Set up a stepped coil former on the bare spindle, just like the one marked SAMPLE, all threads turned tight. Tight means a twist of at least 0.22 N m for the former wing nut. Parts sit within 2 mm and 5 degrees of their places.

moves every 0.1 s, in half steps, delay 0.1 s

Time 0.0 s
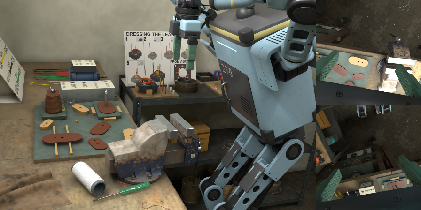C520 R533550601500600499526499404110e513515674 L522563505500600500526500404110e592509472

hold
B501501501
B503505504
B506510509
B508515513
B511520516
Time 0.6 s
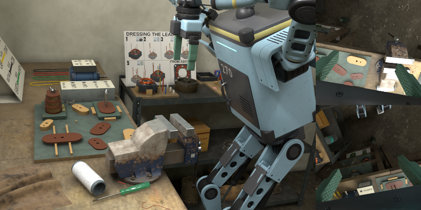C520 R532550597500600499528499404110e510515667 L523563500500600500528500404110e594509467

B514524520
B516527524
B517530526
B518533528
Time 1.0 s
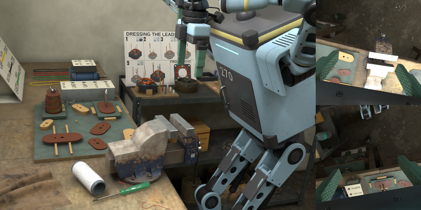C520 R529550580500600499534499406110e502515647 L526563482500600500534500406110e600509453

B519535530
B520536531
B521537532
B521537531
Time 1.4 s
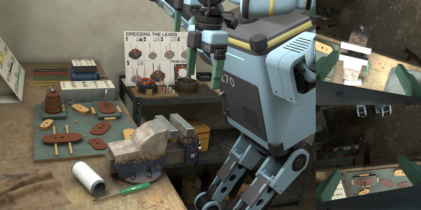C520 R527550555500600499543499410110e494515619 L534563458500600500543500410110e610509436

B520536531
B519534530
B518533528
B517530526
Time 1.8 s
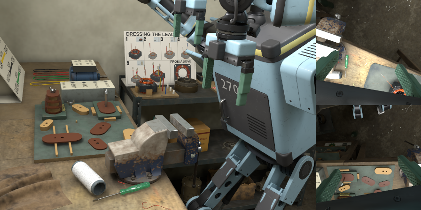C520 R527550533500600499550500414110e489515598 L542563436500600500550500414110e618509423

B515527523
B513523520
B511519516
B509514512
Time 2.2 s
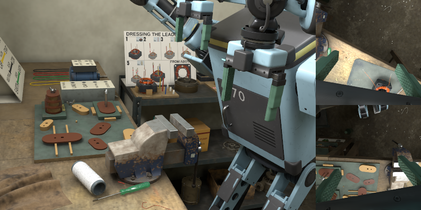C520 R529550512500600500557500418110e486515572 L551563417500600500557500418110e629509409

B506509508
B503505505
hold
hold
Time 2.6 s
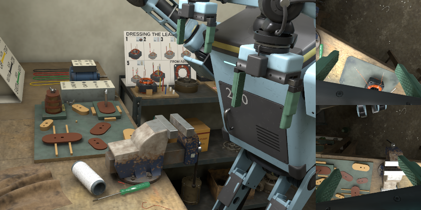C520 R529550506500600500559500419110e485515567 L554563411500600500559500419110e631509406

hold
hold
hold
hold
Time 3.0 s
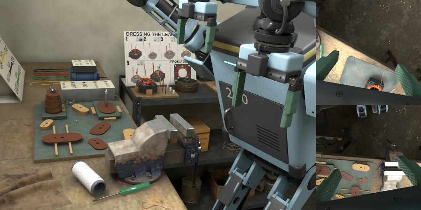C520 R529550506500600499559499419110e486515567 L554563412500600500559500419110e631509406

hold
R498504501500502500460
R485520498500518500460
R468538496500536500460
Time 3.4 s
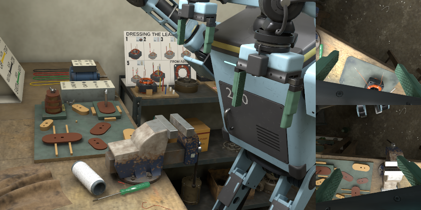C520 R528552506500600499554500416092e485515568 L554563412500600500559500419110e631509406

R448558493500554500466
R438574492500568500500e483526528
R434582493500576500500e483526529
R434582493500576500500e484528525
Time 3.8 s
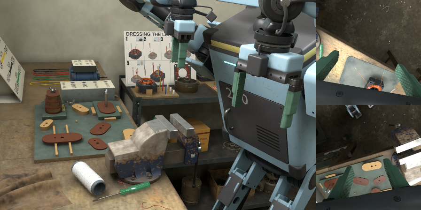C520 R517565505500600500516500401058e482520571 L554563412500600500559500419110e631509406

R431582492500576500500e484530519
R431582492501576502500e483532515
R431582492499576502500e486530510
R436584493499576502500e486530508
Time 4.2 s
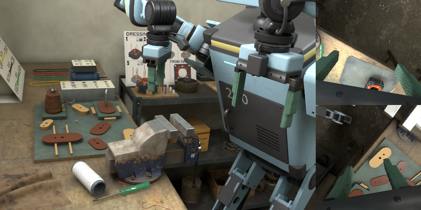C520 R502583503500600500458500409058e478526576 L554563412500600500559500419110e631509406

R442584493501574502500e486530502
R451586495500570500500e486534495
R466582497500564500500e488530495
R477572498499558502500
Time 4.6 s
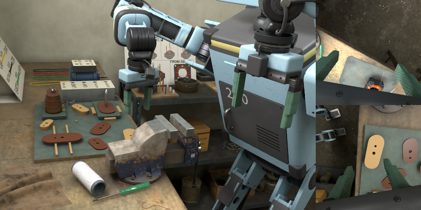C520 R490602501501600500416501446058e475534576 L554563412500600500559500419110e631509406

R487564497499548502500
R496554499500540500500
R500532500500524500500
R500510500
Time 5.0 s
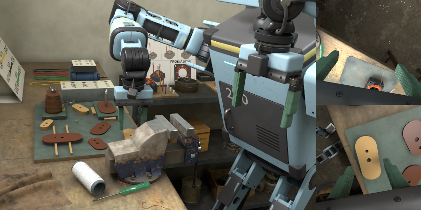C520 R488616501500600500402501478058e473539574 L554563412500600500559500419110e631509406

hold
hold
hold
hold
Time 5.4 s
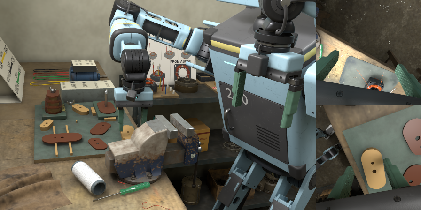C520 R488616501500600500402500478058e473540574 L554563412500600500559500419110e631509406

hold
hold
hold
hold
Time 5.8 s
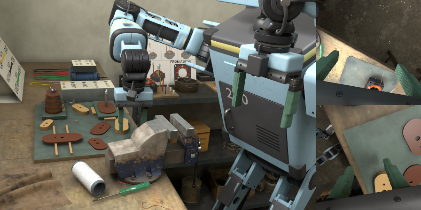C520 R488616501500600500402500478058e473539574 L554563412500600500559500419110e631509406

hold
R495496505
R492494510
R492502515
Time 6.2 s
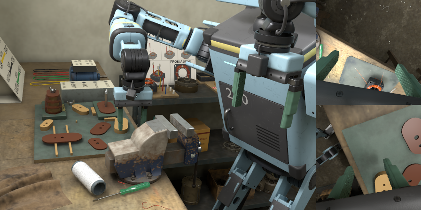C520 R487615502500600500402500478058e473539575 L554563412500600500559500419110e631509406

R492512517
R494512510
hold
hold
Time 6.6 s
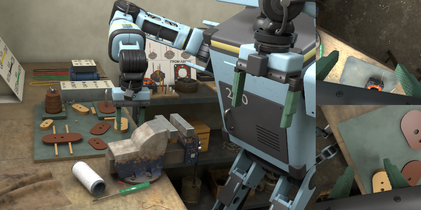C520 R485617504500600500402500478058e473541577 L554563412500600500559500419110e631509406

hold
R492494517500502500500
R483488538e506494544
R474494559500510500500e509500562
R469504569500518500500e510510576
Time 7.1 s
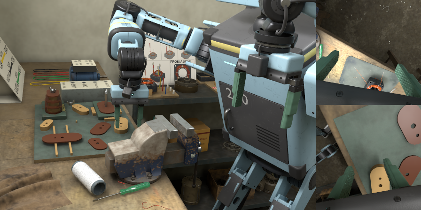C520 R483615510500600500402500480058e474540586 L554563412500600500559500419110e631509406

R472508564500518500500
R478508549502512499500
R488504524502506499500
hold
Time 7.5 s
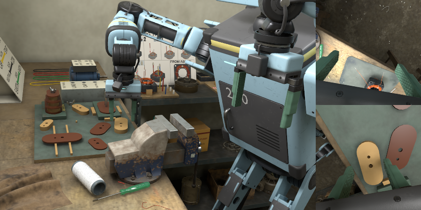C520 R478617522500600500400500491058e476543596 L554563412500600500559500419110e631509406

R500500500
hold
R500502500
R500514500
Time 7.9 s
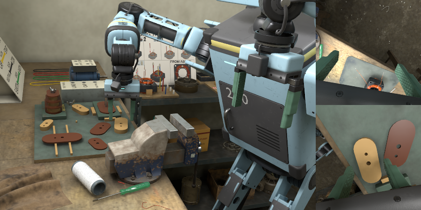C520 R477617522500600500400500492058e476543597 L554563412500600500559500419110e631509406

R500524500501500502500
R500526500
R500520500
R500512500
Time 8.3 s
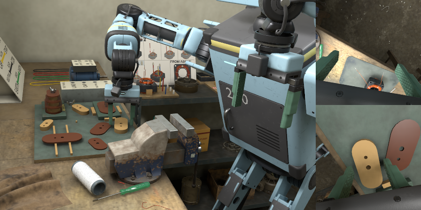C520 R477622522500600500400500491058e475545596 L554563412500600500559500419110e631509406

R500504500500502500475
hold
R500500500
hold
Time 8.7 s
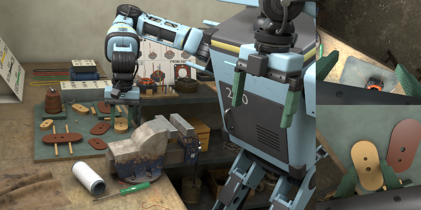C520 R477623522499600500400500492044e475546596 L554563412500600500559500419110e631509406

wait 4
R501496502
R500480508498502501500
R500466515498510501500
R500466523500538500500e513486525
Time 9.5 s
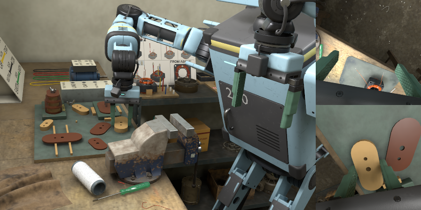C520 R477621523499600500400499493044e476545598 L554563412500600500559500419110e631509406

R500474529500568500500e515490531
R499478534500582500500e516496537
R499480534500584500500e514510538
R499482535500584500500e513524542
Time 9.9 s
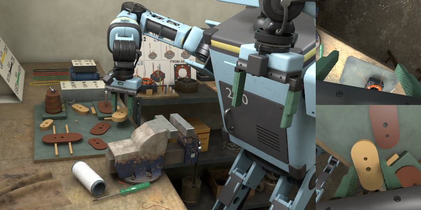C520 R477614529499600499407500536044e479544605 L554563412500600500559500419110e631509406

R499482535500584500500e516516537
R499482535500584500500
R499482535502584499500
R499478534502584499500
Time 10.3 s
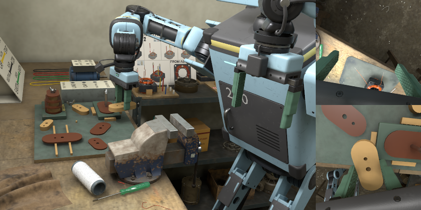C520 R477611537500600499448500585044e483547614 L554564412500600500559500419110e631509406

R499482534500584500500
R499482534500584500500
R499482535500584500500
R499482535502584499500
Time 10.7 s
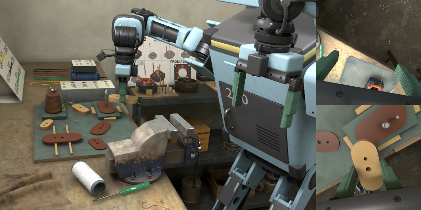C520 R477606546500600499518501598044e488552623 L554563412500600500559500419110e631509406

R499482535502584499500
R499482534500584500500
R499480534501584502500
R499480534502582499500
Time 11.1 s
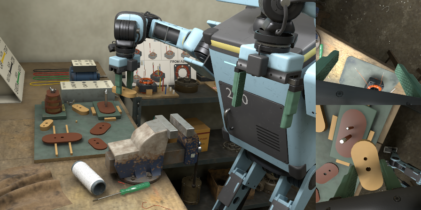C520 R477602553500600499568500574044e492555628 L554563412500600500559500419110e631509406

R500484531502576499500
R499492519500546500500
R500496506500514500500
hold
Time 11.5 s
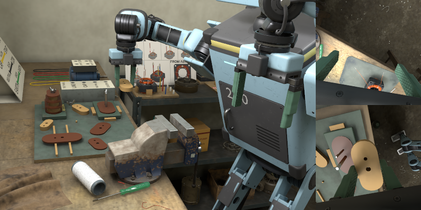C520 R476599559500600500595500530044e496558632 L554563412500600500559500419110e631509406

hold
R466502489498500501500
R433502481
R426502479498500499500
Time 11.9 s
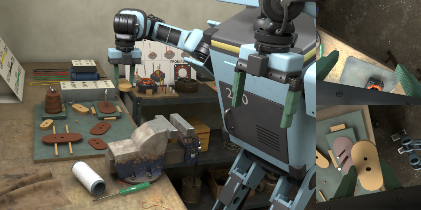C520 R474599558500600499596500530044e495557631 L554563412500600500559500419110e631509406

R437504480
R464504489
R489502497
hold
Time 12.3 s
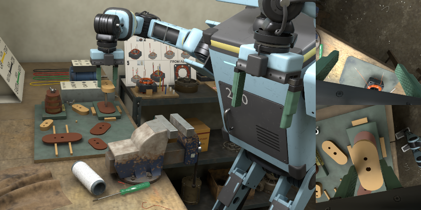C520 R460599554501600498596500529044e490554626 L554563412500600500559500419110e631509406

hold
hold
R500502500
hold
R502504499
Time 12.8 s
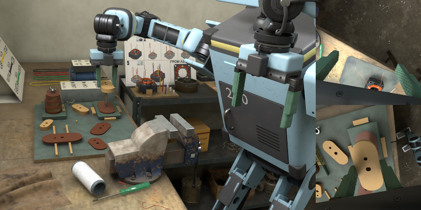C520 R461600554500600498596500530044e490554626 L554563412500600500559500419110e631509406

R502508499
R500512500
hold
R500504500
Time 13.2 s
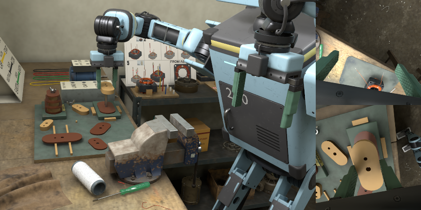C520 R461601554500600498596500530044e490555626 L554563412500600500559500419110e631509406

R500500500
hold
hold
R500506500
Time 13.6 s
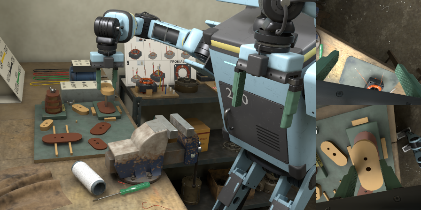C520 R461602554501600498596500530044e490555626 L554563412500600500559500419110e631509406

R500516500
R500528500
R500534500
R500536500
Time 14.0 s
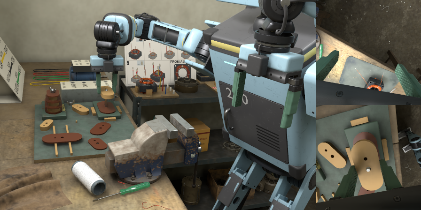C520 R461607554501600498596500530044e490556626 L554563412500600500559500419110e631509406

R500538500
R500538500
R500536500
R500528500
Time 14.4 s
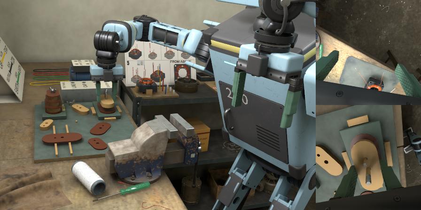C520 R461615554501600498596500530044e490558626 L554563412500600500559500419110e631509406

R502514499500498500513
R500504500
hold
hold
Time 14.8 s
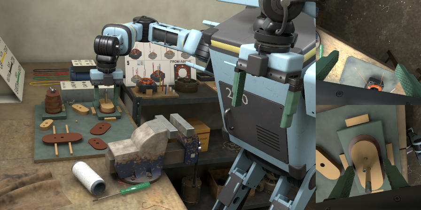C520 R461618554501600498595500530057e490558626 L554563412500600500559500419110e631509406

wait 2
R500478500
R500452500
R499428498e502482499
R498418492500498500516e497472488
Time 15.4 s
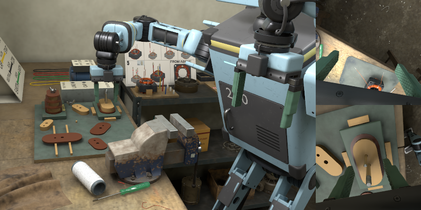C520 R461610554501600498595500530057e490556626 L554563412500600500559500419110e631509406

R486438464501480502500e477464463
R474470435502458501500e460460438
R467498418502442499500e454466421
R464516412500434500500e457474416
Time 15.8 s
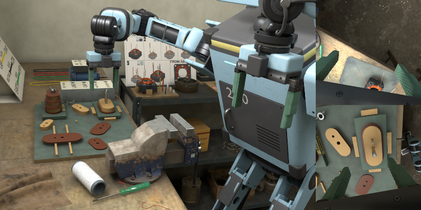C520 R458599547500600499589501545073e485550619 L554563412500600500559500419110e631509406

R466528412500432500500e460484413
R465528410500432500500e463492409
R465528410499430502500e467498408
R463528409499430502500e474500405
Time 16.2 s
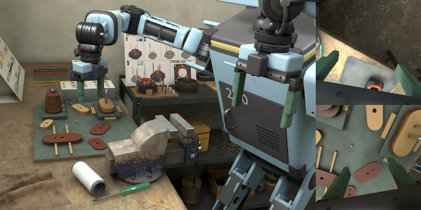C520 R450604527501600500555500583073e476546599 L554563412500600500559500419110e631509406

R463530410500432500500
R466528412500432500500
R466526412498432501500
R467530416499436502500
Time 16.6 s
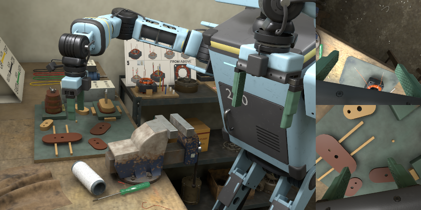C520 R442610507501600500505500600073e471548578 L554563412500600500559500419110e631510406

R474534436501456502500
R483532461500478500500
R489520484498492501500
R495508497
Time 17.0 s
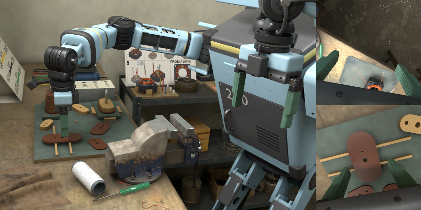C520 R437616493501600501471500596073e471553561 L554563412500600500559500419110e631510406

hold
hold
R499510498501500502500
R499518496501498502500
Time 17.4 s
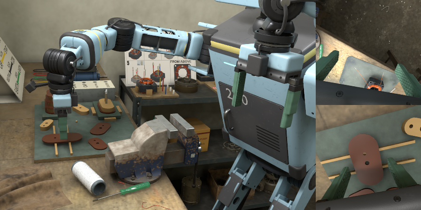C520 R436617492500600500470500596073e471554560 L554563412500600500559500419110e631510406

R499520498
R498514499
R500508500
R500504500500500500475
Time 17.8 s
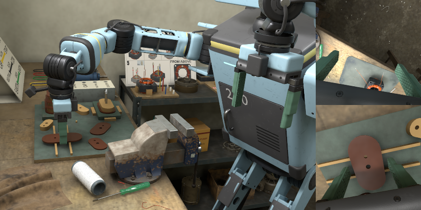C520 R436621492499600500470500595073e471555560 L554563412500600500559500419110e631510406

hold
R500500500
hold
hold
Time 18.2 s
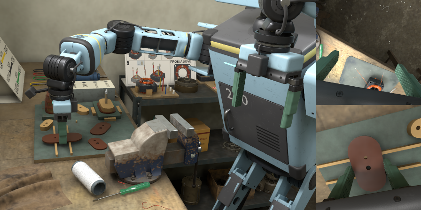C520 R436622492499600500470500595057e471556560 L554563412500600500559500419110e631510406

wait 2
R500498500
R500494500
R501476504
R506460515500504500500
R515454541500526500500
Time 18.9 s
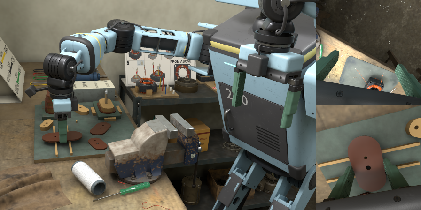C520 R436618492499600500470500595057e471553562 L554563412500600500559500419110e631510406

R527458567500550500500
R533464582500562500500e504470592
R534470588499566498500e509476595
R535472590499568498500e515480600
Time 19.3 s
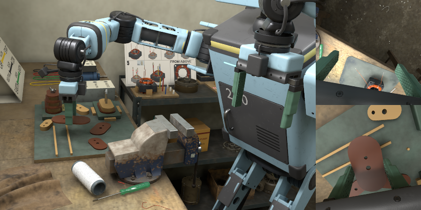C520 R442609507499600500508500600057e472547582 L554563412500600500559500419110e631509406

R535476592499568498500
R537472591499570498500
R537474591499570498500
R535474592500568500500
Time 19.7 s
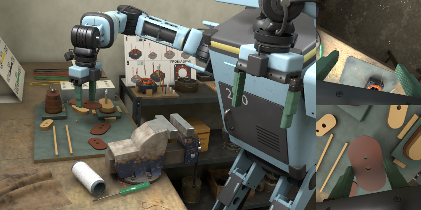C520 R449604525499600499551501586057e476546598 L554563412500600500559500419110e631510406

R535474592501568498500
R535476590501568498500
R533482582499562498500
R525502562499542498500
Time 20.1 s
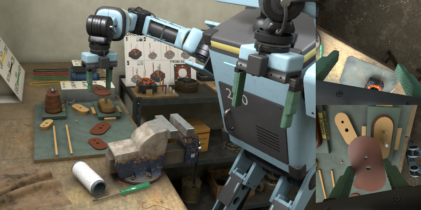C520 R458598547499600498590501544057e487552622 L554563412500600500559500419110e631510406

R515520539502522499500
R505518519502508499500
hold
hold
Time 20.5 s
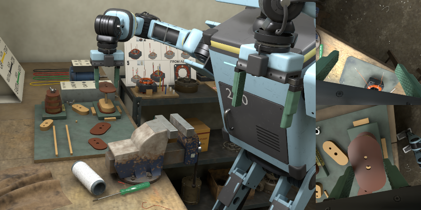C520 R460601555500600499595501530057e490555626 L554563412500600500559500419110e631510406

hold
hold
R502504499501500498500
R502506499
R499508498e501490498
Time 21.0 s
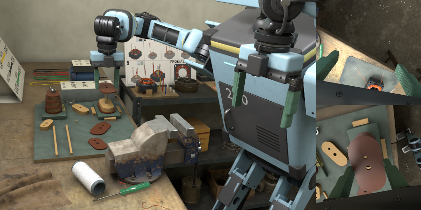C520 R461601555501600499595499530057e490555626 L554563412500600500559500419110e631510406

R499510498e499492498
R500508500
hold
hold
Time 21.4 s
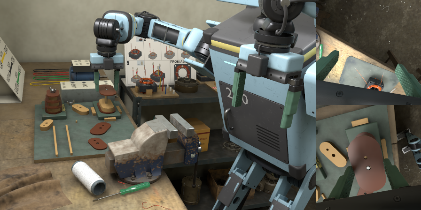C520 R461603554501600499595499530057e490554626 L554563412500600500559500419110e631509406

R500500500
R500510500
R500520500
R498530501
R498538501
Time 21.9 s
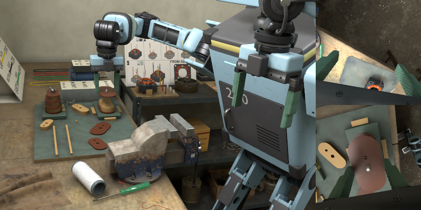C520 R461605554501600499595499530057e490555626 L554563412500600500559500419110e631509406

R500540500
R500538500
R500526500
R500512500500500500513
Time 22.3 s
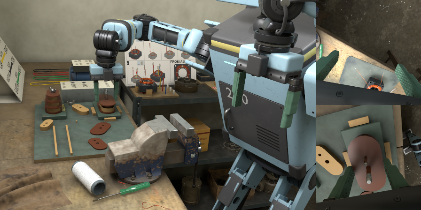C520 R460615554501600499595499530057e490557626 L554563412500600500559500419110e631509406

hold
hold
hold
hold
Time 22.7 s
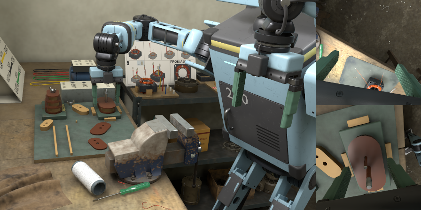C520 R460615554501600499595499530070e489557626 L554563412500600500559500419110e631509406

hold
R500474500
R498448501
R489426499500498500500
R477420498502492499480
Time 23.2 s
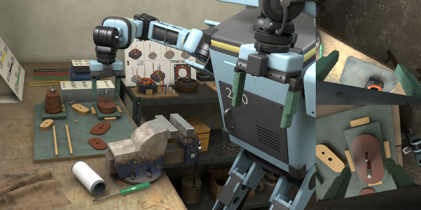C520 R459605554501600499595500531070e489555626 L554563412500600500559500419110e631509406

R443446495502468499500
R412484495500446500500e477474463
R407516494500444500500
R422534496501454502500
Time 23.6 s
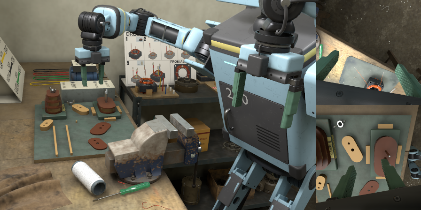C520 R446598554501600500583499556050e486551620 L554563412500600500559500419110e631509406

R454556498501474502500
R479570499
R494570502499498502500
R501558502
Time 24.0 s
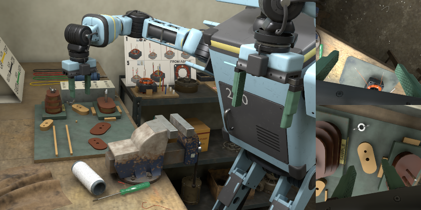C520 R437611553501600500573499568050e482552615 L554563412500600500559500419110e631509406

R500532500
R500510500
hold
hold
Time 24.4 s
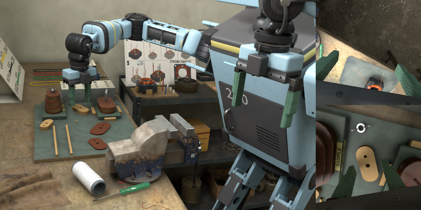C520 R437617553500600500573500569050e482554615 L554563412500600500559500419110e631509406

R499514498
R498526499502500499500
R498526499
R499518498
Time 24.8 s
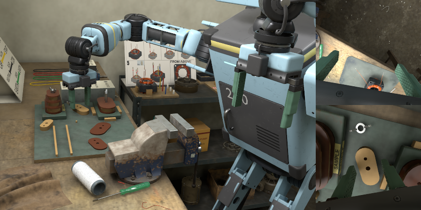C520 R437621553500600501573499569050e481555614 L554563412500600500559500419110e631509406

R499510498
R499506498500500500475
hold
hold
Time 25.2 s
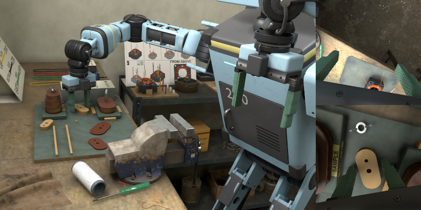C520 R437623552500600501573499569050e481556614 L554563412500600500559500419110e631509406

hold
hold
hold
hold
hold
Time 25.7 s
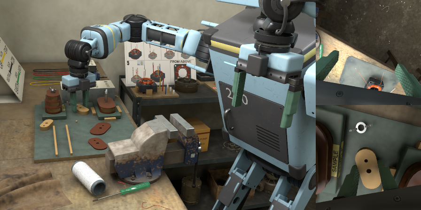C520 R437623552500600501573499569036e481556614 L554563412500600500559500419110e631509406

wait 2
R500498500
hold
R500494500
R500478500e503488503
R502456499e506482507
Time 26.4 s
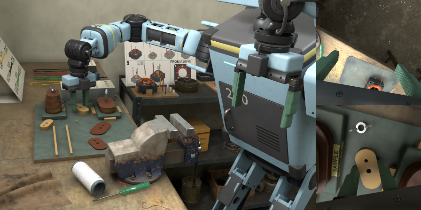C520 R437621553500600501573499569036e481555614 L554563412500600500559500419110e631509406

R508432500498502501500e506484509
R518420504498506501500e512486515
R543426507500524500500e519488526
R569442508500544500500e524496535
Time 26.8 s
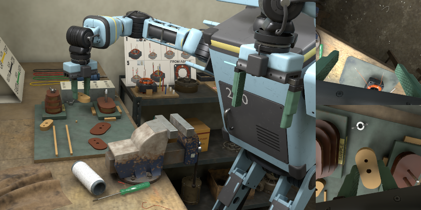C520 R439608553499600499574501567036e483552616 L554563412500600500559500419110e631509406

R581454509499552498500
R579464510499550498500
R562492508499534498500
R541514505499516498500
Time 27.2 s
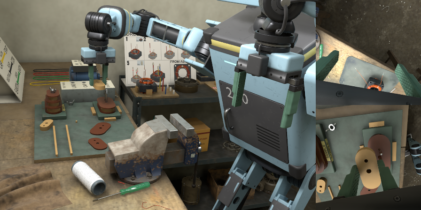C520 R457597555499600499594501535036e490553625 L554563412500600500559500419110e631509406

R519516503
R504506501500502500500
hold
hold
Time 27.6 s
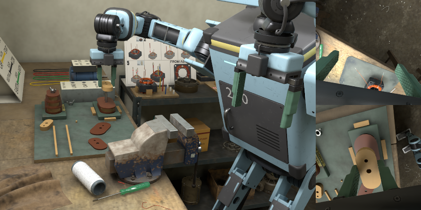C520 R460600556500600499595501530036e490555627 L554563412500600500559500419110e631509406

R499502498
R499504498501500498500
R502508499503500497500
R502510499
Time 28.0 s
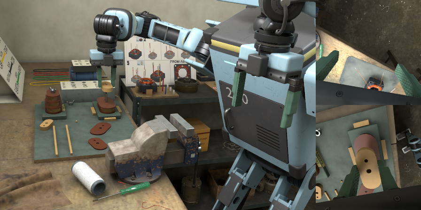C520 R460600555501600500595500530036e490554626 L554563412500600500559500419110e631509406

R500510500
hold
hold
R500502500
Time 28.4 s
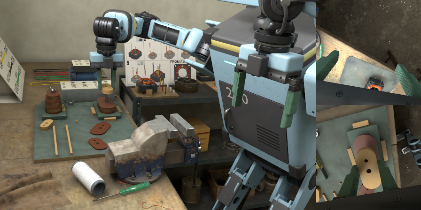C520 R460602555501600500595499530036e490555626 L554563412500600500559500419110e631509406

R500510500
R500522500
R498530501
R498534501
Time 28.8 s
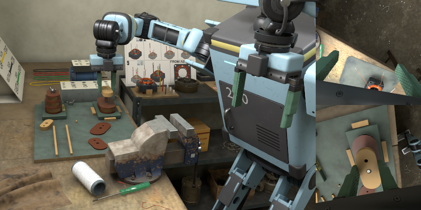C520 R460606555501600500595499530036e490556626 L554563412500600500559500419110e631509406

R500536500
R500534500
R500522500
R500510500500500500512
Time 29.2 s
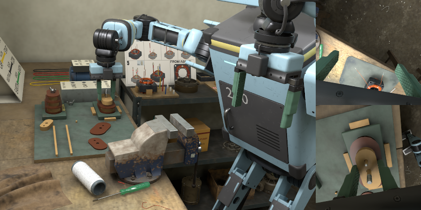C520 R460613555501600500595499530036e490557626 L554563412500600500559500419110e631509406

hold
hold
hold
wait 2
R500476500
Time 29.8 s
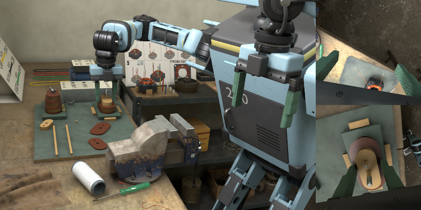C520 R460613555501600500595499530048e490557626 L554563412500600500559500419110e631509406

R500452500
R499434496
R500428492500496500516e497474488
R501448479500474500500e491470484
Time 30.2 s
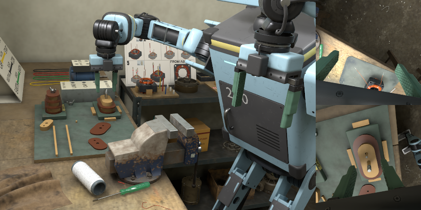C520 R460602555501600500595499530048e490556626 L554563412500600500559500419110e631509406

R501476466500448500500
R501496458500428500500
R501506458499420498500
R502514460499418498500
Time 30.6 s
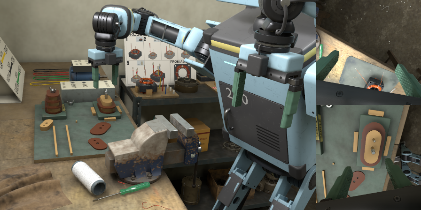C520 R460597547500600500574499567064e486550620 L554563412500600500559500419110e631509406

R502514460498416501500e483488469
R502512460498416501500
R502512460498416501500
R500514461500416500500
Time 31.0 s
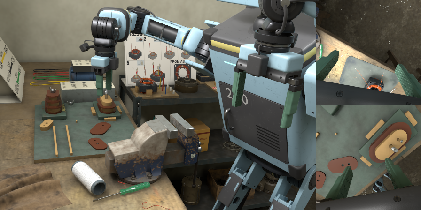C520 R461601537500600500511500599064e481548612 L554563412500600500559500419110e631509406

R500514461500416500500
R502514460498416499500e486490464
R502514460498418499500e487492466
R502512460498418501500e486498462
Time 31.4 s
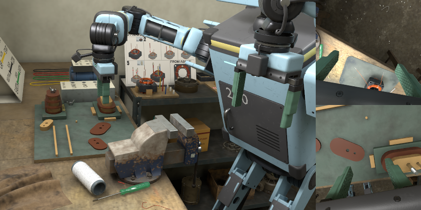C520 R461604528500600500449500586064e478547604 L554563412500600500559500419110e631509406

R502514460500416500500
R502516462500416500500
R501522465500420500500
R500534471498444501500
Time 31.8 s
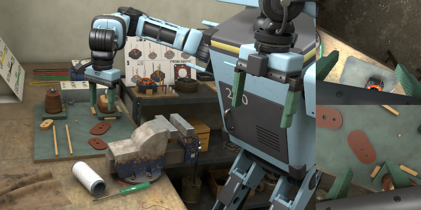C520 R461607521500600500411500546064e475547597 L554563412500600500559500419110e631509406

R501546479498468501500
R501552487500486500500e494512485
R501550496
R502530499
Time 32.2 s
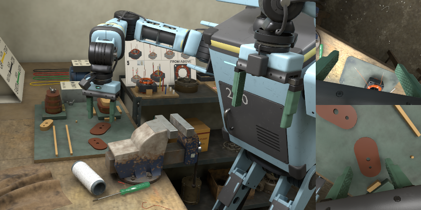C520 R461618517500600500403500525064e473551592 L554563412500600500559500419110e631509406

hold
hold
hold
hold
R498510499
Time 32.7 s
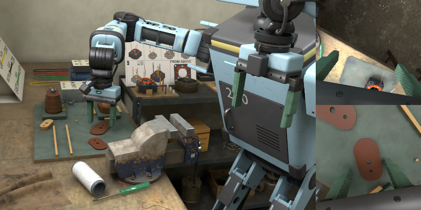C520 R462619517500600500403500525064e473552592 L554563412500600500559500419110e631509406

R497520497499500498500
R499520496
R499514498
R500508500
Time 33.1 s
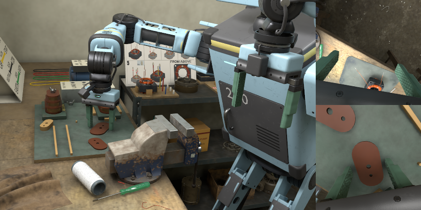C520 R461623516501600500403501525064e472553591 L554563412500600500559500419110e631509406

R500504500500500500476
hold
hold
hold
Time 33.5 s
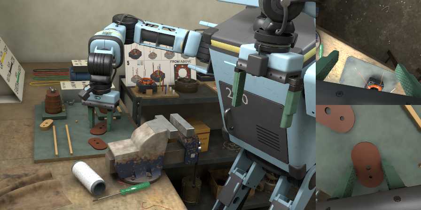C520 R461624516501600500403501525049e472554591 L554563412500600500559500419110e631509406

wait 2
R500498500
hold
R500494500
R500474500
R499452504
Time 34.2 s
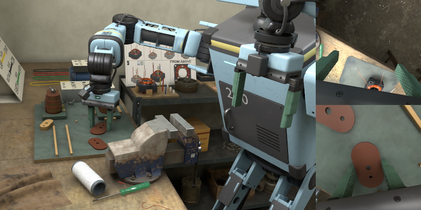C520 R461623516501600500403501525049e472553591 L554563412500600500559500419110e631509406

R499434521500492500500
R499424542500484500500
R499432566500472500500e524482564
R500450585500462500500
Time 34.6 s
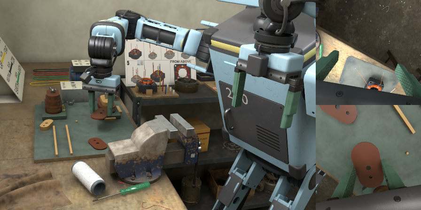C520 R461607523500600499401500517049e476549601 L554563412500600500559500419110e631509406

R498456594500458500500
R498460594500456500500
R498464592500458500500
R498476585500462500500
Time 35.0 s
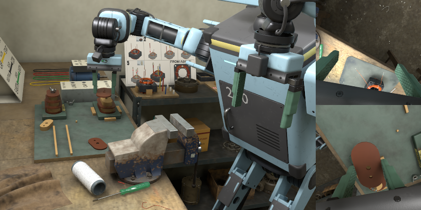C520 R461599541499600498401499488049e483551615 L554563412500600500559500419110e631509406

R500506560502476499500
R500532531502492499500
R499528511
hold
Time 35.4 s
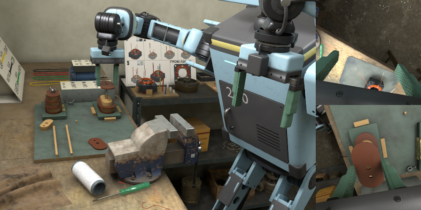C520 R461599554500600499405499470049e490556626 L554563412500600500559500419110e631509406

R499500498
hold
hold
R500504500
R499508498
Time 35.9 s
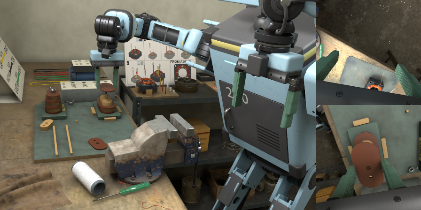C520 R461601555500600499405499470049e490556626 L554563412500600500559500419110e631509406

R499510498502500499500
R500510500
R500508500
hold
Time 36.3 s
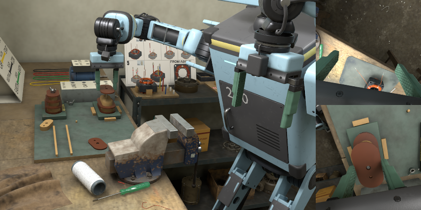C520 R461603554500600500405500470049e489556626 L554563412500600500559500419110e631509406

hold
R500502500
R500510500
R501522502
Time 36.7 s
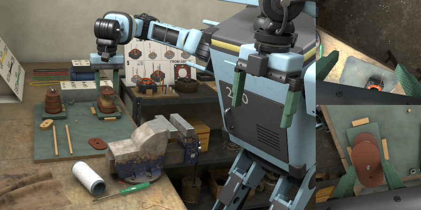C520 R461604554500600500405500470049e489556626 L554563412500600500559500419110e631509406

R501532502
R500536500
R500526500
R500510500500500500513
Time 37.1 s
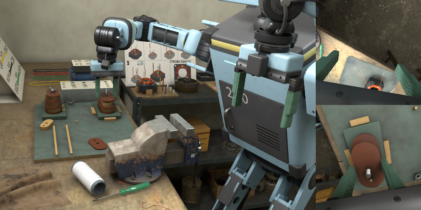C520 R461611554500600500405500470049e489558626 L554563412500600500559500419110e631509406

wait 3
R500500500
hold
hold
R500474500
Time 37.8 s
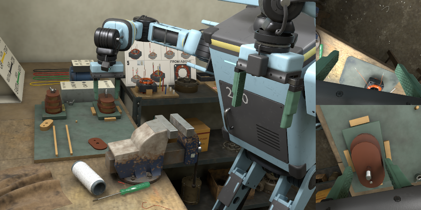C520 R461611554500600500405500470062e489558626 L554563412500600500559500419110e631509406

R497448497
R481438482500504500500
R460446467500508500480e473466460 Le501500502
R438478448500516500500e463464442
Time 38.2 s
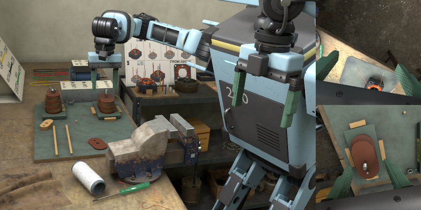C520 R456599551500600500404500473062e486554621 L554563412500600500559500419110e631509406

R424512436500522500500e457474427
R420530433500524500500
R420532433501524502500
R420532433501524502500
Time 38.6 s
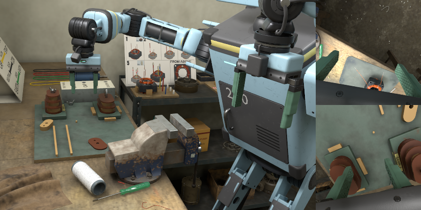C520 R439603536501600500400501490058e477550603 L554563412500600500559500419110e631509406

R419532431501526502500
R422534432501526502500
R427538439499522502500e482510403
R449546458499514502500e489516428
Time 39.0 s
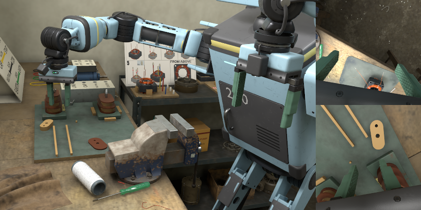C520 R422610522501600500400501509042e471551581 L554563412500600500559500419110e631509406

R471548479
R490532492
R498510499501500502500
hold
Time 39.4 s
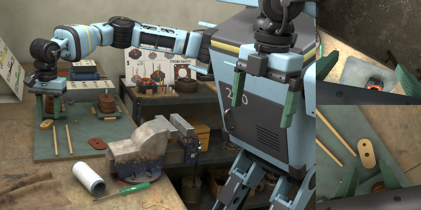C520 R418616519500600500401500511042e470554576 L554563412500600500559500419110e631509406

R500502500
hold
hold
hold
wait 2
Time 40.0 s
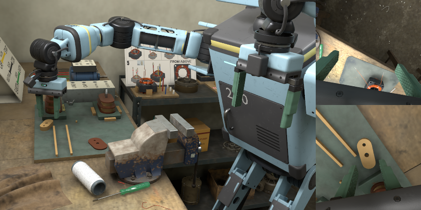C520 R418617519500600500401500511042e470554576 L554563412500600500559500419110e631509406

R498514499
R498526499
R499526498
R499518498
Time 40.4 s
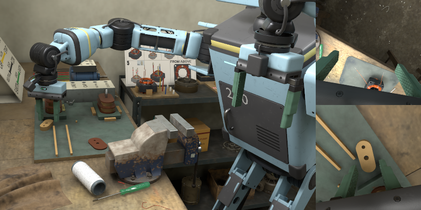C520 R418620519500600500401500511042e470556575 L554563412500600500559500419110e631509406

R499512498
R499506498500498500475
hold
hold
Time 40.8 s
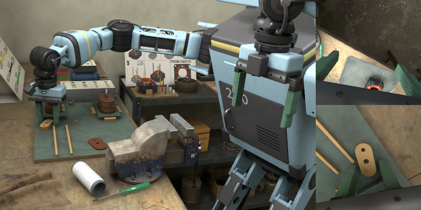C520 R418623518500600500401500510034e470557574 L554563412500600500559500419110e631509406

hold
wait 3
R500498500
R501494502500506500500
R505478505500528500500
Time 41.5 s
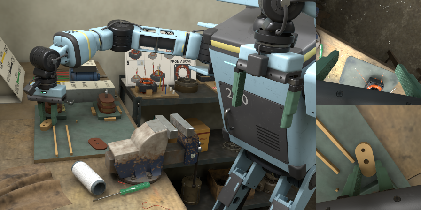C520 R418622518500600500401500511027e470557574 L554563412500600500559500419110e631509406

R513462511500552500500
R526456520500570500500
R539460529500580500500
R547466535500582500500
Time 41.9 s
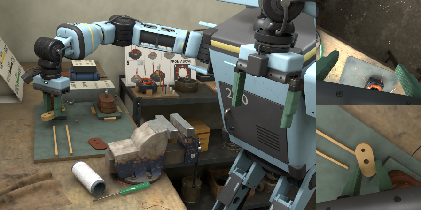C520 R422614522500600500414500551027e470553580 L554563412500600500559500419110e631509406

R549470536500584500500e515478562
R549474536500584500500e516480558
R550476538500584500500e518484559
R552478538499584498500
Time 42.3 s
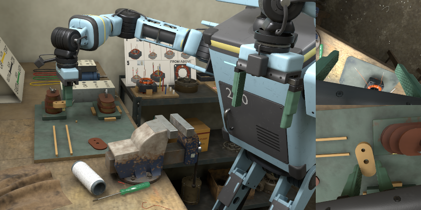C520 R434608531499600500469500595027e475548597 L554563412500600500559500419110e631509406

R551474536499582498500
R552476538499584498500
R550476538500584500500
R550476538500582500500e526498549
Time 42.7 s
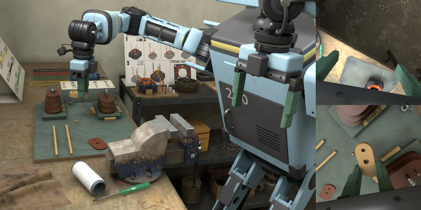C520 R446602539499600499532501595027e480548609 L554563412500600500559500419110e631509406

R552476538499584498500e525502545
R552480538499584498500e527506547
R549486536499582498500
R542500532501574498500
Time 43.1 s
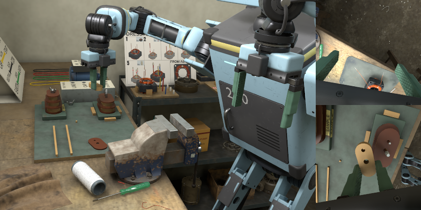C520 R456598547499600498577502563027e485549617 L554563412500600500559500419110e631509406

R533512524501564498500
R518512514500538500500
R505504505500512500500
hold
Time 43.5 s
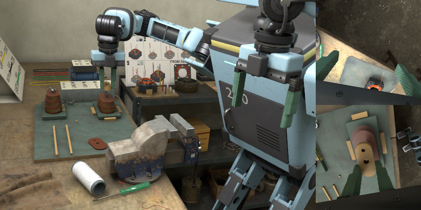C520 R462600551499600499595501530027e488552624 L554563412500600500559500419110e631509406

hold
hold
hold
R499504498
R499508496498498499500
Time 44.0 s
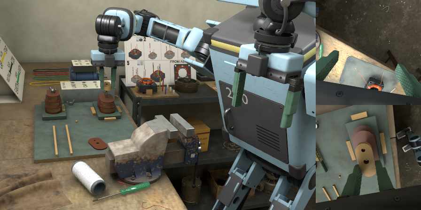C520 R462600551500600499595501530027e488552624 L554563412500600500559500419110e631509406

R499510498
R500510500
R500508500
hold
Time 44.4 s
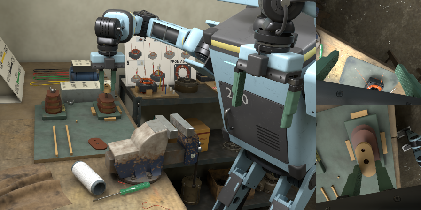C520 R462602551500600498595500531027e488553624 L554563412500600500559500419110e631509406

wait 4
R502498499
hold
hold
R500502500
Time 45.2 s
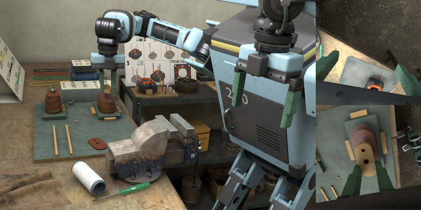C520 R462602550500600498595500531027e488553624 L554563412500600500559500419110e631509406

R498512501
R498524501
R500530500
R500528500
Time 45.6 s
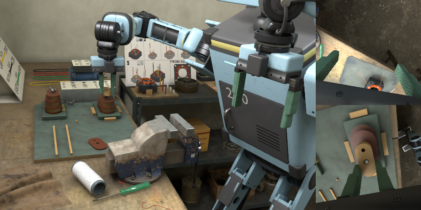C520 R462606550500600498595500531027e488554624 L554563412500600500559500419110e631509406

R500518500
R500508500500500500513
R500504500
hold
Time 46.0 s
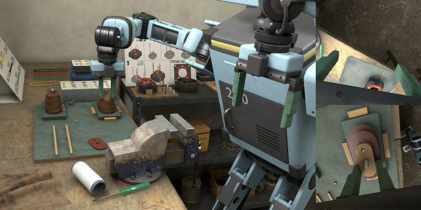C520 R462609550500600498595500531037e488555624 L554563412500600500559500419110e631509406

hold
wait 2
R501476498
R501456487
R500466454500494500500e476468459
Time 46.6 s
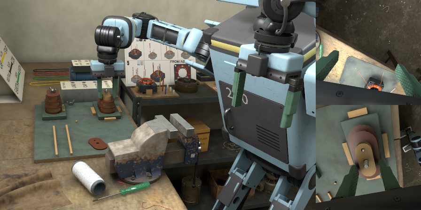C520 R462607550500600498595500531040e488554624 L554563412500600500559500419110e631509406

R501490419501488502516e463454431
R502512402502486501500e456460415
R503524398502486499500
R503528398500486500500
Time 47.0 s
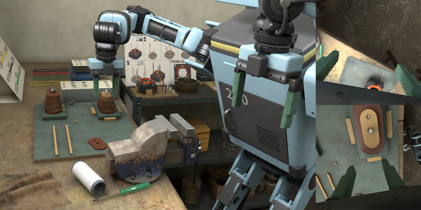C520 R462604535500600499593500538056e481546611 L554563412500600500559500419110e631509406

R504532399500486500500
R502528400500486500500
R501528398500484500500
R502530400501484502500e488498395
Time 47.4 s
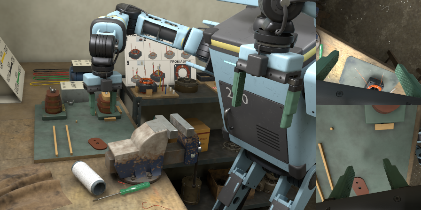C520 R463611510501600500587499549056e472545582 L554563412500600500559500419110e631509406

R503530404499486502500
R503532427498490501500
R502532454
R499522480
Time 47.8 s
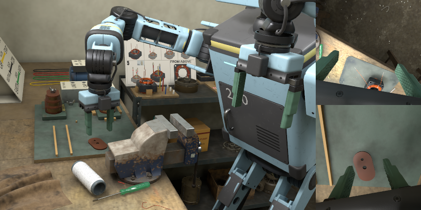C520 R463617492500600500583500556056e471546567 L554563412500600500559500419110e631509406

R498506494
hold
hold
R498510499
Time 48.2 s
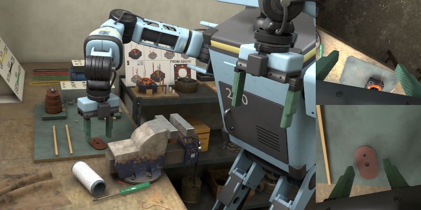C520 R463619490500600500583500556056e471547565 L554563412500600500559500419110e631509406

R498518499501498502500
R499518498
R499514498500500500500
hold
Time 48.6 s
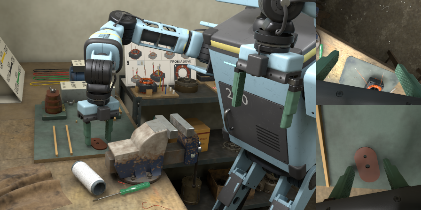C520 R463623489499600500582500557056e471549564 L554563412500600500559500419110e631509406

R500504500
R499502498500500500475
R500500500
hold
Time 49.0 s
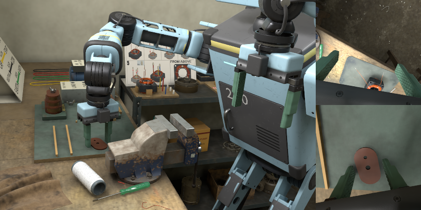C520 R463624489500600500582500557047e471549563 L554563412500600500559500419110e631509406

hold
hold
hold
R500496500
R499480511
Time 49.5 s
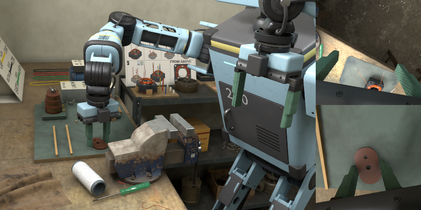C520 R463623489500600500582500557042e471549564 L554563412500600500559500419110e631509406

R499464525500502500500
R498458552500506500500
R498458577500510500500
R497460590500512500500
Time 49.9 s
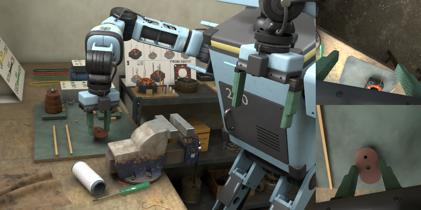C520 R463616498499600500584501554042e471546570 L554563412500600500559500419110e631509406

R497462594499514498500
R495462595499514498500e520492596
R496462592502512499500e525492593
R498464592502512499500
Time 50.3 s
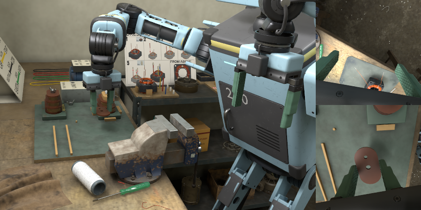C520 R462607518499600499589501546042e474544592 L554563412500600500559500419110e631509406

R496464592500514500500
R496462592500514500500
R496464592501512498500
R495470590501512498500
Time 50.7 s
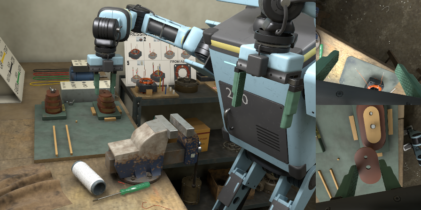C520 R461598542500600498594501535042e484547616 L554563412500600500559500419110e631509406

R496484584500512500500
R499512556
R499532527502502499500
R498526509
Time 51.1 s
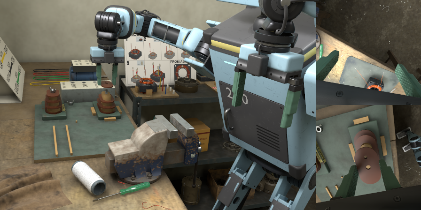C520 R461599554500600498595501530042e490554626 L554563412500600500559500419110e631509406

hold
hold
hold
hold
R501500498502500501500
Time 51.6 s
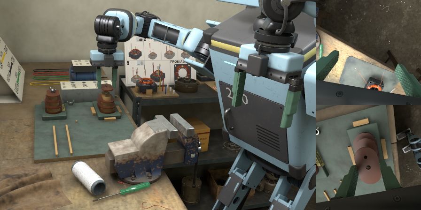C520 R461601555500600499595500530042e490554626 L554563412500600500559500419110e631509406

R501502496
R499504498
R500508500
R500510500
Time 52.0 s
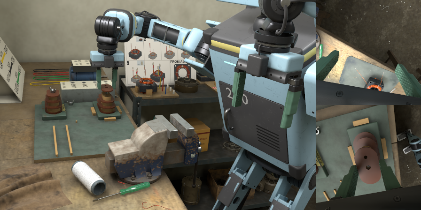C520 R461601554499600500595501530042e490554625 L554563412500600500559500419110e631509406

R500510500
R500506500
hold
hold
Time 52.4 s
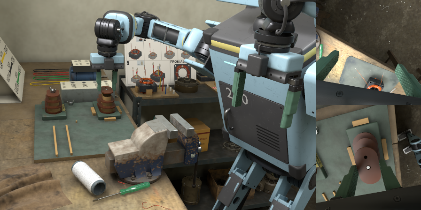C520 R461603554499600500595501530042e490554626 L554563412500600500559500419110e631509406

R500512500
R501522502
R499518502
R498508501500500500513
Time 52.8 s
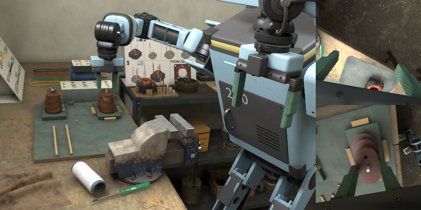C520 R461606554499600500595501530042e490555626 L554563412500600500559500419110e631509406

hold
hold
hold
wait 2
R492482502500472500500
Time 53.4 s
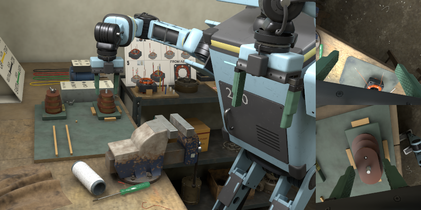C520 R460606554499600500595501530055e490555626 L554563412500600500559500419110e631509406

R483466505500444500500e501488498
R466476511499430498500e499486496
R451494517499424498500
R446510521500420500500
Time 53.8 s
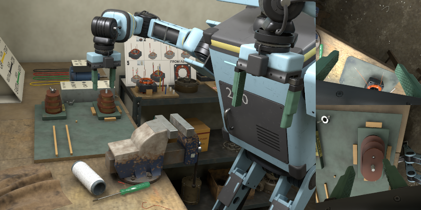C520 R455602556500600500574500567055e489553625 L554563412500600500559500419110e631509406

R445518519500420500476
R447522519500420500500
R447524519500420500500
R447526519500420500500e491498488
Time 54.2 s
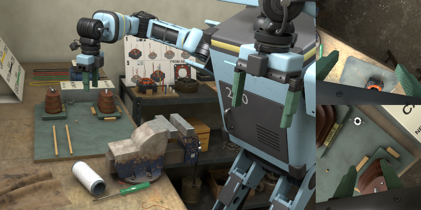C520 R443606561500600500522500597032e487554623 L554563412500600500559500419110e631509406

R449528518500418500500e490498486
R449530518500418500500e488500485
R451532519500422500500e487502483
R459530515498428501500e490502486
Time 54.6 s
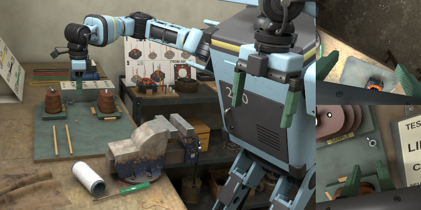C520 R431612565501600500462500592031e485554619 L554563412500600500559500419110e631509406

R470530510501438502500
R483518507501462502500
hold
R500500500
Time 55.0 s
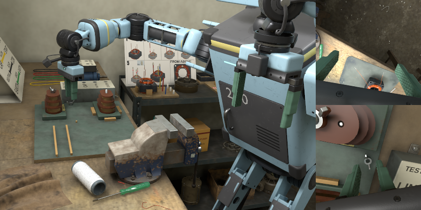C520 R426617567500600500431500572031e483555617 L554563412500600500559500419110e631509406

R500500500500500500500
hold
hold
R499514498
R499526496
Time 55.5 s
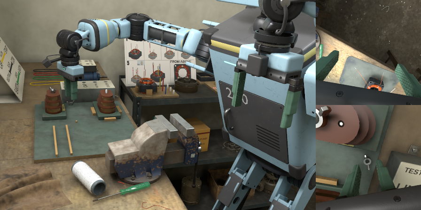C520 R426617567500600500431500572031e483555617 L554563412500600500559500419110e631509406

R499526496
R499520498
R499512498
R500506500
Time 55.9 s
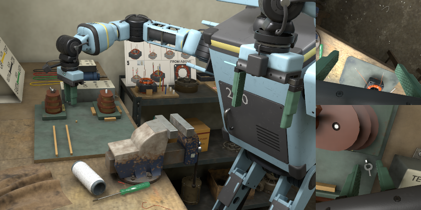C520 R425622566500600500431500572031e483556617 L554563412500600500559500419110e631509406

hold
hold
R500500500500500500477
hold
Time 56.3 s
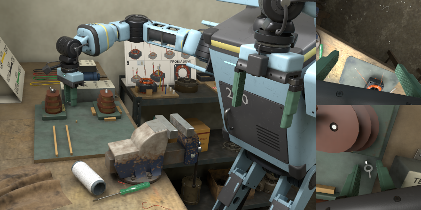C520 R425623566500600500431500572031e483556616 L554563412500600500559500419110e631509406

hold
hold
hold
R500498500
R500496500
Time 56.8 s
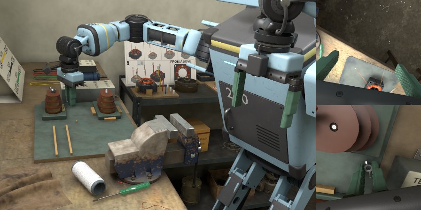C520 R425623566500600500431500572015e483556616 L554563412500600500559500419110e631509406

R500486500
R502474499
R513462494500498500500
R527456491500494500500
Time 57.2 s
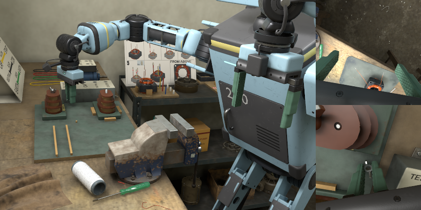C520 R426620566500600500431500572015e483556617 L554563412500600500559500419110e631509406

R551452482498482501500
R574448476498470499500
R584448473499464498500
R585448471499464498500
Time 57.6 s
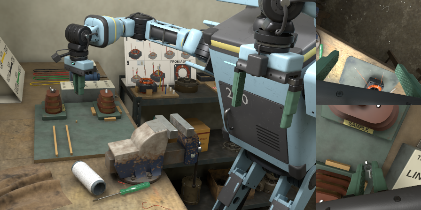C520 R436609563499600499422500563015e487555622 L554563412500600500559500419110e631509406

R583452471499466498500e514492515
R582456474499466498500e511490511
R565482480499476498500e506496507
R544508486499488498500
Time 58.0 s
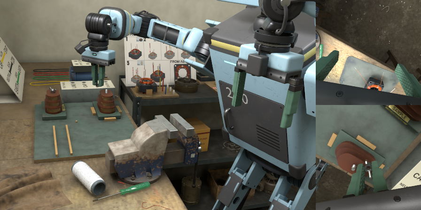C520 R455599556499600499408500540015e490554625 L554563412500600500559500419110e631509406

R521512492
R506506498500498500500
R500502500
hold
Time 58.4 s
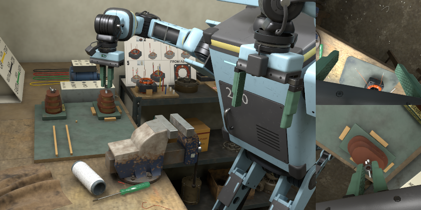C520 R461600555499600499406500534015e490554626 L554563412500600500559500419110e631509406

hold
R499502498
R499506498
R500510500
R500510500
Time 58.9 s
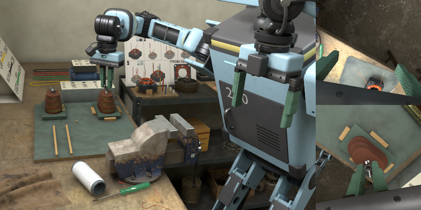C520 R461600554500600499406500534015e490554626 L554563412500600500559500419110e631509406

R500510500
R500510500
R500512500
R500508500
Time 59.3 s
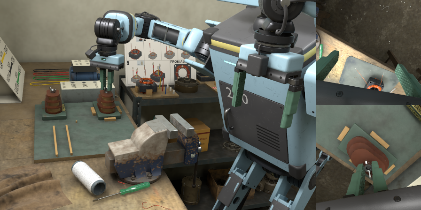C520 R461603554500600499406500534015e490555626 L554563412500600500559500419110e631509406

hold
hold
R500506500499544498500
R500506500499590498500
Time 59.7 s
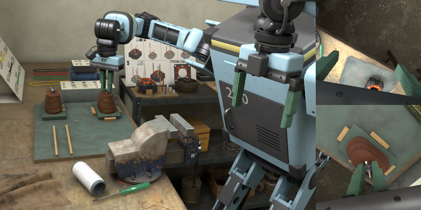C520 R461603554500600499411500546015e490555626 L554563412500600500559500419110e631509406

R500506500502604499500
R500506500502604499500e502498499
R500506500499606498500
R500506500499600498523
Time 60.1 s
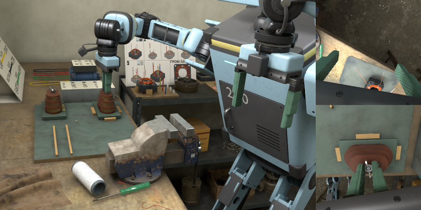C520 R461603554500600499461501592015e490555626 L554563412500600500559500419110e631509406

R500506500500562500500
R500504500500522500500
R500500500
R502498499
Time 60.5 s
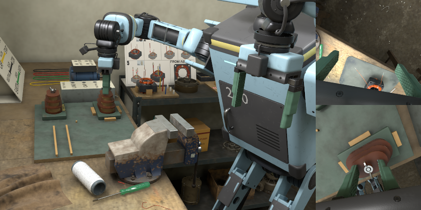C520 R461604554500600499498501600038e490555626 L554563412500600500559500419110e631509406

R504492493
R509486487e495484491 Le501500502
R517490487500492500500
R524496489500486500500
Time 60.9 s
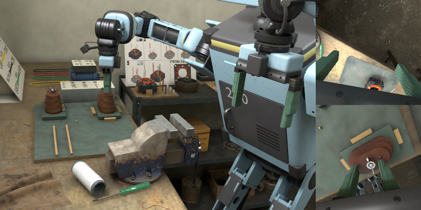C520 R463602552500600499495501600038e489553625 L554563412500600500559500419110e631509407

R523500485500484500500
R519502480500482500500
R510502477500482500500
R499500473500484500500
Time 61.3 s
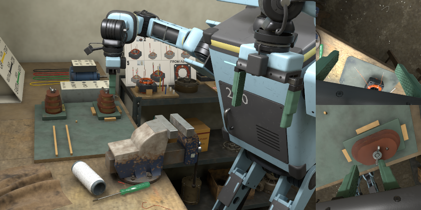C520 R467603549500600499484501599039e488553624 L554563412500600500559500419110e631508407

R487498475500484500500
R478498479498482501500
R470500489498482501500
R468500496500482500500
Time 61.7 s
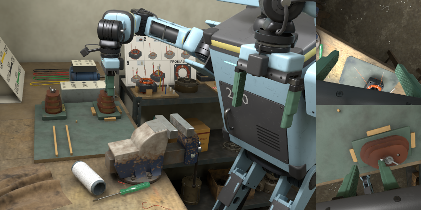C520 R464602545500600499471501596038e486551620 L554563412500600500559500419110e631508407

R471502508500482500500
R479502516500484500500
R490502525498484501500
R500500529499482502500
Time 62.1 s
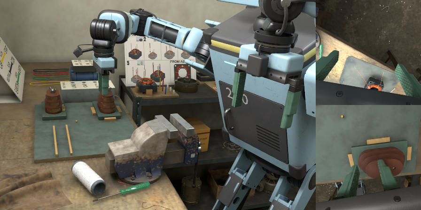C520 R459602546501600499459501591037e485551619 L554563412500600500559500419110e631509407

R510502530501482502500
R524502529502484499500
R533500524502484499500
R538500517502484499500
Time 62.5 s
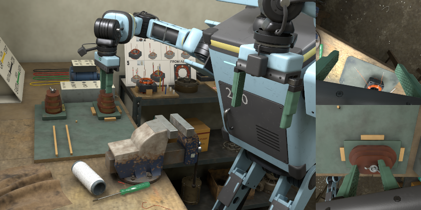C520 R461603552499600499447501585038e489554624 L554563412500600500559500419110e631509407

R535500505499484498500
R529500492499482498500
R520500482500482500500
R512500476500484500500
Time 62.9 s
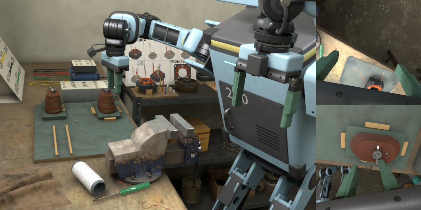C520 R468603552500600499435500576039e490555627 L554563412500600500559500419110e631509407

R503500472499484498500
R492500471499482498500e485480477
R481500474500482500500
R472500481498482501500
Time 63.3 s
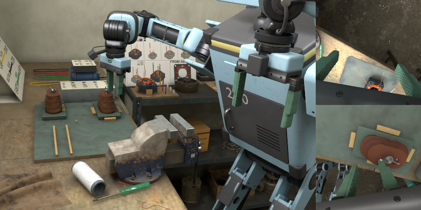C520 R468603548500600499427501568038e488553623 L554563412500600500559500419110e631509407

R471500491498482501500
R474500505500484500500
R481500515501484502500
R486500525501482502500
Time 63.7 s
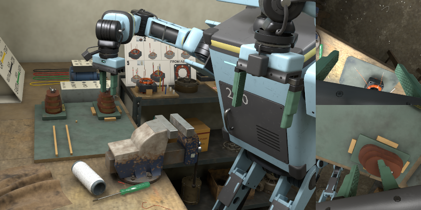C520 R463603547500600499418501557037e486552621 L554563412500600500559500419110e631509407

R494502533500482500500
R506502538500484500500
R516502537500484500500
R523502533502484499500
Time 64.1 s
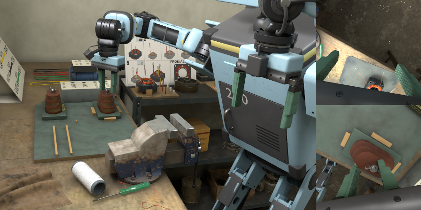C520 R463603554500600498411501545038e490555627 L554563412500600500559500419110e631509407

R529500521502484499500
R529500509500484500500
R526500497500482500500
R522500490500484500500
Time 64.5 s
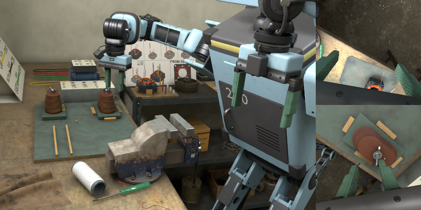C520 R468603557499600499406500535039e493557630 L554563412500600500559500419110e631509407

R516500489499490498500
hold
hold
hold
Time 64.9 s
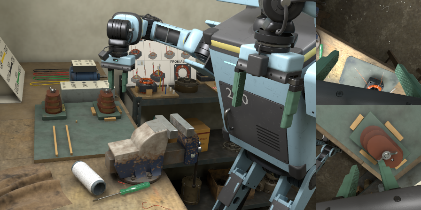C520 R470603555500600499404501529038e493557629 L554563412500600500559500419110e631509407

hold
hold
R498500499
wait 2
R499500498
hold
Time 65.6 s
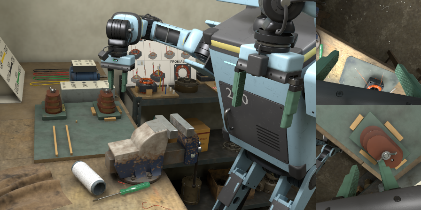C520 R470603555500600499404501529038e493557629 L554563412500600500559500419110e631509407

R499498496501498502500
R501496487501488502500
R502494477500476500500
R497496474500470500500
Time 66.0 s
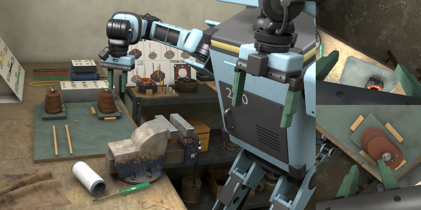C520 R470603554500600499403500526038e492556628 L554563412500600500559500419110e631509407

R491498473500470500500
R485500481500470500500e489486482
R479500493500470500500e496486493
R476500504498472501500e500498500
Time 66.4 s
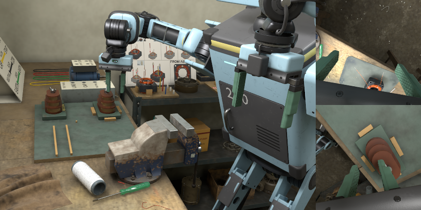C520 R468602549500600499400500500038e488553624 L554563412500600500559500419110e631509407

R475500513498470501500
R475502523500470500500
R480502532500470500500
R487502537500472500500
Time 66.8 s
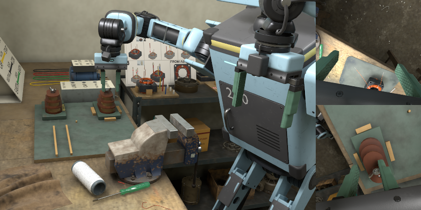C520 R463602553500600499403500477038e490555626 L554563412500600500559500419110e631509407

R494502539501472502500
R502500537501470502500
R510500530500470500500
R517500518500472500500
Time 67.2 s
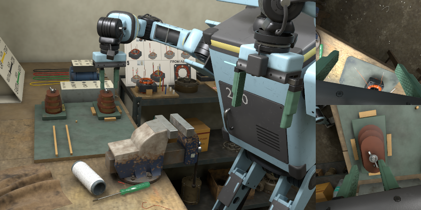C520 R463602560500600498410499456038e495559632 L554563412500600500559500419110e631509407

R523500508502472499500
R525500500502470499500
R527500491501470498500
R522500482499470498500
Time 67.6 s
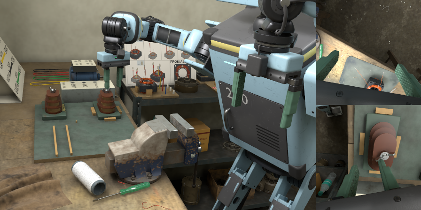C520 R466602562499600499421499439038e496560633 L554563412500600500559500419110e631509407

R518502474499470498500
R505500474500470500500
R494500477500470500500
R483500484500470500500
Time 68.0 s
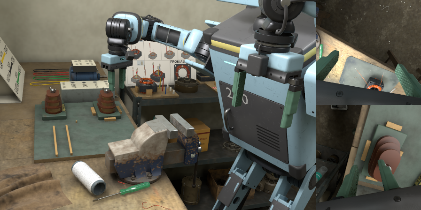C520 R469603557500600499439499421037e493558630 L554563412500600500559500419110e631509407

R474500488498470501500
R464500495498470501500
R459502503500474500497e495492491
R472508497500486500500e494488491 Le499506496
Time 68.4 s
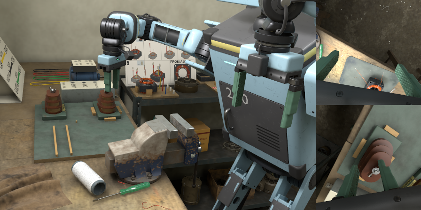C520 R464603555500600499456499410038e491557628 L554563412500600500559500419110e631509407

R489512491
R499508490
hold
R500502500
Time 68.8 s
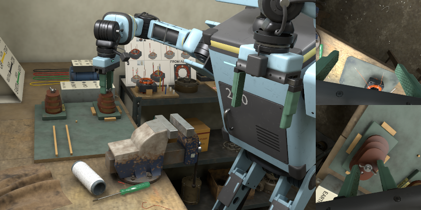C520 R461604554500600499462499408034e490555626 L554563412500600500559500419110e631509406

R499502502500498500473
hold
hold
hold
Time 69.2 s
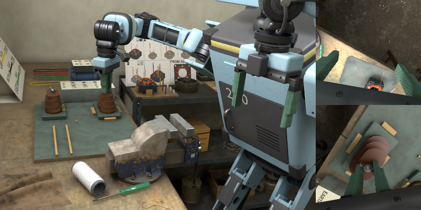C520 R461605554500600499463499407015e490555626 L554563412500600500559500419110e631509406

hold
hold
R499498498500546500500
R499498498500590500500
R499498498500604500500
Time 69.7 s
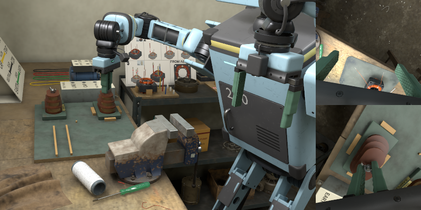C520 R461605554500600499442499419014e490555626 L554563412500600500559500419110e631509406

R499498498500604500500
R499498498500606500500
R499498498500604500500e502494499
R499498498500592500500
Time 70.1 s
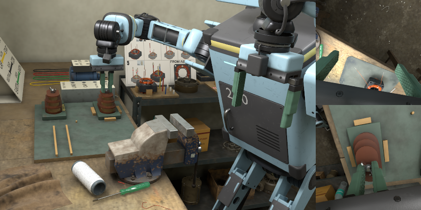C520 R461605554500600499403500474014e490556626 L554563412500600500559500419110e631509406

R499498498500578500500
R499498498500572500500
R499498498500570500500
R499498498500570500500
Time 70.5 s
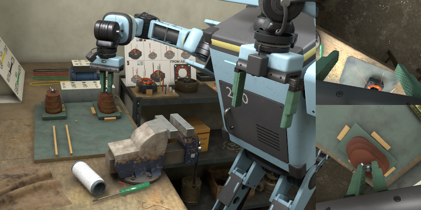C520 R461605554500600499407501537014e490555626 L554563412500600500559500419110e631509406

R499498498500570500500
R499498498500570500500e500492500 Le501500502
R499498498500572500500
R499498498500572500500
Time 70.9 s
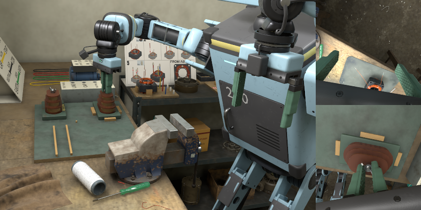C520 R461605554500600499438501579014e490555626 L554563412500600500559500419110e631509406

R499498498500568500500
R499498498500552500500
R499498498500536500500
R500500500500496500500
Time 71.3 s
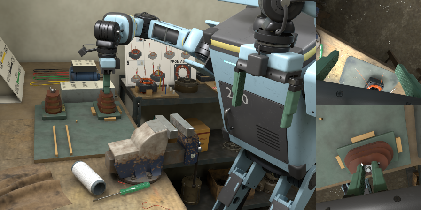C520 R461605554500600499481501598015e490555626 L554563412500600500559500419110e631509406

hold
hold
hold
hold
R502500499500500500530
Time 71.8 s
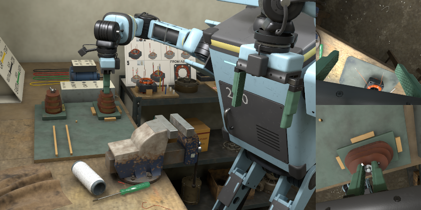C520 R461605554500600499479501598014e490555626 L554563412500600500559500419110e631509406

hold
hold
hold
hold
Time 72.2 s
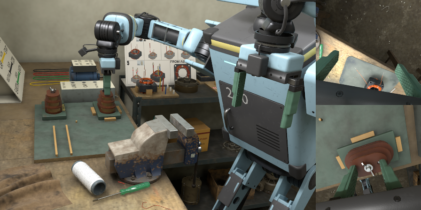C520 R461605554500600499479501598044e490555626 L554563412500600500559500419110e631509406

hold
R498498501500500500516
R500486500
R500468500500500500540
R500444500500500500530
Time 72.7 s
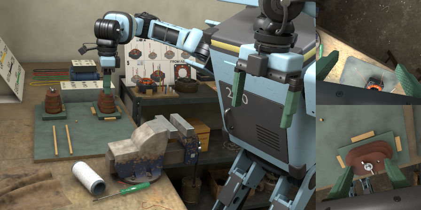C520 R461601554500600499479501598074e490555626 L554563412500600500559500419110e631509406

R499424498500500500536
R499414498
R498416501
R498434501e497472488
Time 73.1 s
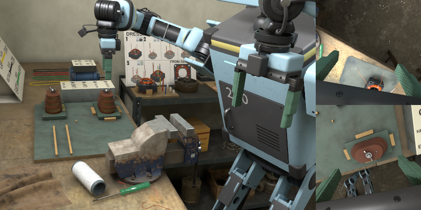C520 R461586554500600499479501598110e489551624 L554563412500600500559500419110e631509406

R500454500
R500476500
R500494500
hold
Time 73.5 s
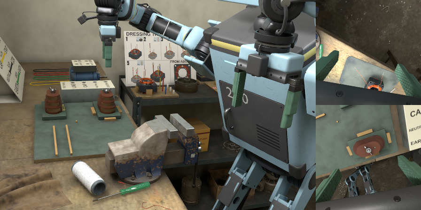C520 R461577554500600499479501598110e489547623 L554563412500600500559500419110e631508406

hold
hold
hold
hold
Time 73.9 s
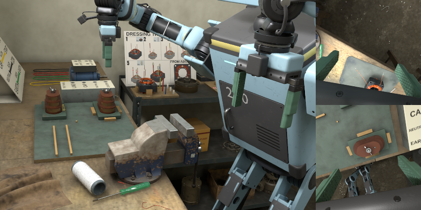C520 R461577554500600499479501598110e489547623 L554563412500600500559500419110e631508406

hold
hold
hold
hold
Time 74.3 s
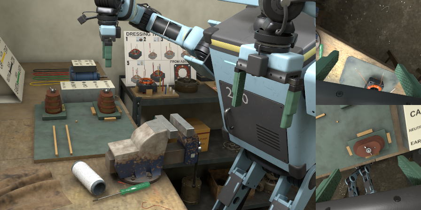C520 R461577554500600499479501598110e488547623 L554563412500600500559500419110e631508406

done
